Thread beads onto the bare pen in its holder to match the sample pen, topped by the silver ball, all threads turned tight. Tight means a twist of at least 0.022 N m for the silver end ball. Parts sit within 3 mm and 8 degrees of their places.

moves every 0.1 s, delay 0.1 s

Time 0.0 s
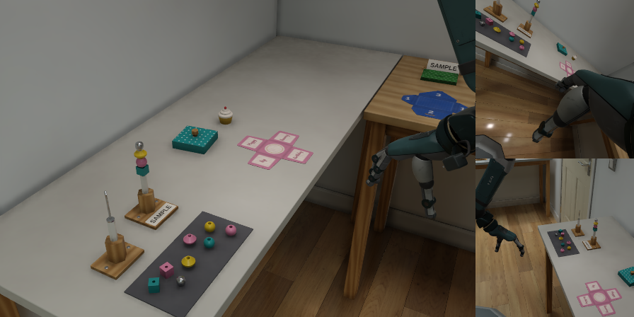C532 R569619412499600500439500579096t515488623i521606624m504606625e564489426

hold
Rm500498500
Ri498500500m500481499
Ri496500500m500456485
Ri495500500m501445462
Rm502458456
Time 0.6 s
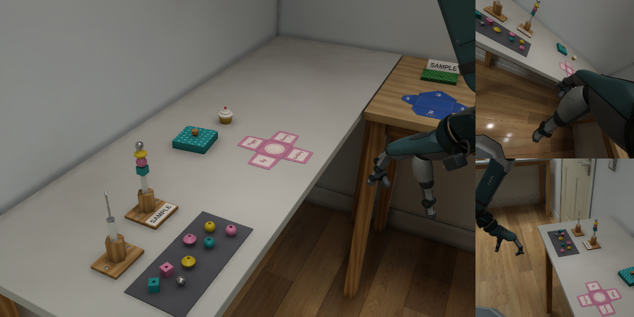C532 R569619412499600500439500579086t515488623i518605624m504573618e564489426

Ri498500500m502482468
hold
Rm500499494
Rt500501500i499499500m500500496
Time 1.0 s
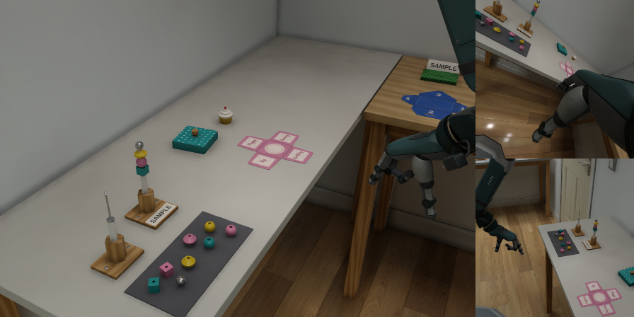C532 R569619413499600500439500579072t515488623i516605624m506544578e564489426

R496500499500498500500t500511501i499489501
R489501497500495500500t500514501m500500498
R476502495501490499500t500515501i500486501
R464503492501485499500t500513500i500487500
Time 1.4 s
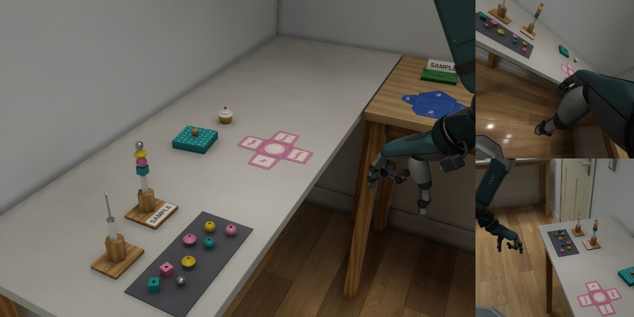C532 R566620412500600500436500576055t515499624i515595625m506544575e562489424

R454503490501482499500t500513500i500487500
R449503488502481499500t500513500i500489500
R447503488502482499500t500512500i500488500
R446503487502483499500t500510500i500488500
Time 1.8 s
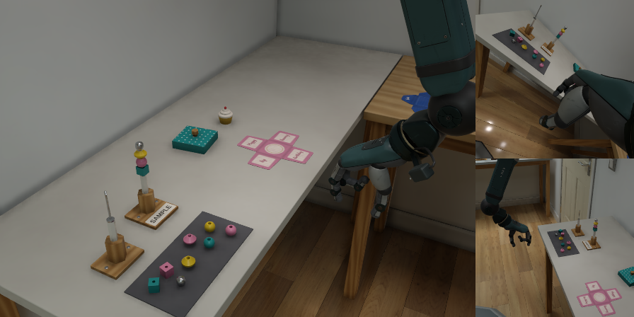C532 R547621408502600503418500557032t515515624i515579625m506544574e551485412

R446503487502484499500t500509500i500490500
R446504486502486500500t500507500i500495500
R447504486502487500500t500503500i500497500
R447504487502487499500t500499500
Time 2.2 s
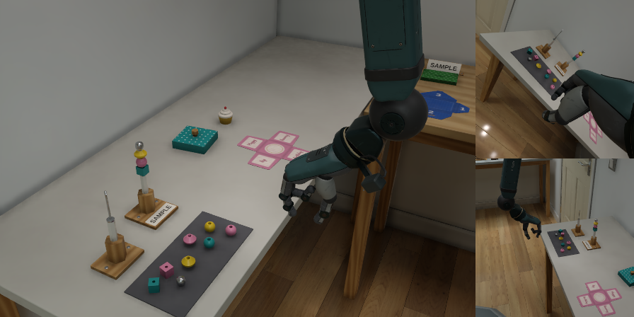C532 R525623403502600506407499538016t515525625i515569625m506544574e544482399

R447505487502488499500t500504499i501493499m500500499
R447506487502489500500t500501500i500499500m500500501
R447507487502490500500t500505499i500496499m500500499
R447507487502490500500t500500501i500502500m500500501
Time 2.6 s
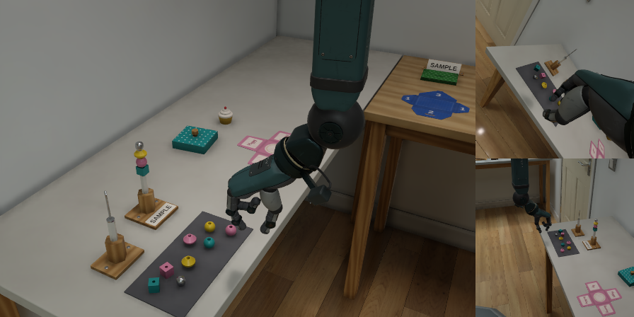C532 R503625399502600510402500521013t515527624i516565625m506543574e539484389

R448509487502491500500i500502500
R448511487502491500500t500499500
R450514487502492500500
R452517488501494501500
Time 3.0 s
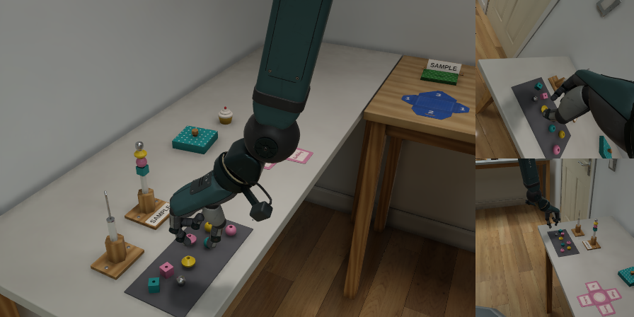C532 R481630394502599513400501508013t515527625i516567625m506543575e534491383

R460520490501496501500
R469523492500497501500
R481521496
R491517498
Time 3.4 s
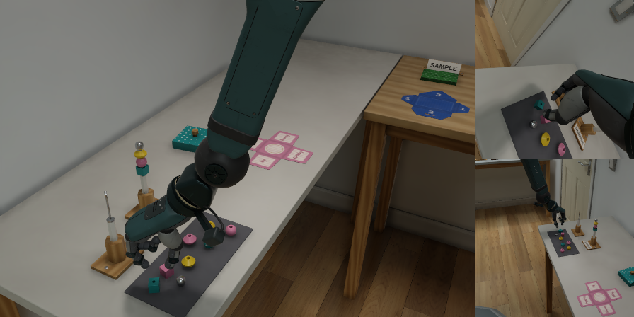C532 R465638390501599514400500502013t515527624i516567625m506544575e531504378

R497510499
R500504499
hold
hold
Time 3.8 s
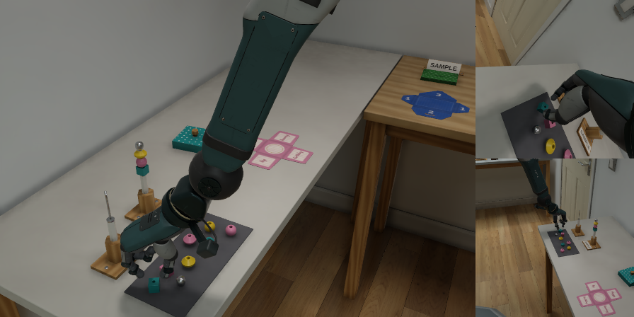C532 R464642390500599514400500502013t515527624i516567625m506544575e531510378

R500500500
R500504500
R500508501
R501512501
R502514501
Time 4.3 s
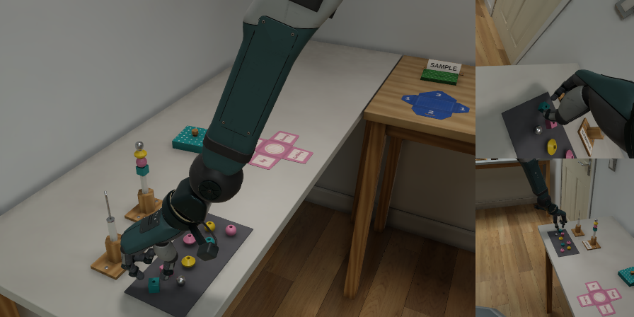C532 R463643390500599514400500502013t515527624i516567625m506544575e531512378

R501510501
R501507500
hold
R500501500
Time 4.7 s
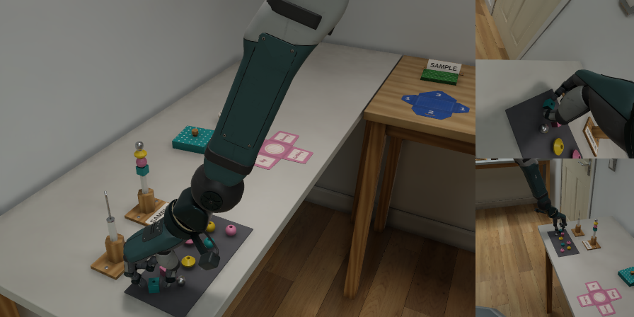C532 R464648390500599514400500502013t515527624i516567625m506544575e531516378

hold
hold
Rt500504500i500496500
hold
Rt500504500
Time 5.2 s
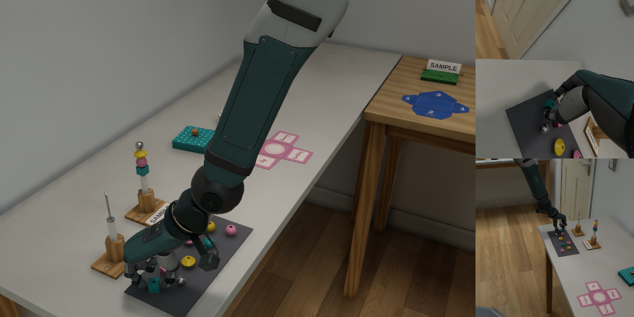C532 R464648390500599514400500502011t515529624i516565625m506543575e531517378

Rt500503500i500496500
Rt500503500i500496500
Rt500503500i500496500
Rt500502499i500498499m500500499
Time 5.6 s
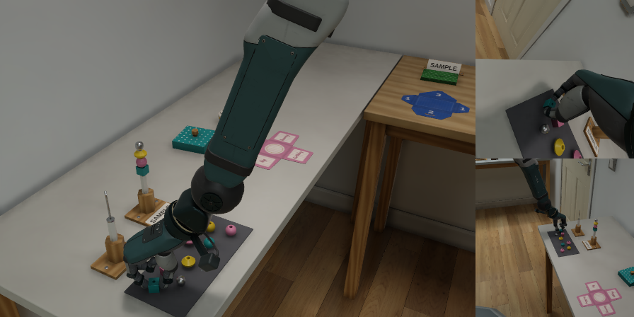C532 R464648390500599514400500502006t516531624i516562626m506543575e531517378

Rt500506498i501494498m500500497
R500499500t500508497i501492497
R500493500i501493498m500500497
R499484501t501508498i501492498m500500497
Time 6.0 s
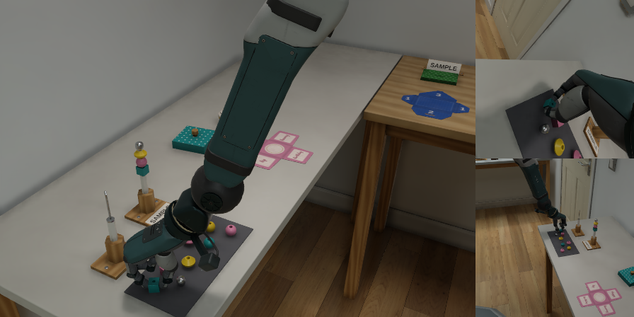C532 R464648390500599514400500502005t515532624i516561625m506544572e531516378

R497471503m500500497
R495460505m500500497
R491453509500501500500
R487451513500502499500m500500497
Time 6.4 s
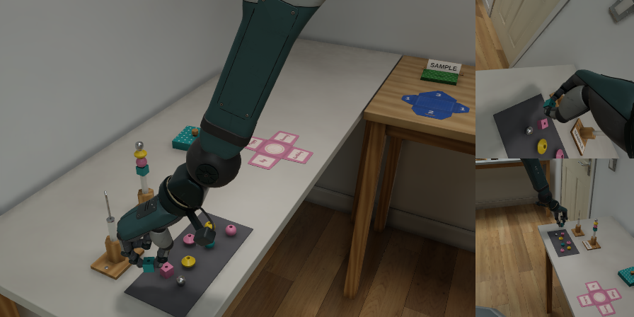C532 R462635391500599514400499503005t516532624i516561625m506544569e531506378

R482452517500502499500
R478455521500503500500t500508498m500500497
R476461523500503500500
R476468523500503500500m500500497
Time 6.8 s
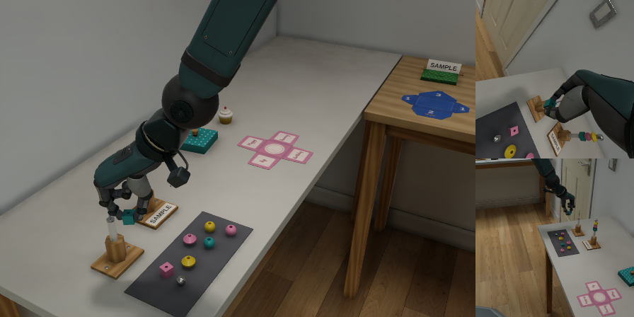C532 R454615399500599514400500506005t515533624i516561625m506544566e533493380

R478478521500502500500
R481487518500502500500
R487496512
R493502507
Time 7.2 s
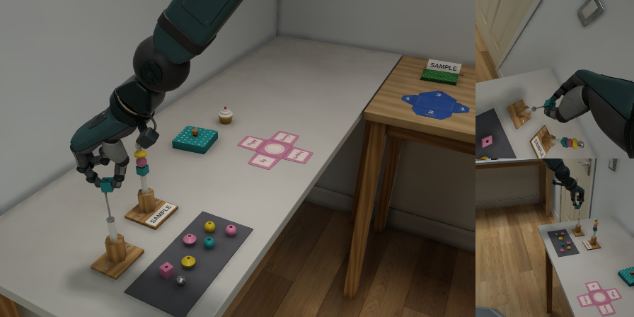C532 R445607407501599514400500509005t515533624i516561625m506544563e534492383

R498504503
hold
hold
R500500501
hold
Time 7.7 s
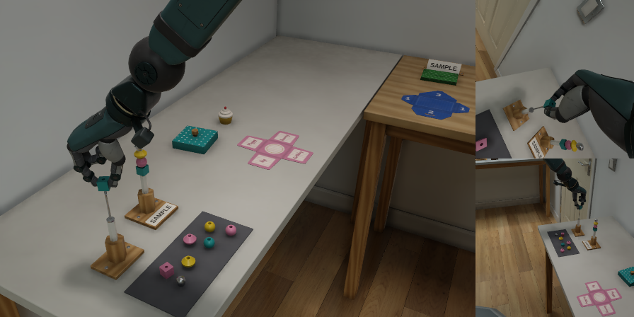C532 R444608408501599514400500510005t515533624i516561625m506544563e534494384

hold
R499501500
R499502500
R500504500
R501506500
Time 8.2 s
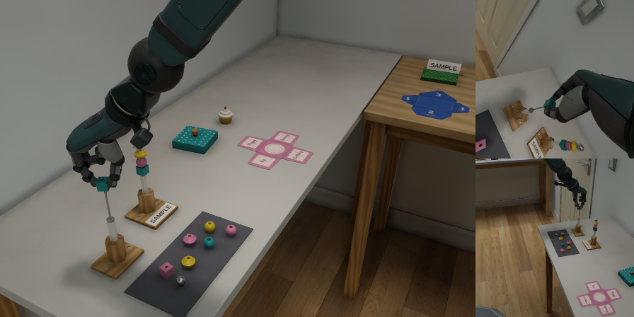C532 R444609408501599514400500510005t515533624i516561625m506544563e534495384

R501508500
R500512500
R500514500499501500500
R500511501496506501500
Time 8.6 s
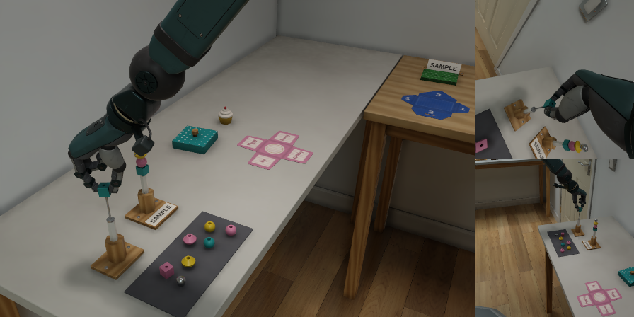C532 R444612408501599514400500510005t515533624i516561625m506544563e533498384

R500506502492511502500
R501504502490514502500
R501504502490515502500
R501503502490515503500
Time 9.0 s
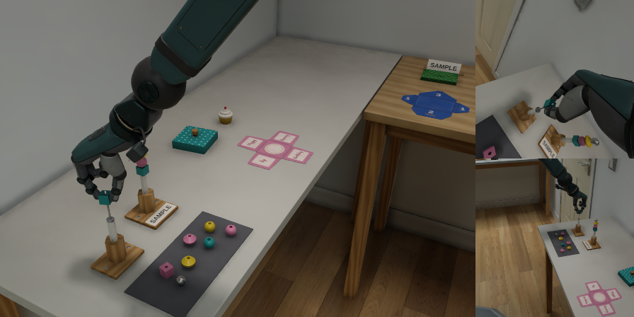C532 R444616408501600504403500523005t515533624i516561625m506544563e533501385

R501503502490515504500
R501503502491514504500
R501504502491513504500
R501508501494508503500
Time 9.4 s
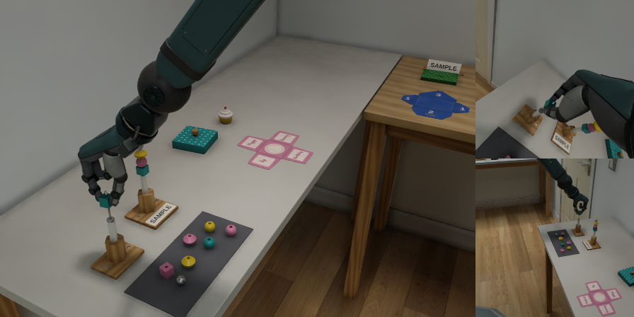C532 R444617408495599490410500543005t515533624i516561625m506544563e533502386

R501512500498503501500
R500513500
R500512500
R501510500
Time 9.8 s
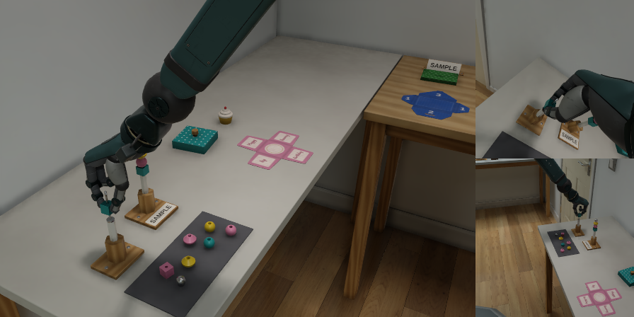C532 R444621408492599486413500550005t515533624i516561625m506544563e533506386

R500507500
R500504500
hold
hold
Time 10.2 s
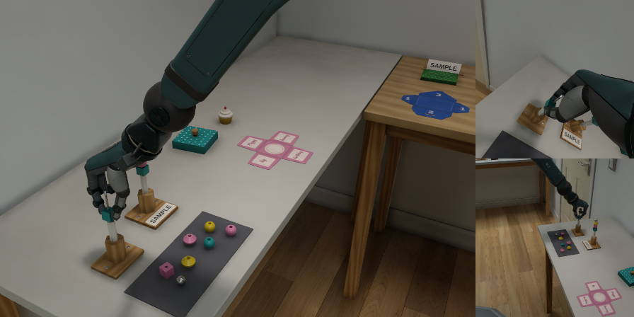C532 R444624408492599486413500550005t515533624i516561625m506544563e533509386

hold
R500499500t501504499i501496499
R500498500t500501500i500499500
R500492500t500498500i500502500
R500484500t500496500i500504500
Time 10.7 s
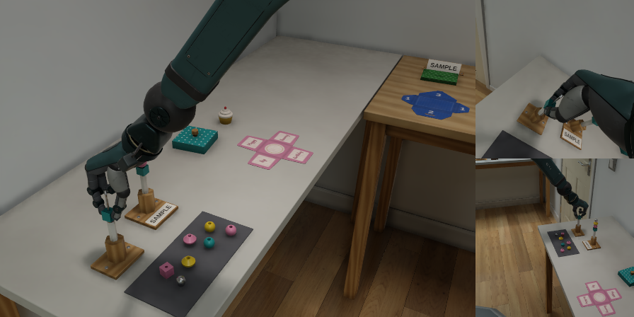C532 R444624408492599486413500550006t515532624i516562626m506544563e533509387

R501470500t500494500i500506500m500500502
R505461502m500497504
R520468507500502500500m500499508
R538485513501503500500m500501507
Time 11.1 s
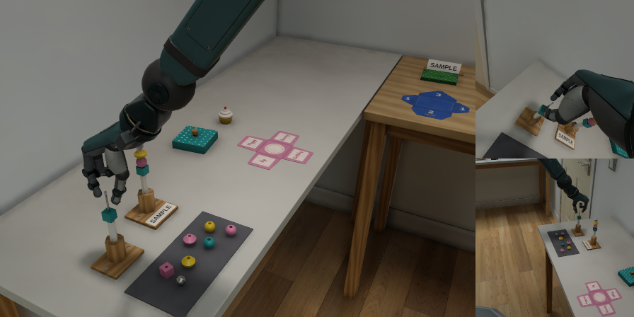C532 R445613409492599486413500550013t515527624i516567626m506543565e534498386

R548503516501503499500m500501506
R549516516501503498500m500500502
R547524516501504498500m500500502
R546528516501504499500m500501502
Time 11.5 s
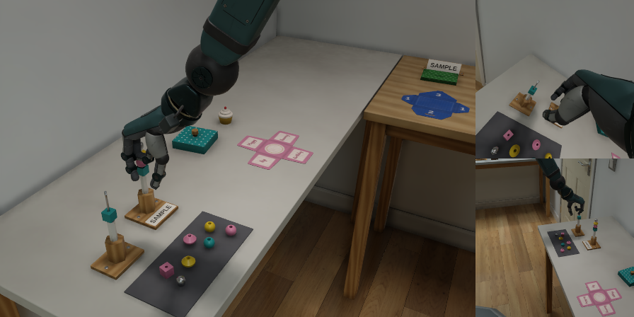C532 R463612414492599488416500554015t515526624i516568626m506543573e538487391

R545530515501504499500
R544532515501504499500
R541534514502503499500
R538536513502503498500
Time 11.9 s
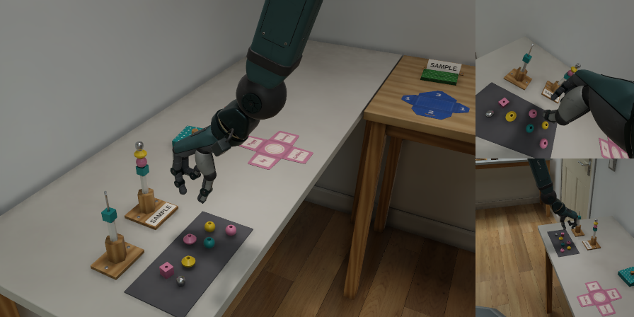C532 R481624421492599490419500559015t515526624i516568626m506544574e540491398

R531534511501503499500
R523530508500503499500
R514523505500502500500
R507516503
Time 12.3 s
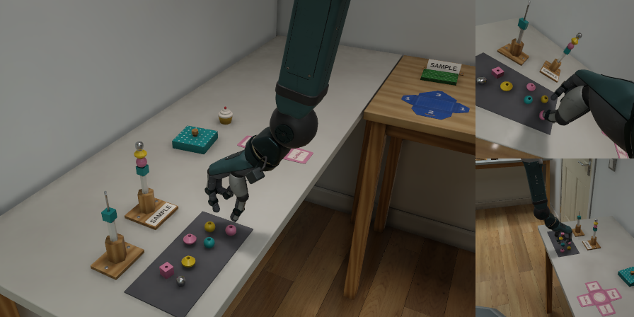C532 R494639425493599492422500562016t515526624i516568626m506544574e541501403

R502508502
hold
R500500501500500500500
hold
hold
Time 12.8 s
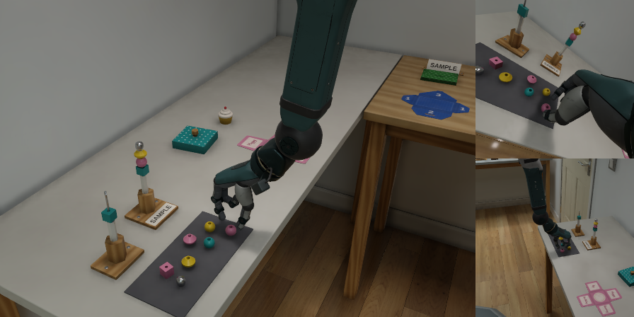C532 R496643426493599492422500563016t515526624i516568626m506544574e541505405

R500503500
R500507500
R500511500
R500512500
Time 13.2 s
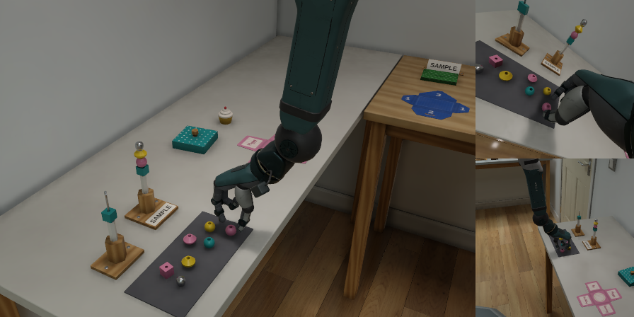C532 R496645426493599492422500563016t515526624i516568626m506544574e541507405

R500509500
R500506500
hold
hold
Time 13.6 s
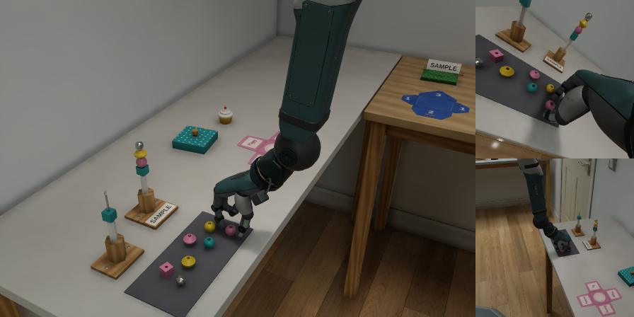C532 R496649426493599492422500563016t515526624i516568626m506544574e541511405

hold
Rt500504500i499494500
hold
Rt500504500i500494499
Rt500504500i501493499
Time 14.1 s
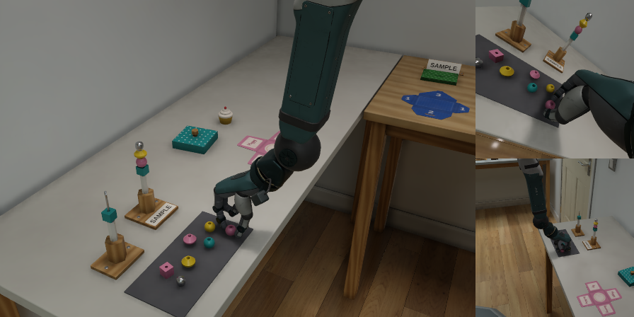C532 R496649426493599492422500563010t515529624i515564626m507544574e541511405

Ri501494500
Rt500502499i500497499
Rt501506498i501494498m500500497
Rt501509498i501492497
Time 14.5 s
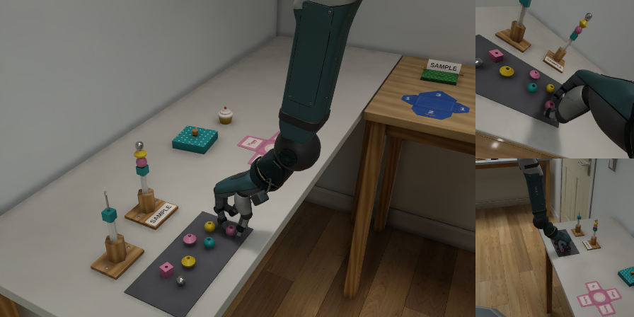C532 R496648426493599492422500563008t515529624i515561626m506544574e541511405

R500497500t501509498m500500497
R499491500t500509498i501492498m500500497
R494481499500499500500m500500497
R488470496500498500500m500500497
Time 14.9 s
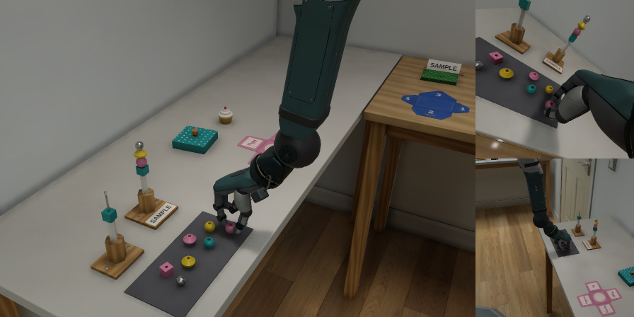C532 R495646426493599492422500563007t515530624i515561625m507544570e541509405

R479464493500497500500m500500497
R472462490500495500500
R466463488500494500500t501509498m500500497
R462466487500494500500
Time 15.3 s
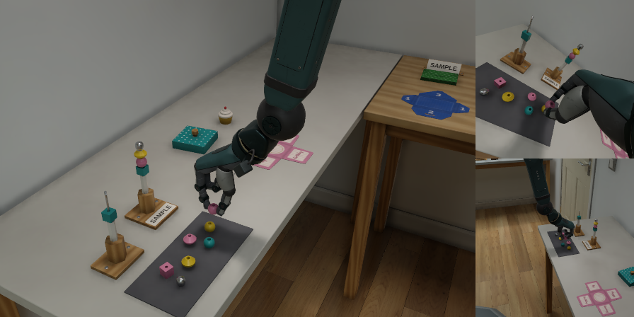C532 R486631423493599492419499558007t515530624i515561626m507544567e540497401

R460469486499495500500m500500497
R459470485499495500500
R458472485500494500500
R457474485500494500500i502491497m500501498
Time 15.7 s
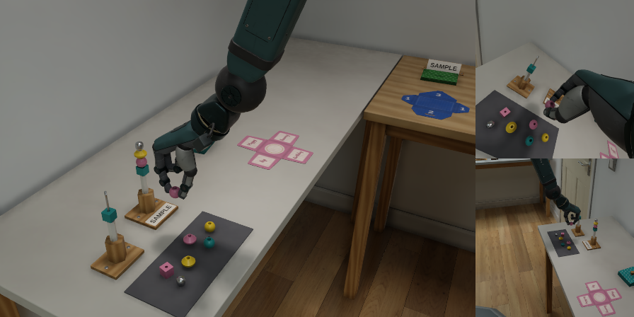C532 R469618417495599491414500552007t515531624i515561626m507544564e539490394

R457477486500495500500
R460481486500496500500
R466486487500496501500
R472491490500497501500
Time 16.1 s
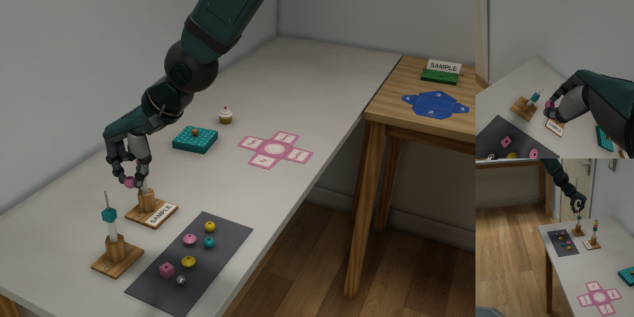C532 R452609411496599491411500545007t515530624i516560625m507545562e536490388

R480496492500498500500
R487500495
R493503498500499501500
R497502499
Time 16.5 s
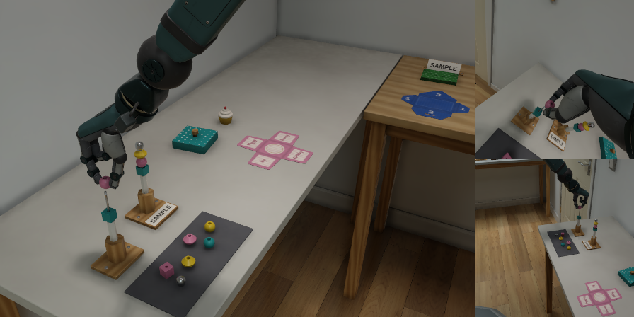C532 R445608408496599490410500543007t515530624i516560625m507545562e535494386

hold
hold
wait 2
R501501500
R501503500
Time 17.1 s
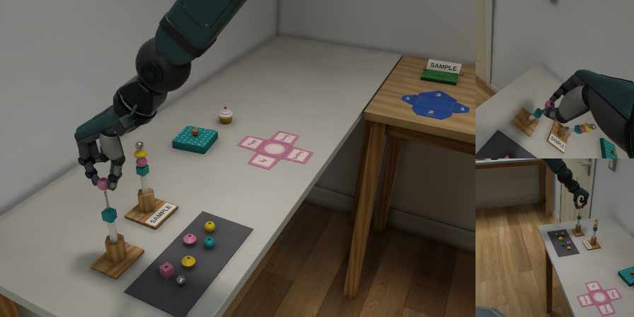C532 R444608408495599491410499543007t515530624i516560625m507545562e534495386

R500505501
R500506501
R500507500
R500511500500500500500
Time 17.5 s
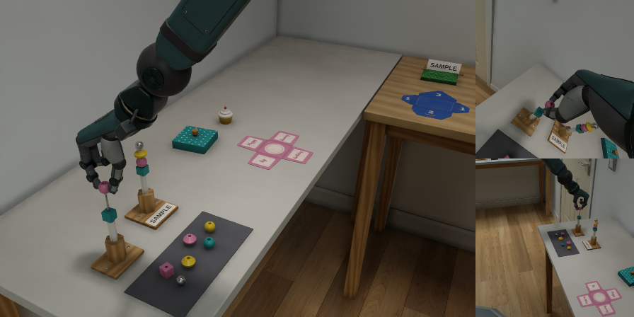C532 R444611408495599491410500543007t515530624i516560625m507545562e534496386

R500515500
R500519500
R500518500
R501514500
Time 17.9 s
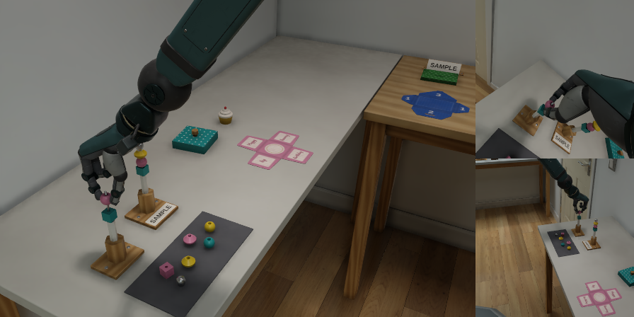C532 R444617408495599491410500543007t515530624i516560625m507545562e533501386

R500507501
R500503500t502509498i500492498
hold
R500500500
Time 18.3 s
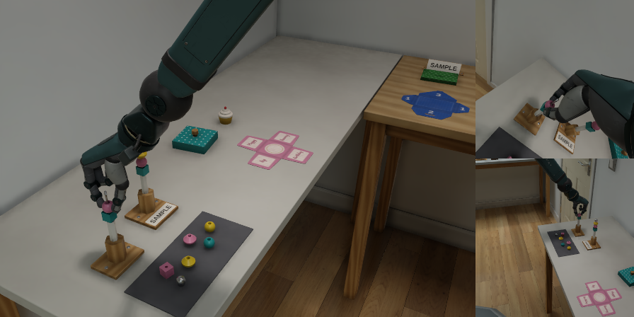C532 R444620408495599491410500543007t516531624i515561626m507545562e533505386

hold
hold
R500499500t500506498i501493498
R500498500t500502499i500498499
R500493500t500499500i500501500
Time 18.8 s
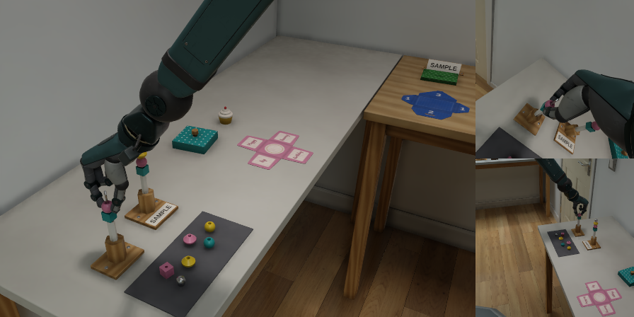C532 R444620408495599491410500543007t517531624i515561626m507545562e533505386

R501485500t500497500i500503500
R503472500t500495500i500505500
R508465499t500491500i500509499m500499505
R523476497501500499500t499495500i500507500m500499504
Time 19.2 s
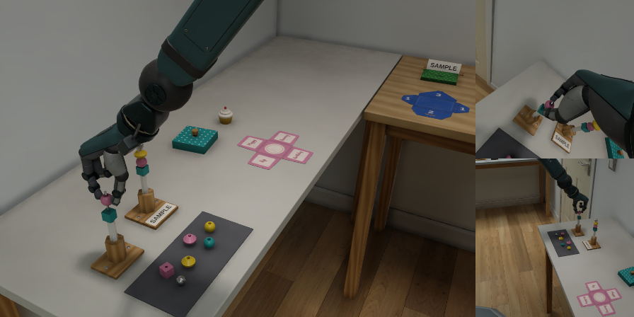C532 R445614408495599491410499543012t517528624i515564626m507545562e534499386

R539495495501499499500i500504500m500498508
R545514495502498498500m499499507
R542527495502498498500i500499500
R538537495502498499500
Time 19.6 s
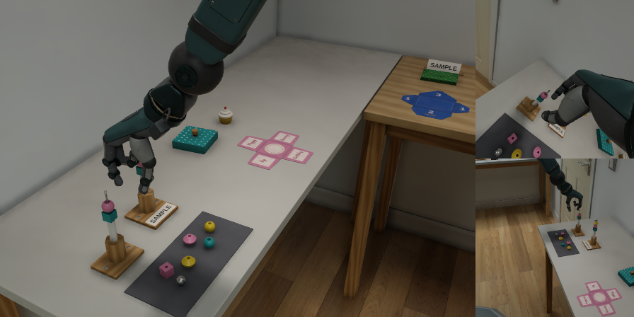C532 R458610407496600493409499541019t516523624i515571626m507543570e537487386

R533541495502498499500m500500502
R528544496502498499500
R523544497502498499500
R516541498501499499500
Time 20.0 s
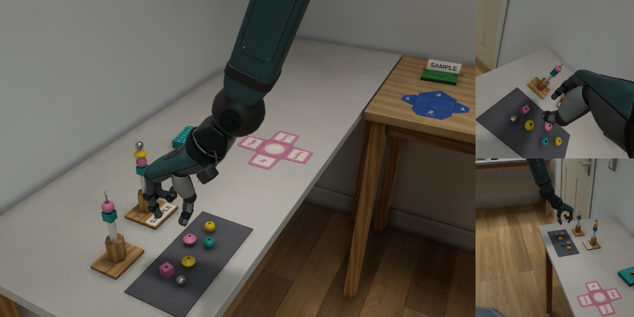C532 R472627405498600496408499539019t516523624i515571626m506543573e535494388

R510534499
R505524500
R502515500
R500507500
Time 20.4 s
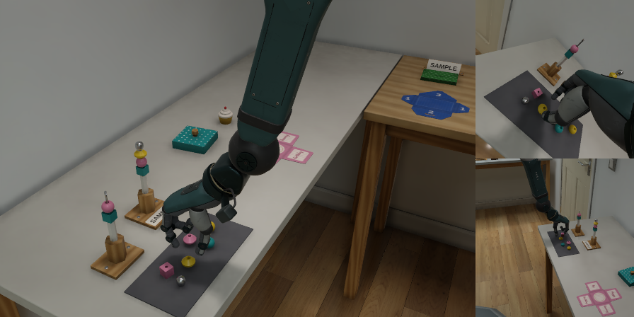C532 R477641404499600496407500538019t516523624i515570626m506543574e534506389

hold
hold
hold
R501504501
R500508501
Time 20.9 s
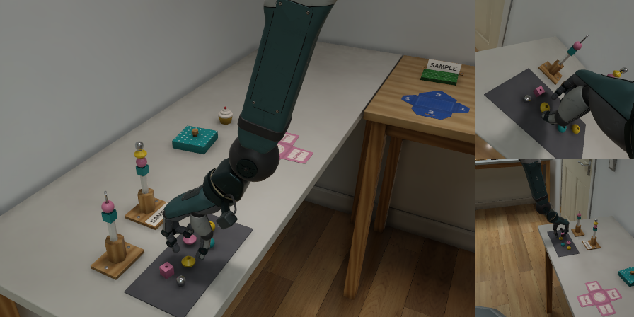C532 R477643404498600496407500538019t516523624i515570626m506543574e534507389

R500511500
R500512500
R500509500
R501506500
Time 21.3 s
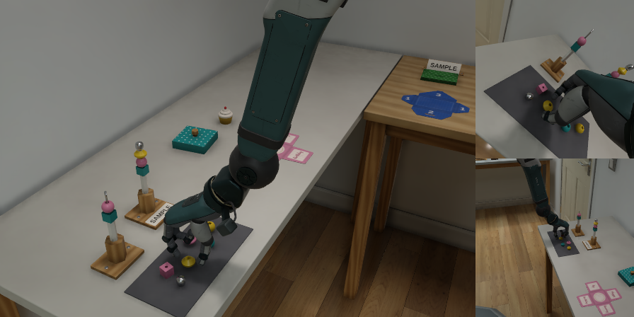C532 R477647404498600496407500538019t516523624i515570626m506543574e534512389

R500503500
hold
hold
hold
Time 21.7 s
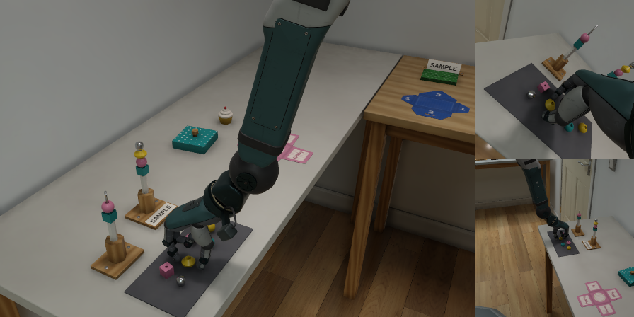C532 R477649404498600496407500538019t516523624i515570626m506543574e534513389

Rt500505500i500494500
hold
Ri500494500
Rt499504500i500494500
Ri500494500
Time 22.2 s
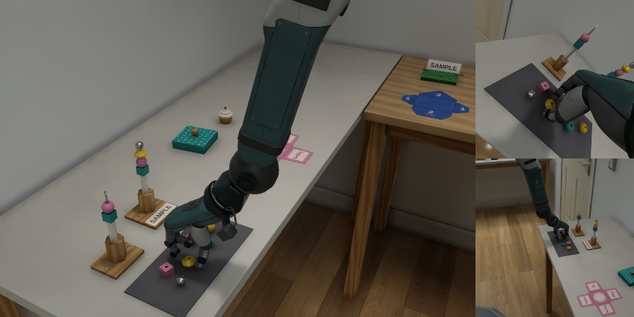C532 R477649404498600496407500538011t516527624i515565626m506543574e534513389

Rt499500500i500498499
Rt501504499i501495498
Rt501508498i501492497m500500497
R500496500t501510498i501491498
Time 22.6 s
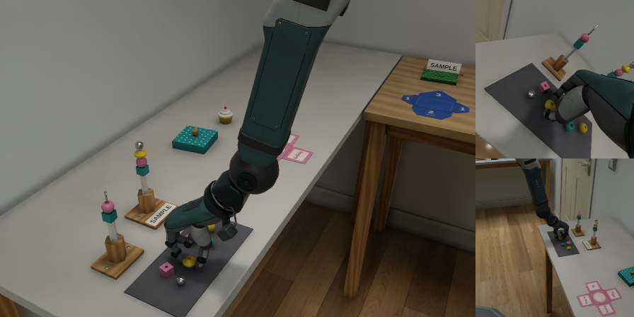C532 R477649404498600496407500538010t515527624i516562625m506543574e534513389

R500490500m500500497
R498480501m500500497
R496469501500499500500m500500497
R491460501m500500497
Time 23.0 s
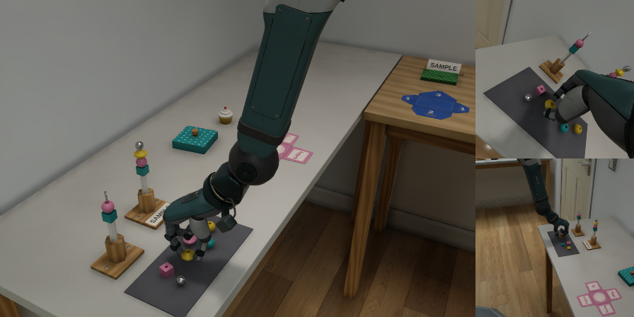C532 R477643404498600497407500538009t515528624i515562626m506543570e534509389

R486456501
R480455502500499500500m500500497
R475456503
R469460504500499500500
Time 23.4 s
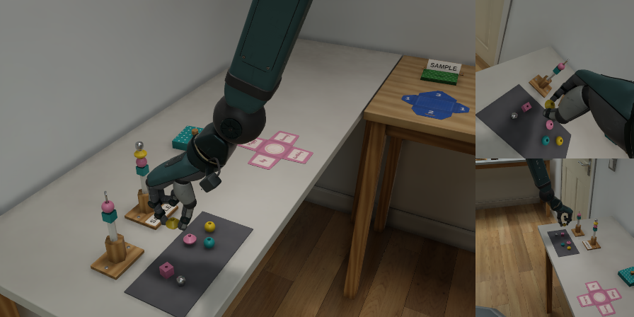C532 R470625405498600497407499537009t515528624i515562626m506543567e535495388

R465464504500499499500m500500497
R464470504500498499500
R464475504
R468484504m500501499
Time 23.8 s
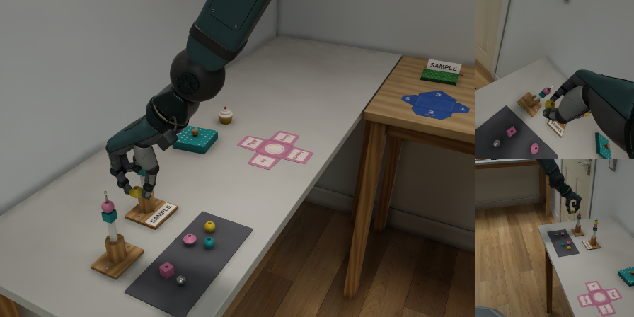C532 R456611407499600497406500535009t515528624i515562626m506544563e536488386

R472491503500499501500
R480498502
R488503501
R495504501
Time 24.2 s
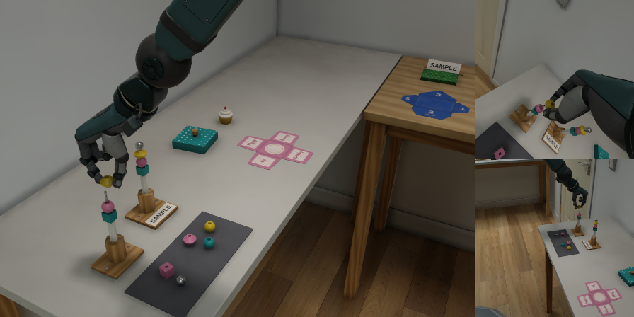C532 R445608408499600497406500534010t515528624i515562626m506544563e535493385

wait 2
R500500500
hold
R499501500
R499501500
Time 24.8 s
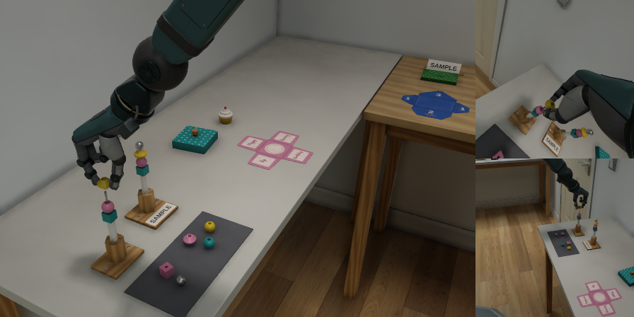C532 R444609408499600497406500534010t515528624i515562626m506544563e534495385

R499502500
R499504500
R500505500
R500506500
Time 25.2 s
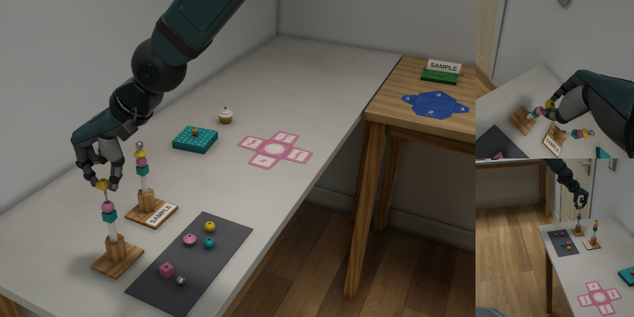C532 R444610408499600497406500534010t515528624i515562626m506544563e534496385

R500508500
R500512500
R500513500
R500510500
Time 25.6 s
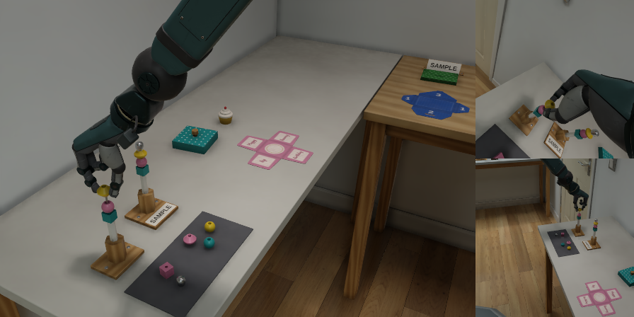C532 R444613408499600497406500534010t515528624i515562626m506544563e533499385

R500505500
R501502500
hold
hold
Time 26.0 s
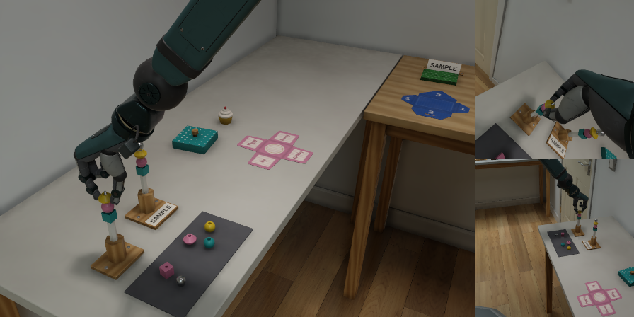C532 R444616408499600497406500534010t515528624i515562626m506544563e533502385

hold
R500499500t501505499i501496499
R500498500t500499500i500499500
R500492500t500498500i500502500
R503487499t500496500i500504500
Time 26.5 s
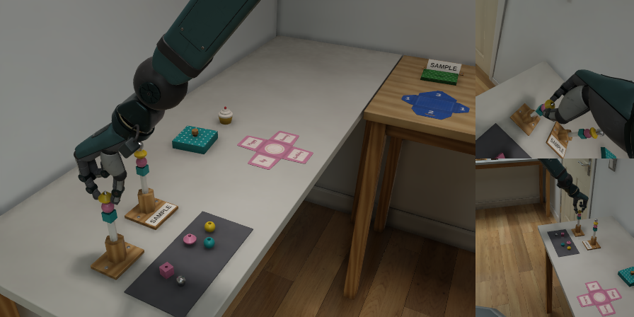C532 R444616408499600497406500534011t516527625i515563626m506544563e533502385

R515484493501498500500t500495500i500508500m500500502
R528488485502496499500t500496500i500506500m500497504
R538501480503494499500t500499500i500503500m500498507
R542518478504492498500t500501500m500499507
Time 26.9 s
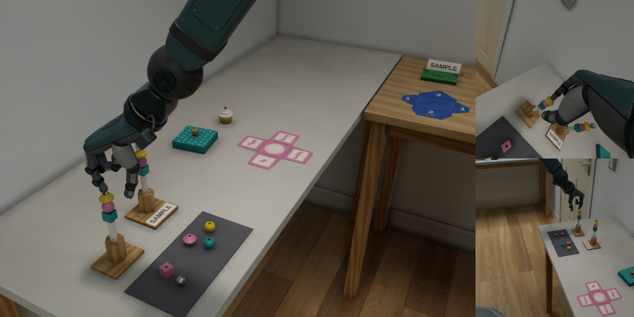C532 R451610404499600499405499530018t515523625i515570626m506543566e535492384

R541531479505492498500m500501506
R537537481505492499500m500500502
R532542483505492499500m500500502
R525545486504492498500m500501502
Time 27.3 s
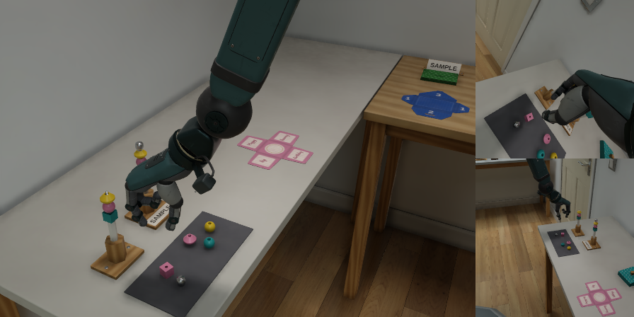C532 R468623396500600506402499518017t516524625i515570626m507542572e534490382

R517543490503494499500m500501502
R510537494502496500500
R505526497501498500500
R502516499
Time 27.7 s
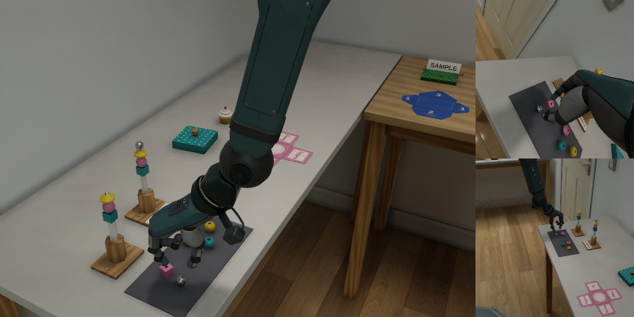C532 R475640393501599510401500511018t516524625i515570626m507543574e532503381

R500508500
hold
hold
hold
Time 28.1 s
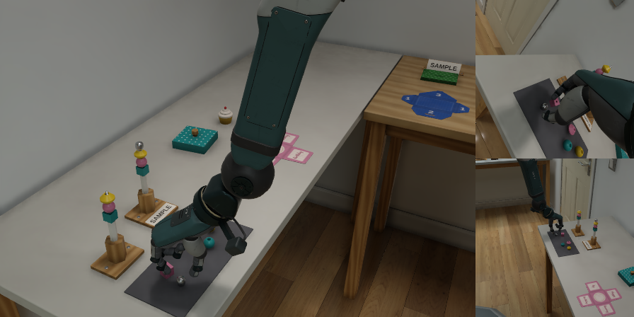C532 R475643393501599510401500510018t516524625i515570626m507543574e532507381

hold
R500503500
R500507500
R500510500
R501512500
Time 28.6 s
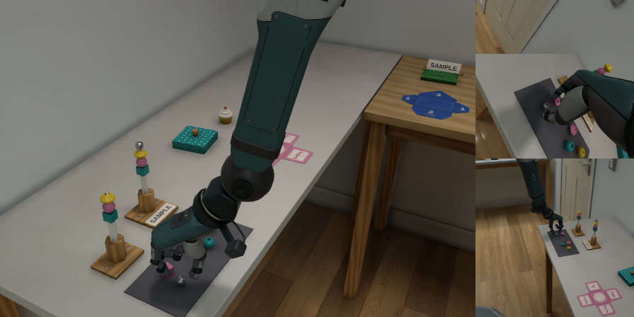C532 R475645393501599510401500511018t516524625i515570626m507543574e531509381

R501510500
R500506500
hold
hold
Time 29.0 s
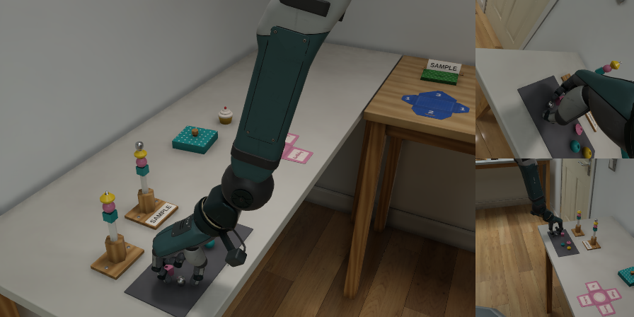C532 R475649393501599510401500511018t516524625i515570626m507543574e531512381

hold
Rt500506500i500493500
R500500500
Ri500493500
Rt499505500i500493500
Rt499504500i500493500
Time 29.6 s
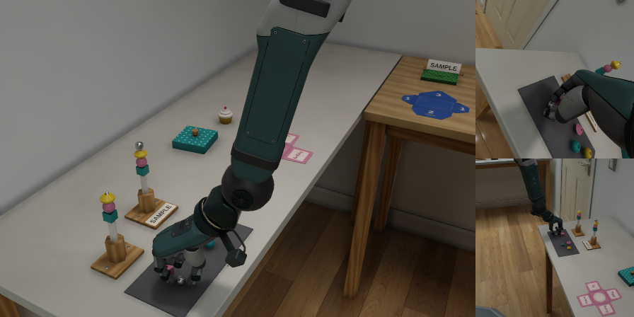C532 R475649392501599510401500511009t516529625i515563626m507543574e531513381

Rt500505500i501492500
Rt501502500i501496499
Rt501506498i501493497m500500499
Rt501510497i502490496m500500497
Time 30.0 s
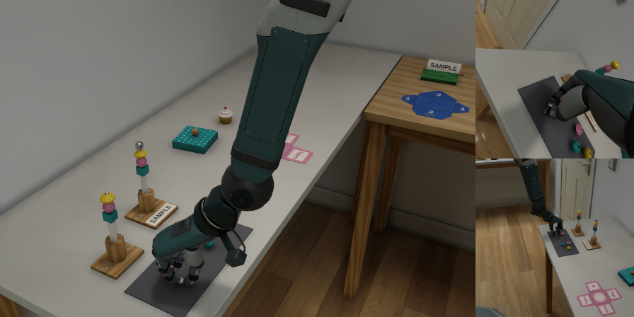C532 R475649392501599510401500511005t515531625i516558627m507543574e531513381

Rt501511496
R500496500t501511497i502490497m500500497
R500490500m500500497
R498480501m500500497
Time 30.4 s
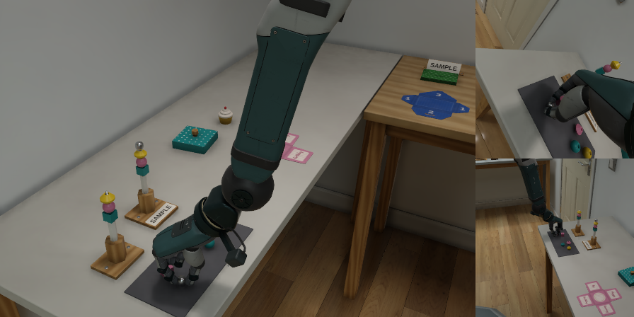C532 R475648392501599510401500511003t515532624i516558626m507543571e531512381

R496469502m500500497
R492459505
R487454507m500500497
R482453510500501499500
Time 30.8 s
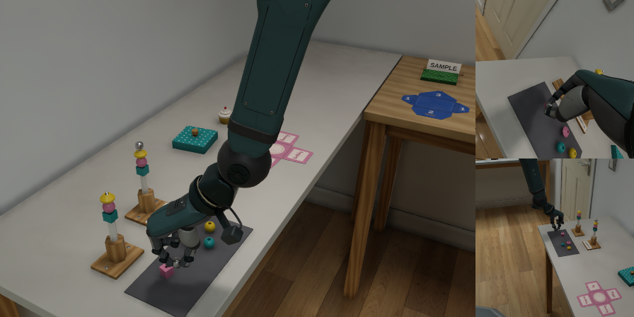C532 R473636393501599510401499511003t515532624i517558626m507544567e532501381

R477455513m500500497
R472459515500502500500
R468463517
R467469517500501500500t502510497m500501499
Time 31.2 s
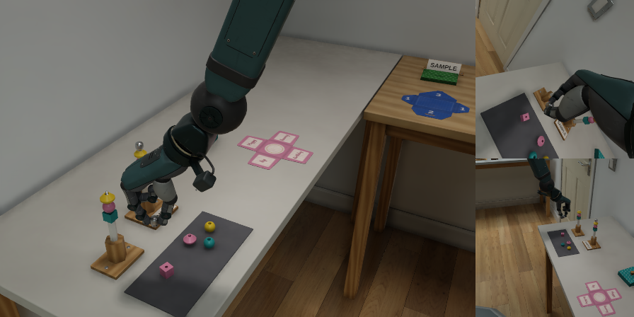C532 R464618398501599510401500512003t515532624i517558626m507544564e535489382

R467476517500501500500
R470485516500501500500
R475493514500501500500
R482500510
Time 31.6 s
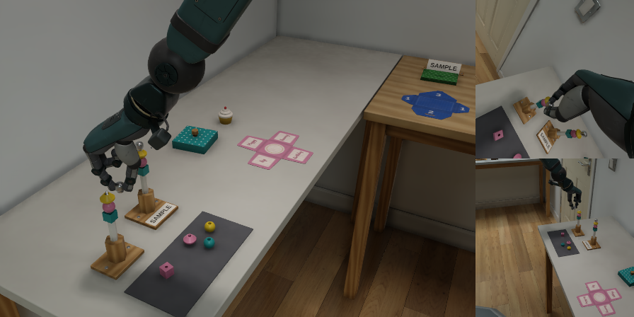C532 R450607405502599510401500514004t516532624i517558626m507545563e535489383

R490505506
R496506502
hold
R500500500500500501500
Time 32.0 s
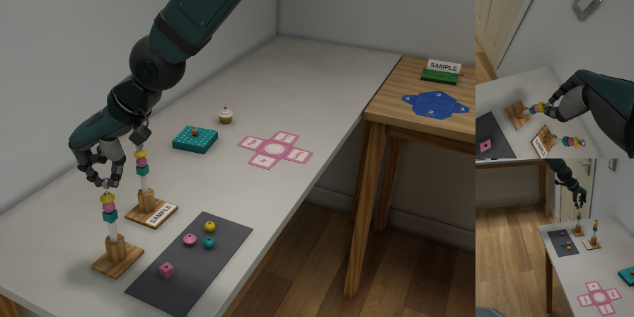C532 R445608408502599510401501514004t516532624i517558626m507545563e534494384

hold
hold
R499501501
R499502501
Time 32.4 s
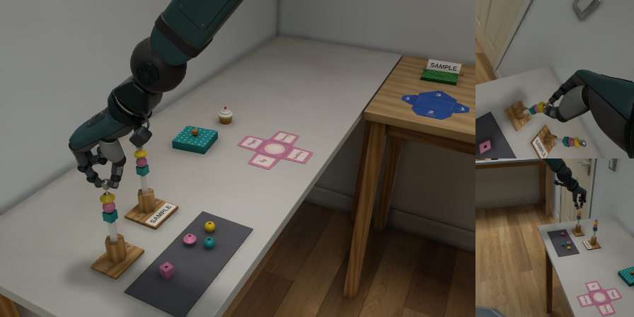C532 R445609408501599510401500515004t516532624i517558626m507545563e534494384

R499503501
R500504501
R500504500
R500503500
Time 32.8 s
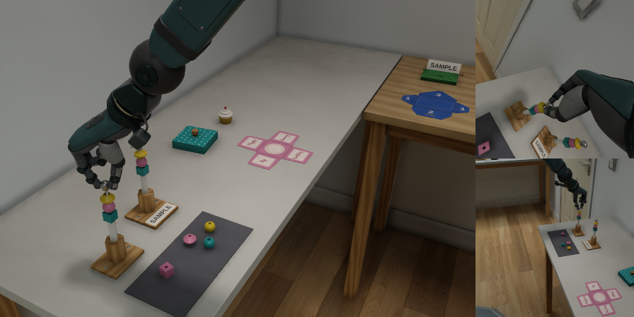C532 R444610408501599510401500515004t516532624i517558626m507545563e534496384

R500502500
R501502500
hold
hold
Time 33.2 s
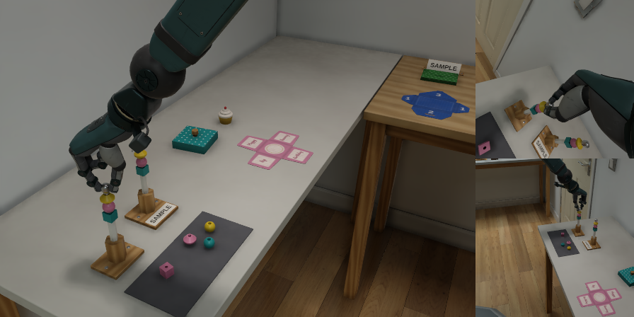C532 R444611408501599510401500515004t516532624i517558626m507545563e534497384

hold
Rt501505499i500495499
Rt501500500i500499500
Rt500498500i500502500
R500501500t500496500i500504500
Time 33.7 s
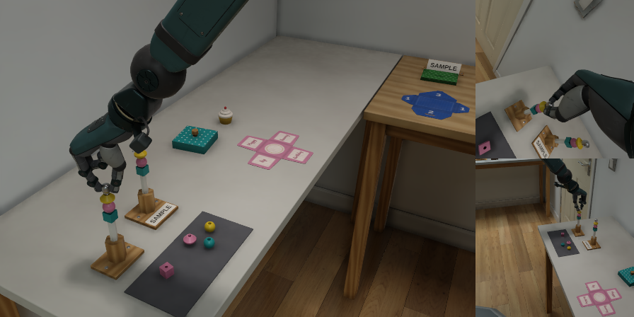C532 R444611408501599511401500515005t516531625i516559627m507545563e534497384

Rt500493500i500509499m500500502
Ri499508499m500499505
Rt500499500i499504499m500499504
Rm500499507
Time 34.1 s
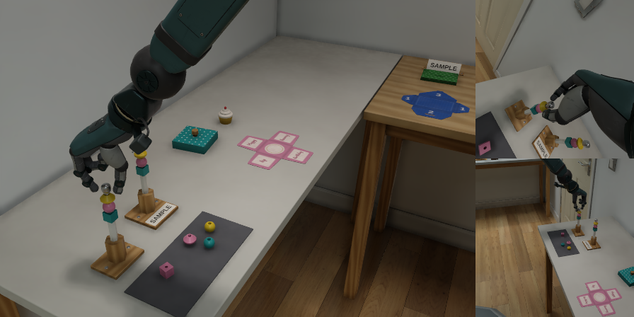C532 R444611408501599510401500515015t516525625i516567625m507544566e534497384

R496499499499501500500t499502500m500500506
R488499496498502500500
R484499495497503501500
R486500497497504501500m499500502
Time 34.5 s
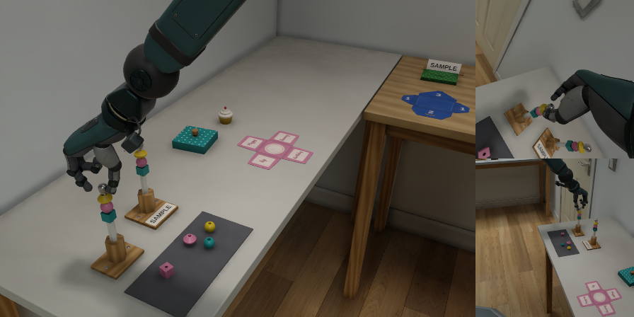C532 R441611407501600508401500516014t515526625i515567625m507543573e533499384

R489499502496505501500
R490499508496506501500t500504499
R494499512497506501500
R500500514497507501500t498504499
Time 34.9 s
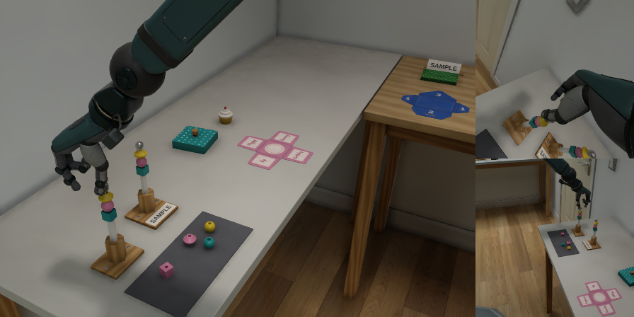C532 R437611408501600503403500524014t518526625i515567625m506543574e533504384

R506500513497506501500t496502499
R510500509t496500500
R512500502500501500500t496498500
R511501497t497497501
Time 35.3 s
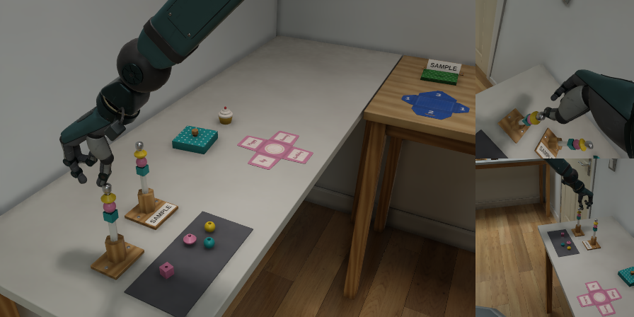C532 R439611412500600500405500530009t515531623i515567625m506543574e533503386

R508500493500499500500t499496501
R505500491
R500500490500498500500t502497501
R496500490t503498501
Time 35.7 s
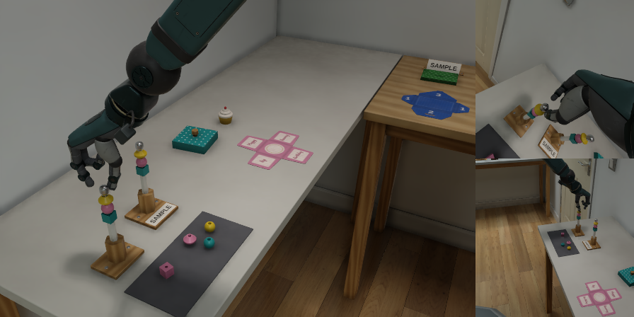C532 R442611410500600500404500529013t512527624i515567625m506543574e534499386

R492500493500499500500t504499500
R490500497500499500500t504501500
R489500501t503503499
R490500505t502505499
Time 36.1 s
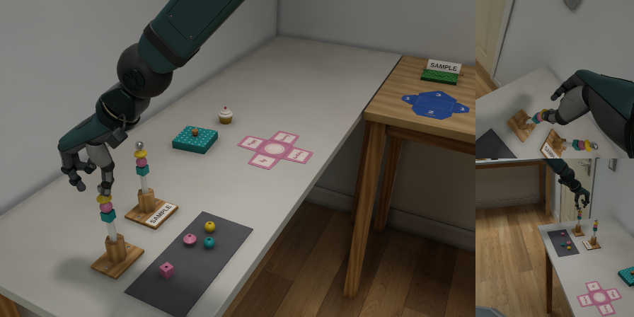C532 R439611407500600500404500527017t516523625i515567625m506543574e533501384

R494500510500501500500t500505499
R499501512500502500500t499504499
R504500511500502500500t497502500
R509500508500502500500t496500500
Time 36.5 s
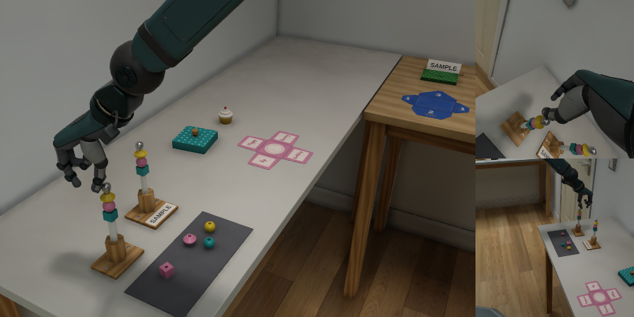C532 R437611411500600500404500529011t519530624i515567625m506543574e533505385

R512500503t496498501
R512500498t497497501
R509500494500499500500t498496501
R505500491t499496501
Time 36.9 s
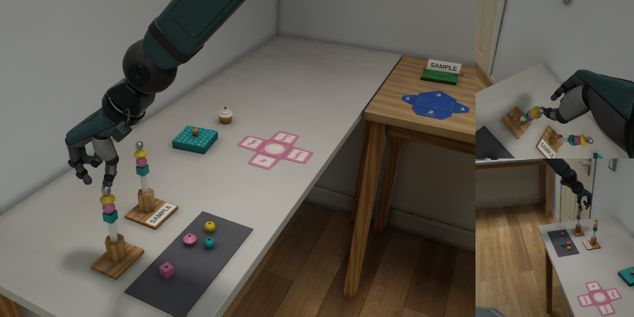C532 R441611412500600500405500530010t514530624i515567625m506543574e534501386

R501500490500498500500t501496500
R497500490t502497500
R495500492500499500500t503499500
Rt504501500
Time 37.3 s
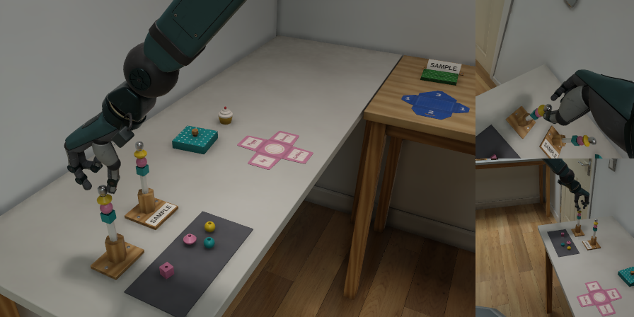C532 R441611408500600500404500528016t512524625i515567625m506543574e533500385

Rt503503500
hold
Rt501504500
hold
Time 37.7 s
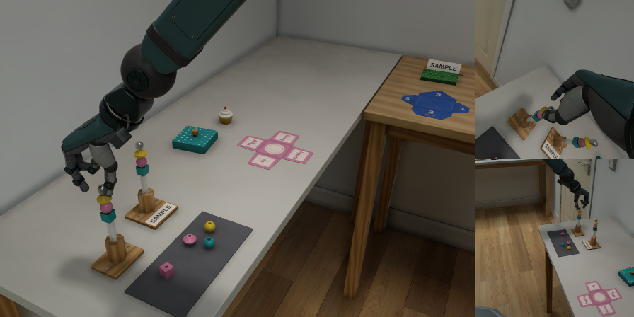C532 R441611407500600500404500528016t516525625i515567625m506543574e533500384

Rt501504499
hold
Rt500504499
hold
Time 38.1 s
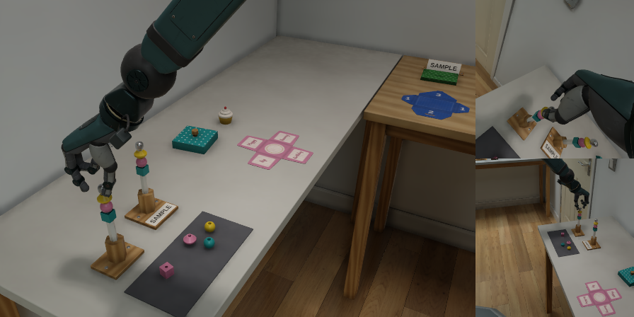C532 R441611407500600500404500528013t516527624i515567625m506543574e533500384

hold
Rt499503499
hold
R499500500t498503499
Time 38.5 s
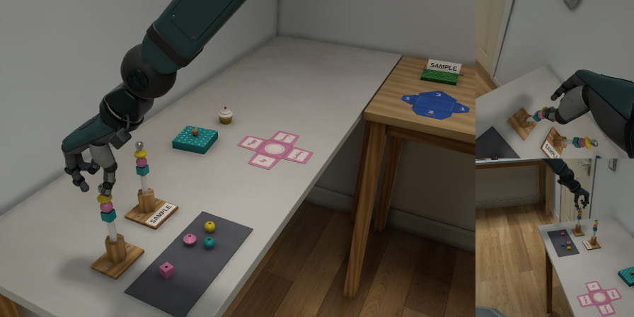C532 R441611407500600500404500528013t516527624i515567625m506543574e533500384

R495500500t498503500
R491500500
R489499504t498503500
R491500508
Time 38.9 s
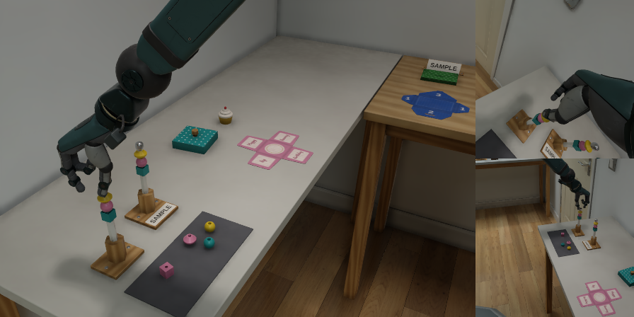C532 R438611407500600500404500528013t516527625i515567625m506543574e533502384

R496500512500501500500
R502500512500502500500
R507500509t498499500
R510500504t499498500
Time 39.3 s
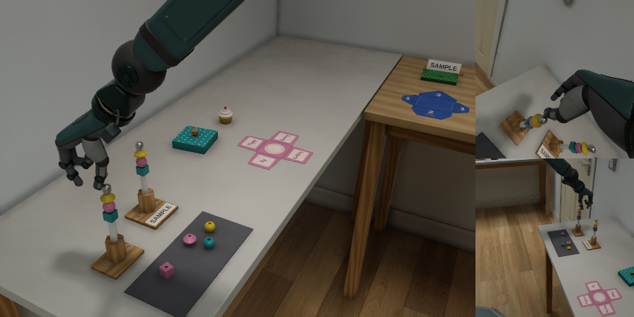C532 R437611412500600500405500530009t514531624i515567625m506543574e533505386

R511500500t499497500
R511500496t500496500
R508500492
R503500490500499500500t502496500
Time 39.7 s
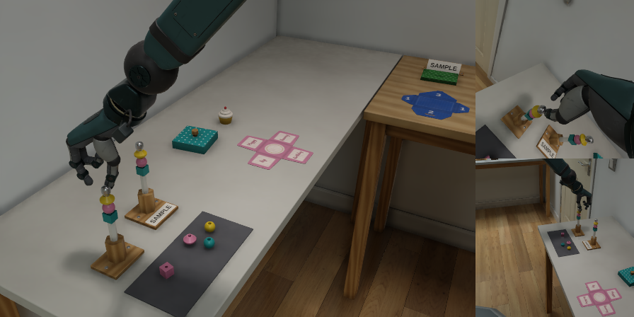C532 R442611411500600500405500530011t513529624i515567625m506543574e534501386

R498501490500498500500
R494500491
R492500494500499500500t503501500
R494500496500499500500
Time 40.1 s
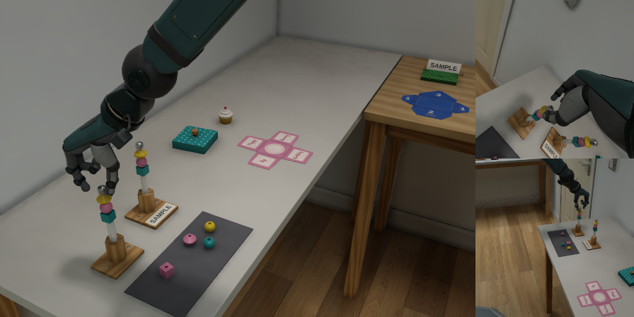C532 R440611407500600500404500528016t514524624i515567625m506543574e533500385

R502500497t502504500
R509500501500501500500
R511500511500502500500t500502500
R508500519500503500500t499501500
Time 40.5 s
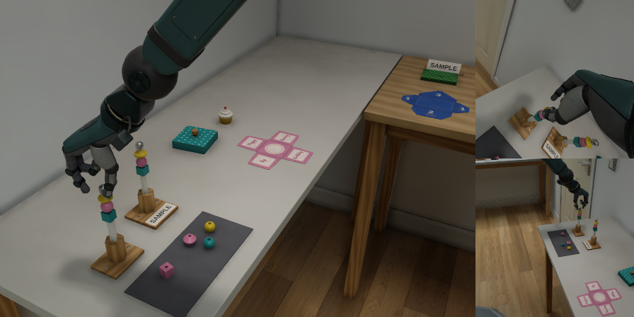C532 R442611407500600500404500528013t516527624i515567625m506543574e533500384

R500500515
R494500506
R496500498
R500500493500499500500
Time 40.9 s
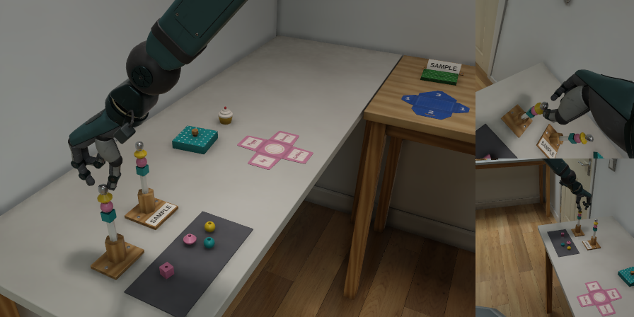C532 R441611412500600500405500530013t515527624i515567625m506543574e534501386

R500500492
R499500492500499500500
R497500493500499500500
R495500493500499500500t502502500
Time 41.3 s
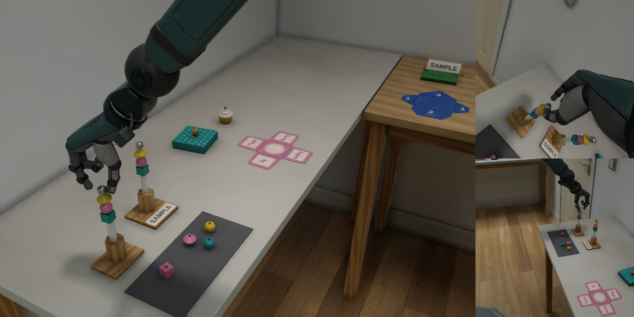C532 R441611409500600500404500529015t514525624i515567625m506543574e533500385

R493500495500499500500
R494500496500499500500t502504500
R502500497t501504500
R510499501t500504500
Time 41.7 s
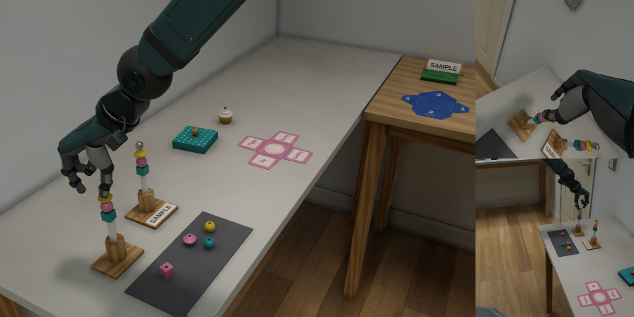C532 R439612406500600500404500527014t516526625i515567625m506543574e533502384

R512499512500502500500t500502500
R507500519500503500500t499499500
R499500515
R494500506
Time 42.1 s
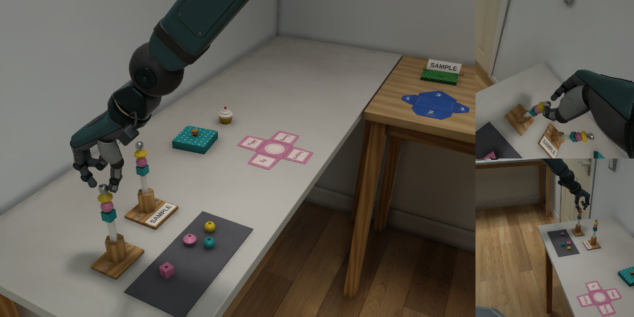C532 R443611411500600500405500530012t516528625i515567625m506543574e534499386

R496500498
R500500493
R501500492500499500500
R499500492t501501499
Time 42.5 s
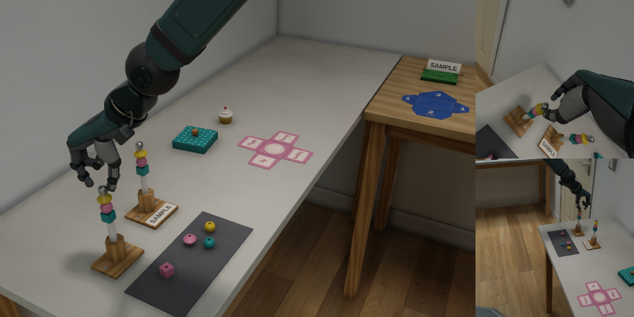C532 R442611410500600500405500530013t514527625i515567625m506543574e533500386

R497500492500499500500
R497500494500499500500t502502499
R502500496
R507500499t503504499
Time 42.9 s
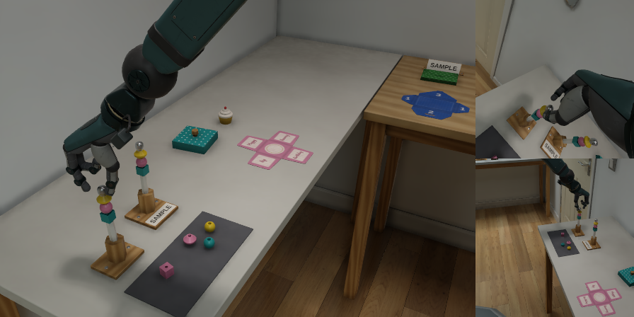C532 R441611407500600500404500528015t514525624i515567625m506543574e533500385

R509500501t502504500
R508500503500501500500t500501500
hold
Rt499499500
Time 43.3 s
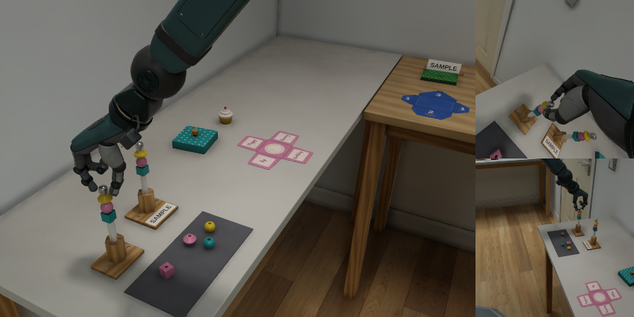C532 R444612408500600500404500529012t516528624i515567625m506543574e534498385

hold
hold
Rt500503500i500496500
hold
Ri500496500
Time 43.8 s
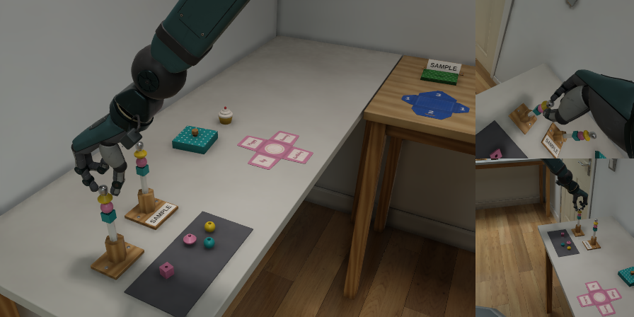C532 R444612408500600500404500529010t515529624i516565625m506543574e534498385

Rt500503500i500495500
Ri500495500
Rt499503500i500495500
Rt500500501i500499500
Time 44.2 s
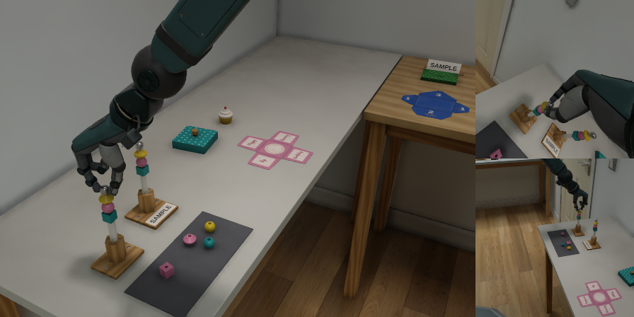C532 R444612408500600500404500529005t516532624i516560626m506543574e534498385

Rt500502500i501496499m500500499
Rt501506498i501493497m500500497
Rt501509497i501491497
Rt501510497i501491497m500500497
Rm500500497
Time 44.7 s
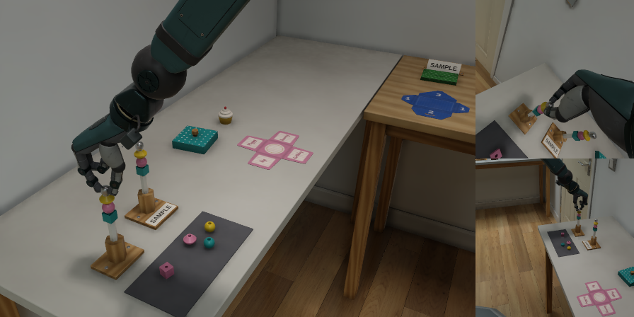C532 R444612408500600500404500529004t515532624i516558625m506544572e534498385

Rm500500497
Rm500500497
hold
Rm500500497
hold
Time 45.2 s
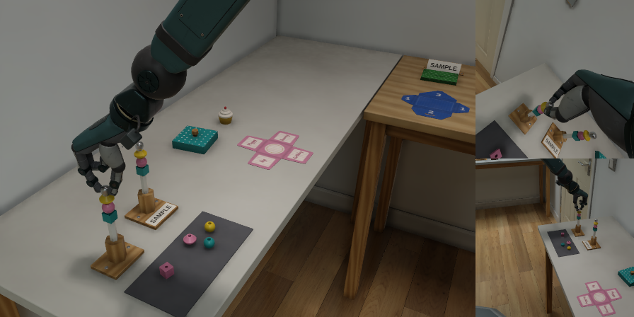C532 R444612408500600500404500529004t515532624i516558625m506544568e534498385

Ri501492498m500500497
hold
Rm500500497
hold
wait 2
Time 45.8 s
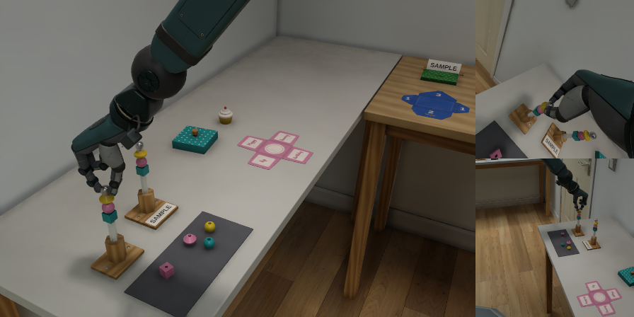C532 R444612408500600500404500529004t515532624i516558626m506544563e534498385

Rt501507498i501493498m500500501
Rt500498500i500502500m500500502
Rt499495500i500505500m500500503
Rt496496500i504504500m500500503
Rt491500500i508501500m500500503
Rt489504500i511496500
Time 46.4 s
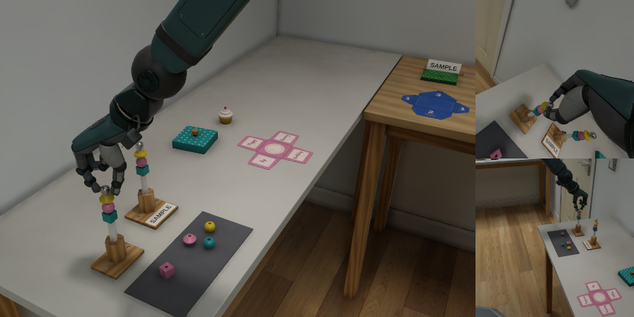C532 R444612408500600500404500529010t513528624i518562626m506544566e534498385

Rt490506500i509494500m500500502
Rt497507500i504493500
Rt504509499i498491498
Rt508511499i494489497m500500501
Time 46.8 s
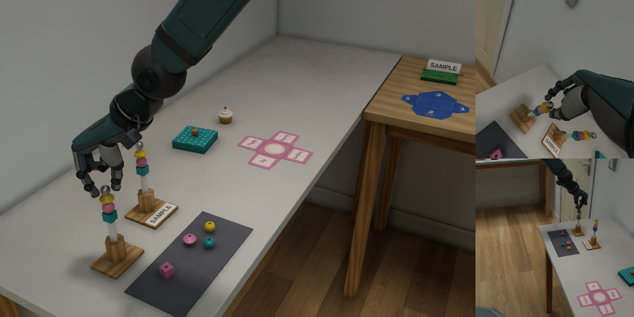C532 R444612408500600500404500529000t503535624i528556626m506544569e534498385

Rt509507499i495492497
hold
Rt509505498i496493497
Rt509506498i496493497m500500501
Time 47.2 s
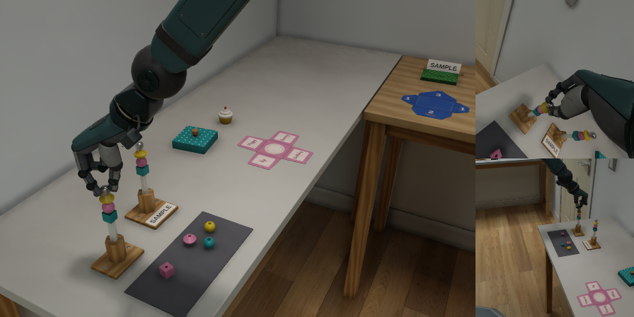C532 R444612408500600500404500529000t507536624i525554626m506544569e534498385

Rt509507498i495493497
Rt509508497
Rt509509497i496492496
Rt509510497
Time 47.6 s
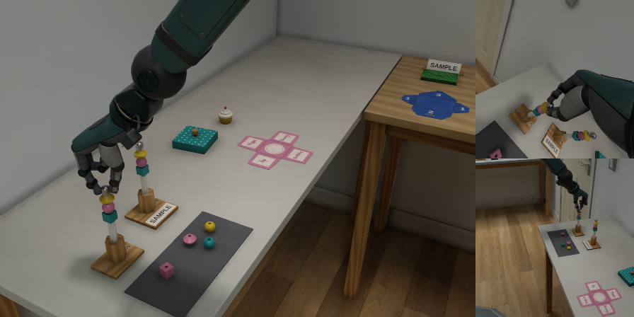C532 R444612408500600500404500529002t510533624i520557626m506544570e534498385

Ri498491497
Rt504499500i498501500
Rt503497500i498503500
Rt503495500i499505500
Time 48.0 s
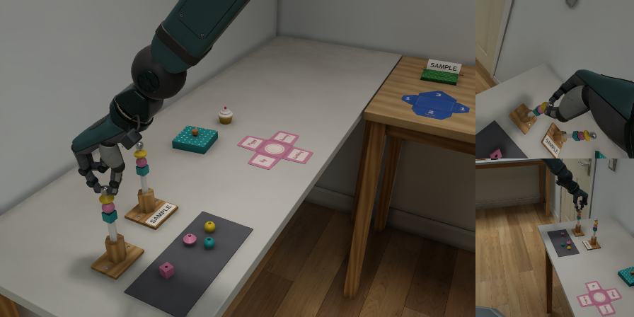C532 R444612408500600500404500529005t515532624i516559626m506544570e534498385

Rt499496500i501503500
Rt493499500i506501500
Rt488503500i510497500
Rt488506500i511495500
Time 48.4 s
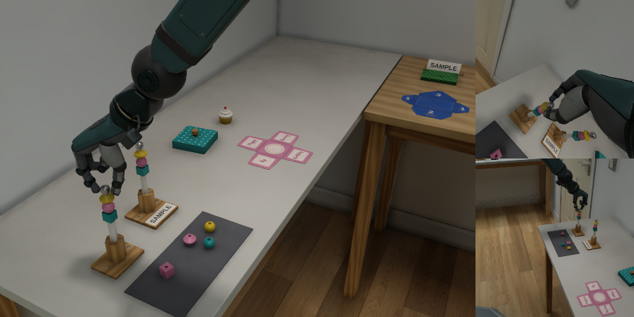C532 R444612408500600500404500529010t512528624i519562626m506544570e534498385

Rt493507499i506494499
Rt501509499i500492498
Rt507510499i496490498
Rt509510499i495490498
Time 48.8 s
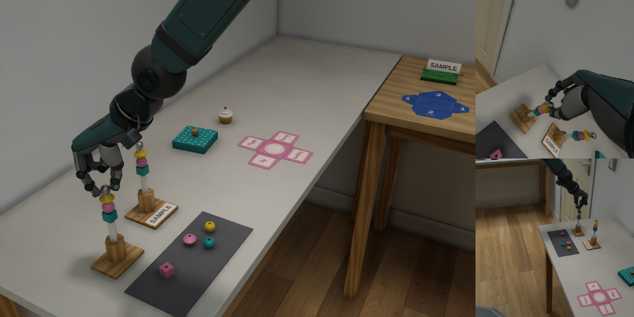C532 R444612408500600500404500529000t504537624i527554625m506544570e534498385

Rt509505499i496493498
Ri496493497
Rt509506499i496493497
Rt509507498i496493497
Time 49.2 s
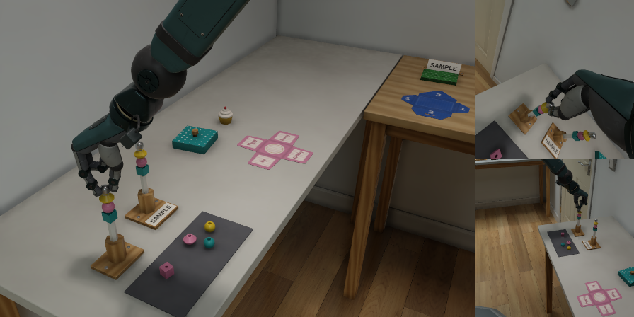C532 R444611408500600500404500529000t507536624i524554626m506544570e534498385

Rt510507498i496493497
Rt510508497i495492496
Rt510509497
Rt509510497
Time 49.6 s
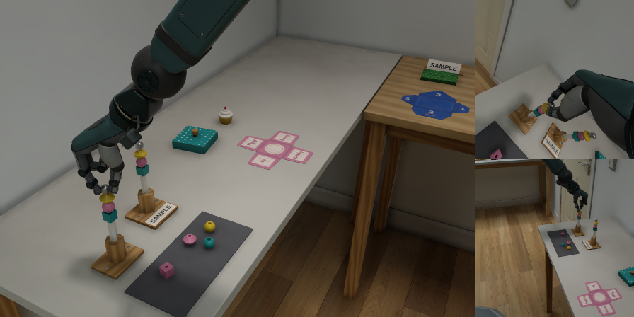C532 R444612408500600500404500529002t511533624i518557626m506544570e534498385

Ri500491497
Rt504498500i499503500
Rt503495500i499506500
Rt499494500
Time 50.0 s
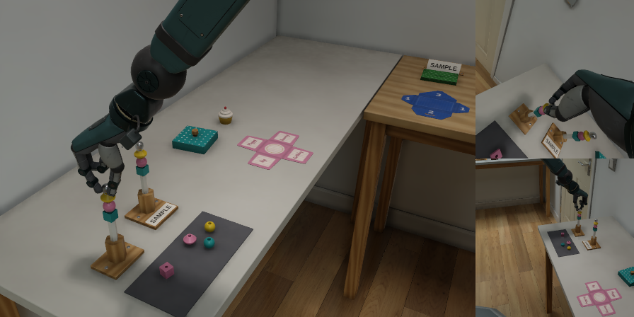C532 R444612408500600500404500529003t517533624i516558625m506544570e534498385

Rt495497500i504503500
Rt490501500i509499500
R500500500t487505500i511495500
Rt490507500i508494500
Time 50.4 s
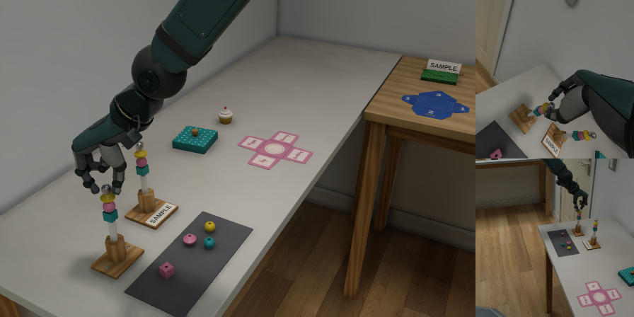C532 R444612408500600500404500529009t510529624i522562626m506544570e534498385

Rt497508499i502493499
Rt505510499i497491498
Rt509510498i495489497
Rt509506499i496493498
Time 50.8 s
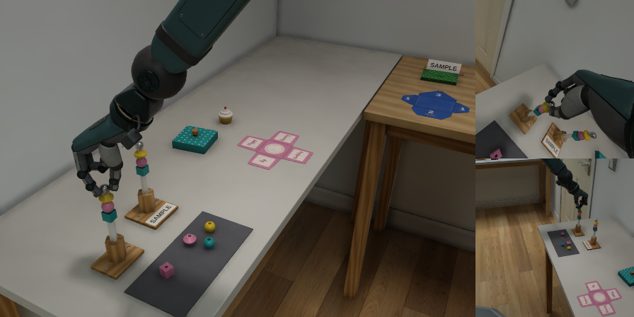C532 R444612408500600500404500529000t505538624i526554625m506544570e534498385

hold
Rt508505499i496494498
Rt508506498i496494497
Rt509506498i495493497
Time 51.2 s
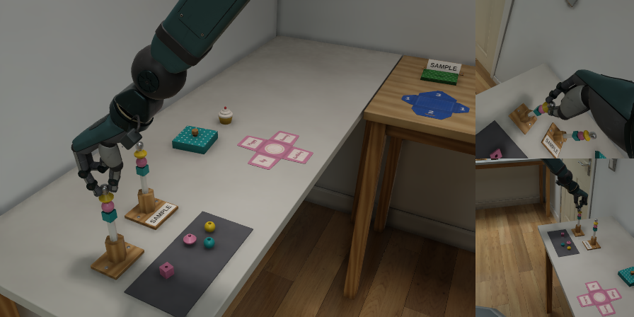C532 R444612408500600500404500529000t508536624i523554626m506544570e534498385

Rt507507497i496494497
Rt506507497i496494497
Rt504506497
Ri499495498
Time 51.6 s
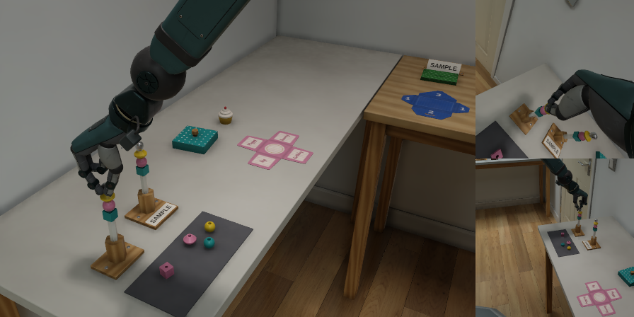C532 R444612407500600500404500529000t517539623i518553624m506544570e534498385

Rt498492502i498506502
Rt498488502i499510502
Rt498488502i499510501
Rt496493500i502506500
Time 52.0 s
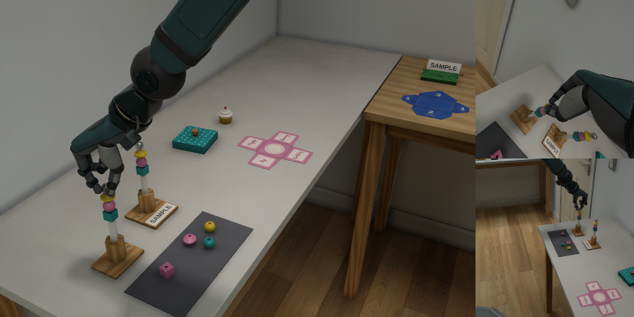C532 R444612408500600500404500529004t517532624i516559626m506544570e534498385

Rt491499500i507501500
Rt487504500i510497500
Rt488506500i510494500
Rt495507500i505493500
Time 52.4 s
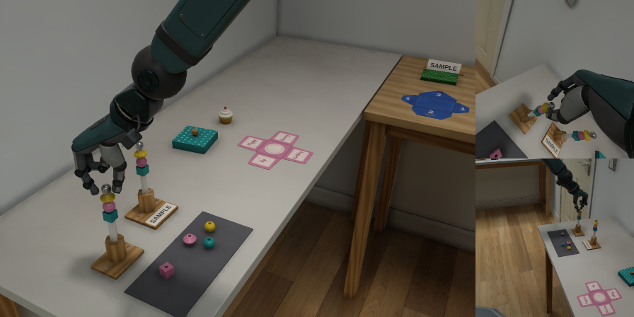C532 R444612408500600500404500529007t506530624i524560626m506544570e534498385

Rt503509500i499492499
Rt508510499i495489497
Rt510507499i495492497
Rt508505499i496494498
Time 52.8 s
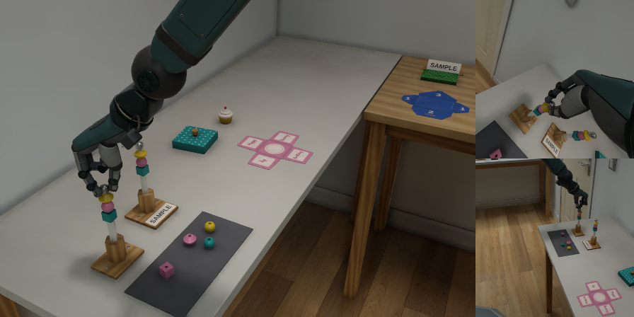C532 R444612408500600500404500529000t506538624i526553625m506544570e534498385

hold
hold
Ri498494498
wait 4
Rt502508498i498492497
Rt500505499i500496498
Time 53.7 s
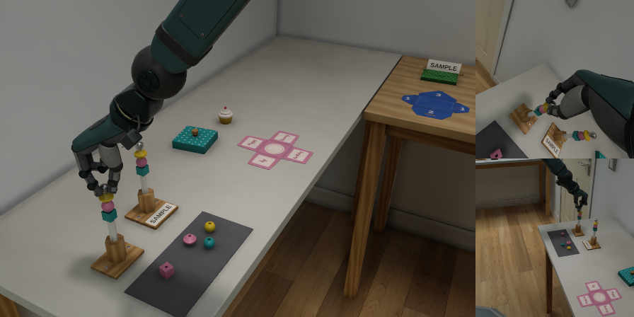C532 R444612408500600500404500529000t510536625i523554626m506544570e534498385

Rt495500499i503501499
Rt493497499i505505500
Rt495496500i502506501
Rt502494500i497507501
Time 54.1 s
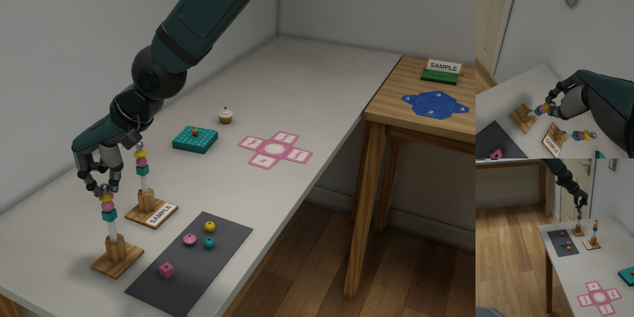C532 R444612408500600500404500529000t506535624i526554625m506544570e534498385

Rt509494500i492506500
Rt511495500i490504500
Rt499501500i501500500
Rt501500500i497502500m500500503
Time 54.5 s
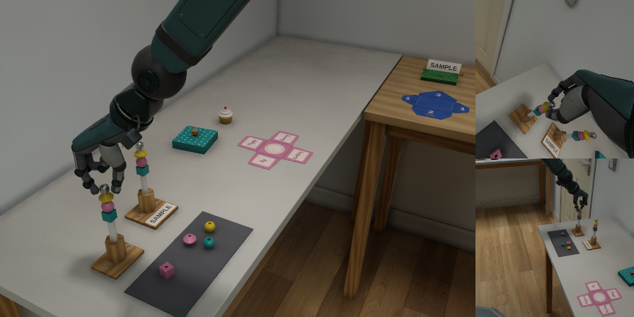C532 R444612408500600500404500529009t511529624i520562626m506544570e534498385

Rt503500500i497502500m500500504
hold
Ri497501500
R501500501
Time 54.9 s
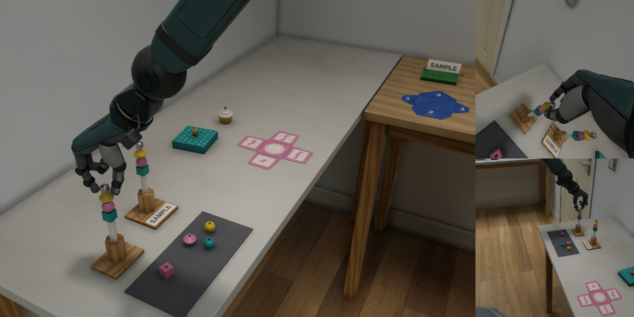C532 R444612408500600500404500529010t514529624i517564626m506544574e534498385

R501500502
hold
hold
Rt500501500i500498500
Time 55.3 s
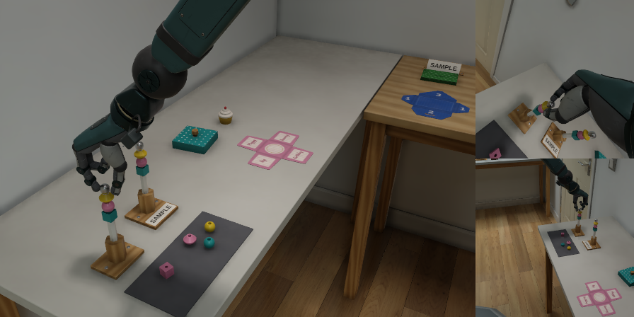C532 R444612408500600500404500529010t515529624i515564626m506544574e534498385

Rt500505500i500494500
hold
Rt500505500i501493500
Rt500501499i500497499
Rt501505498i501493497m500500499
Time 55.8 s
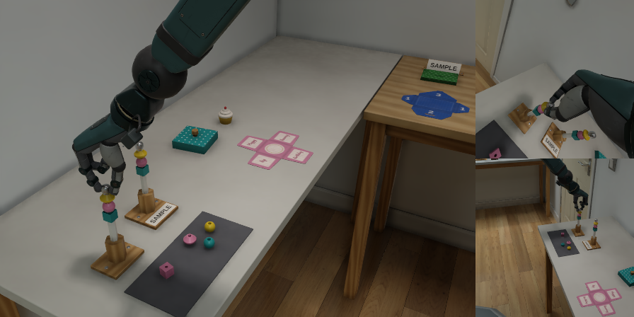C532 R444612408500600500404500529005t515532625i515560626m506544574e534498385

Rt501509497i502490496m500500497
Rt501510497i501491497
Ri501492498m500500497
Rm500500497
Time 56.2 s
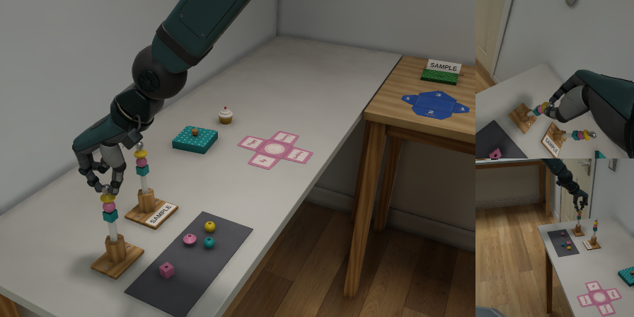C532 R444612408500600500404500529004t515532624i516558625m506544572e534498385

Rm500500497
hold
Rm500500497
hold
hold
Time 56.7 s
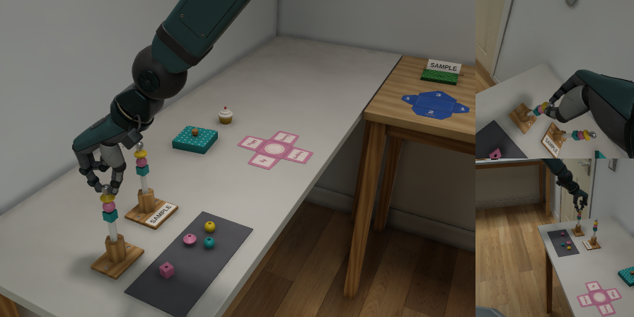C532 R444612408500600500404500529004t515533624i516559626m506544568e534498385

Rm500500497
hold
hold
Rm500501498
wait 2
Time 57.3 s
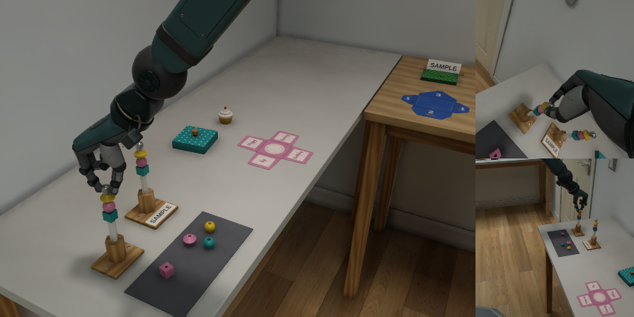C532 R444612408500600500404500529004t515533624i516559626m506545564e534498385

Rt501508498m500500501
Rt500498500i500502500m500499502
Rt499495500i500505500m500499503
Rt496496500i503504500m500500503
Rt492500500i508501500m500500503
Rt489504500i511496500
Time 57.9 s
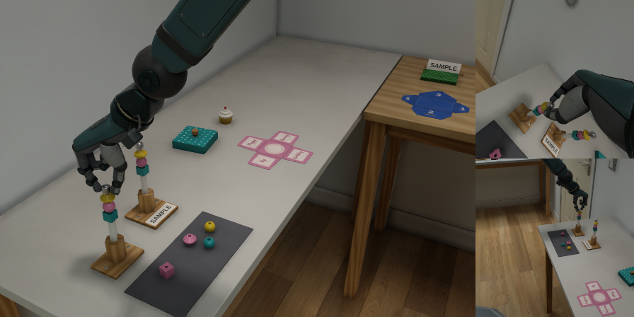C532 R444612408500600500404500529009t514529624i516562626m506545566e534498385

Rt490506500i510494500m500500502
Rt496507500i504493500
Rt503509499i498491498
Rt508511499i494489497m500500501
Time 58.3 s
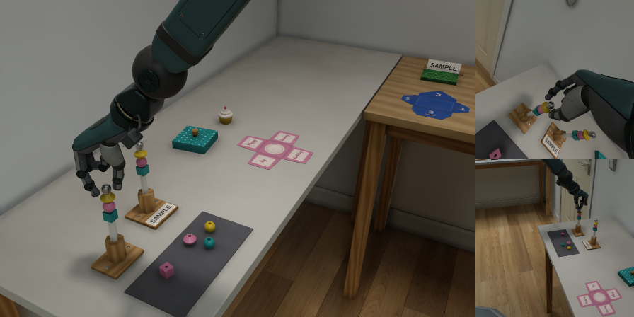C532 R444612408500600500404500529002t502534624i528557626m506545569e534498385

Rt510507499
Ri496494498
Rm500500501
Rt509506498i496493497
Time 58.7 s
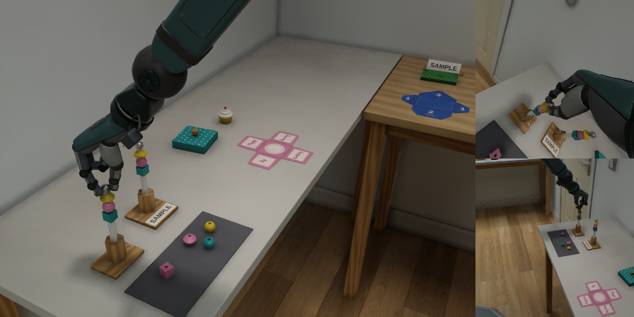C532 R444612408500600500404500529000t506537624i525555626m506545570e534498385

Rt509506498i495493497
Rt510506497
Rt511507497i496492496
Ri497492496
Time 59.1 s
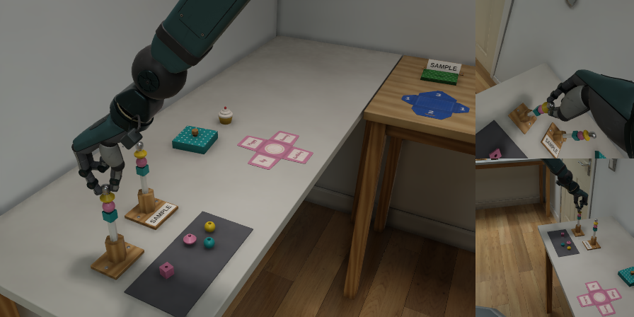C532 R444612408500600500404500529001t507535624i521556626m506545570e534498385

Rt508509497i498492497
Rt501508498
Rt499502499i499498499
Rt498494501i499505500
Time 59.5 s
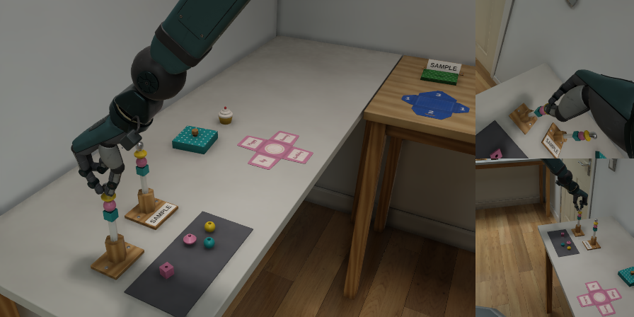C532 R444612408500600500404500529000t518537623i517555625m506545570e534498385

Rt498491501i499508501
hold
hold
Ri500501500
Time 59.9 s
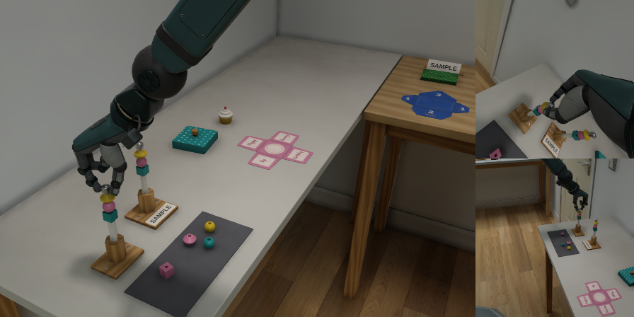C532 R444612408500600500404500529009t516529624i516562626m506545570e534498385

hold
hold
Rt499501500i499501499m500499503
Ri499502499m500499504
Rt499499501i499504500
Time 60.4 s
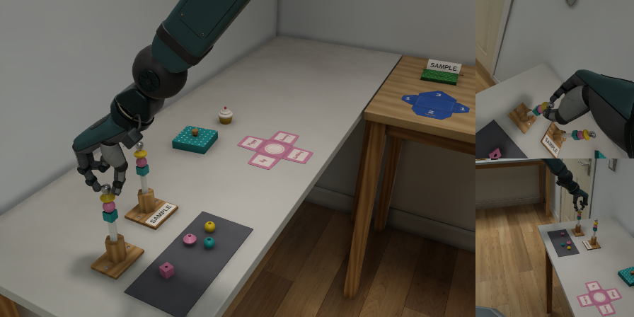C532 R444612408500600500404500529011t516528624i516563626m506545571e534498385

R500495500t500487500i500515500
R501488500t500480500i500521500
R502477499i500517500
R505467499
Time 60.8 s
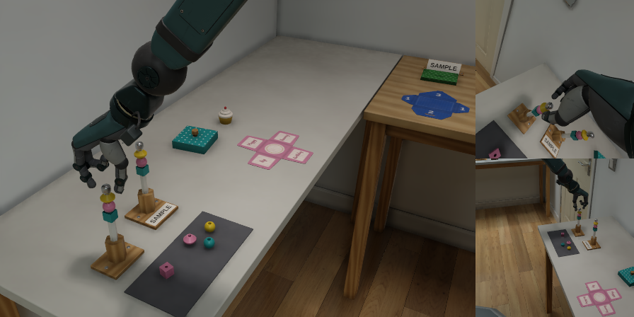C532 R444610408500600500404500529027t515518625i515576625m506544574e534496385

R513465496
R525469493
R531479491
R532488491
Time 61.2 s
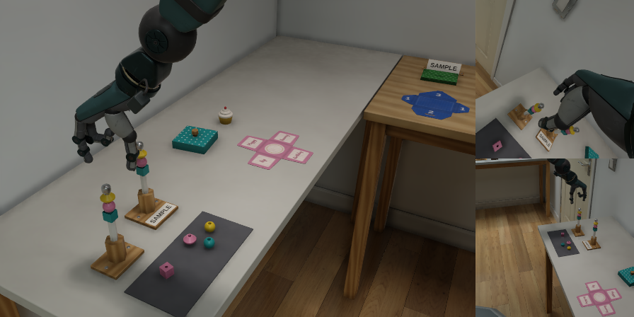C532 R450596407500600500404500529041t515508624i515585625m506544574e538481384

R525495493
R517498496
R509500498
hold
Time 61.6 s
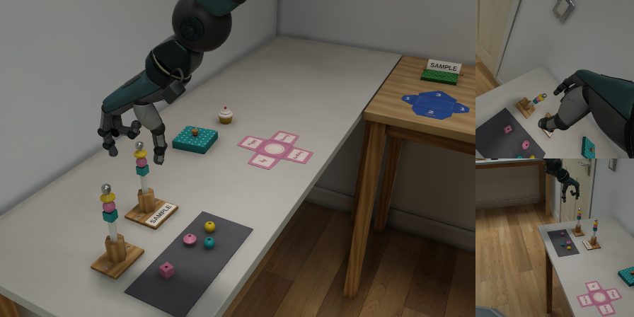C532 R461593404500600500404500529041t515508624i515585625m506544574e542472383

hold
hold
hold
hold
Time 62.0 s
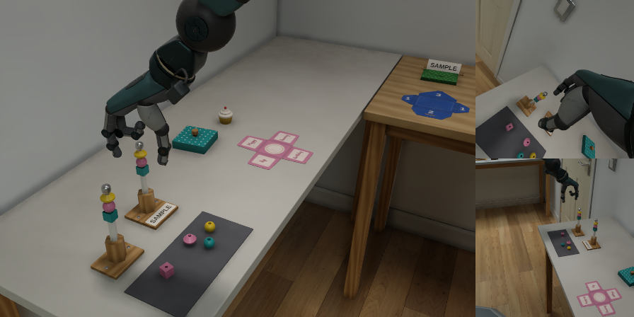C532 R461593404500600500404500529041t515508624i515585625m506544574e542471383

hold
hold
hold
hold
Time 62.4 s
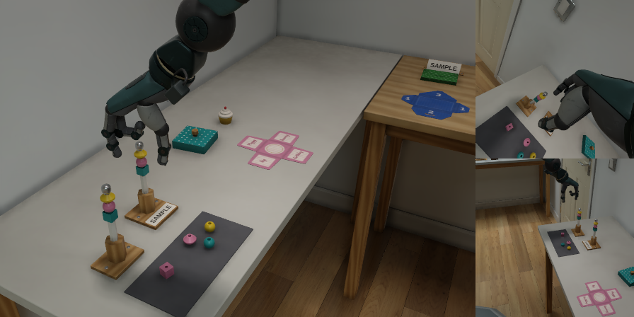C532 R461593404500600500404500529041t515508624i515585625m506544574e542471383

done
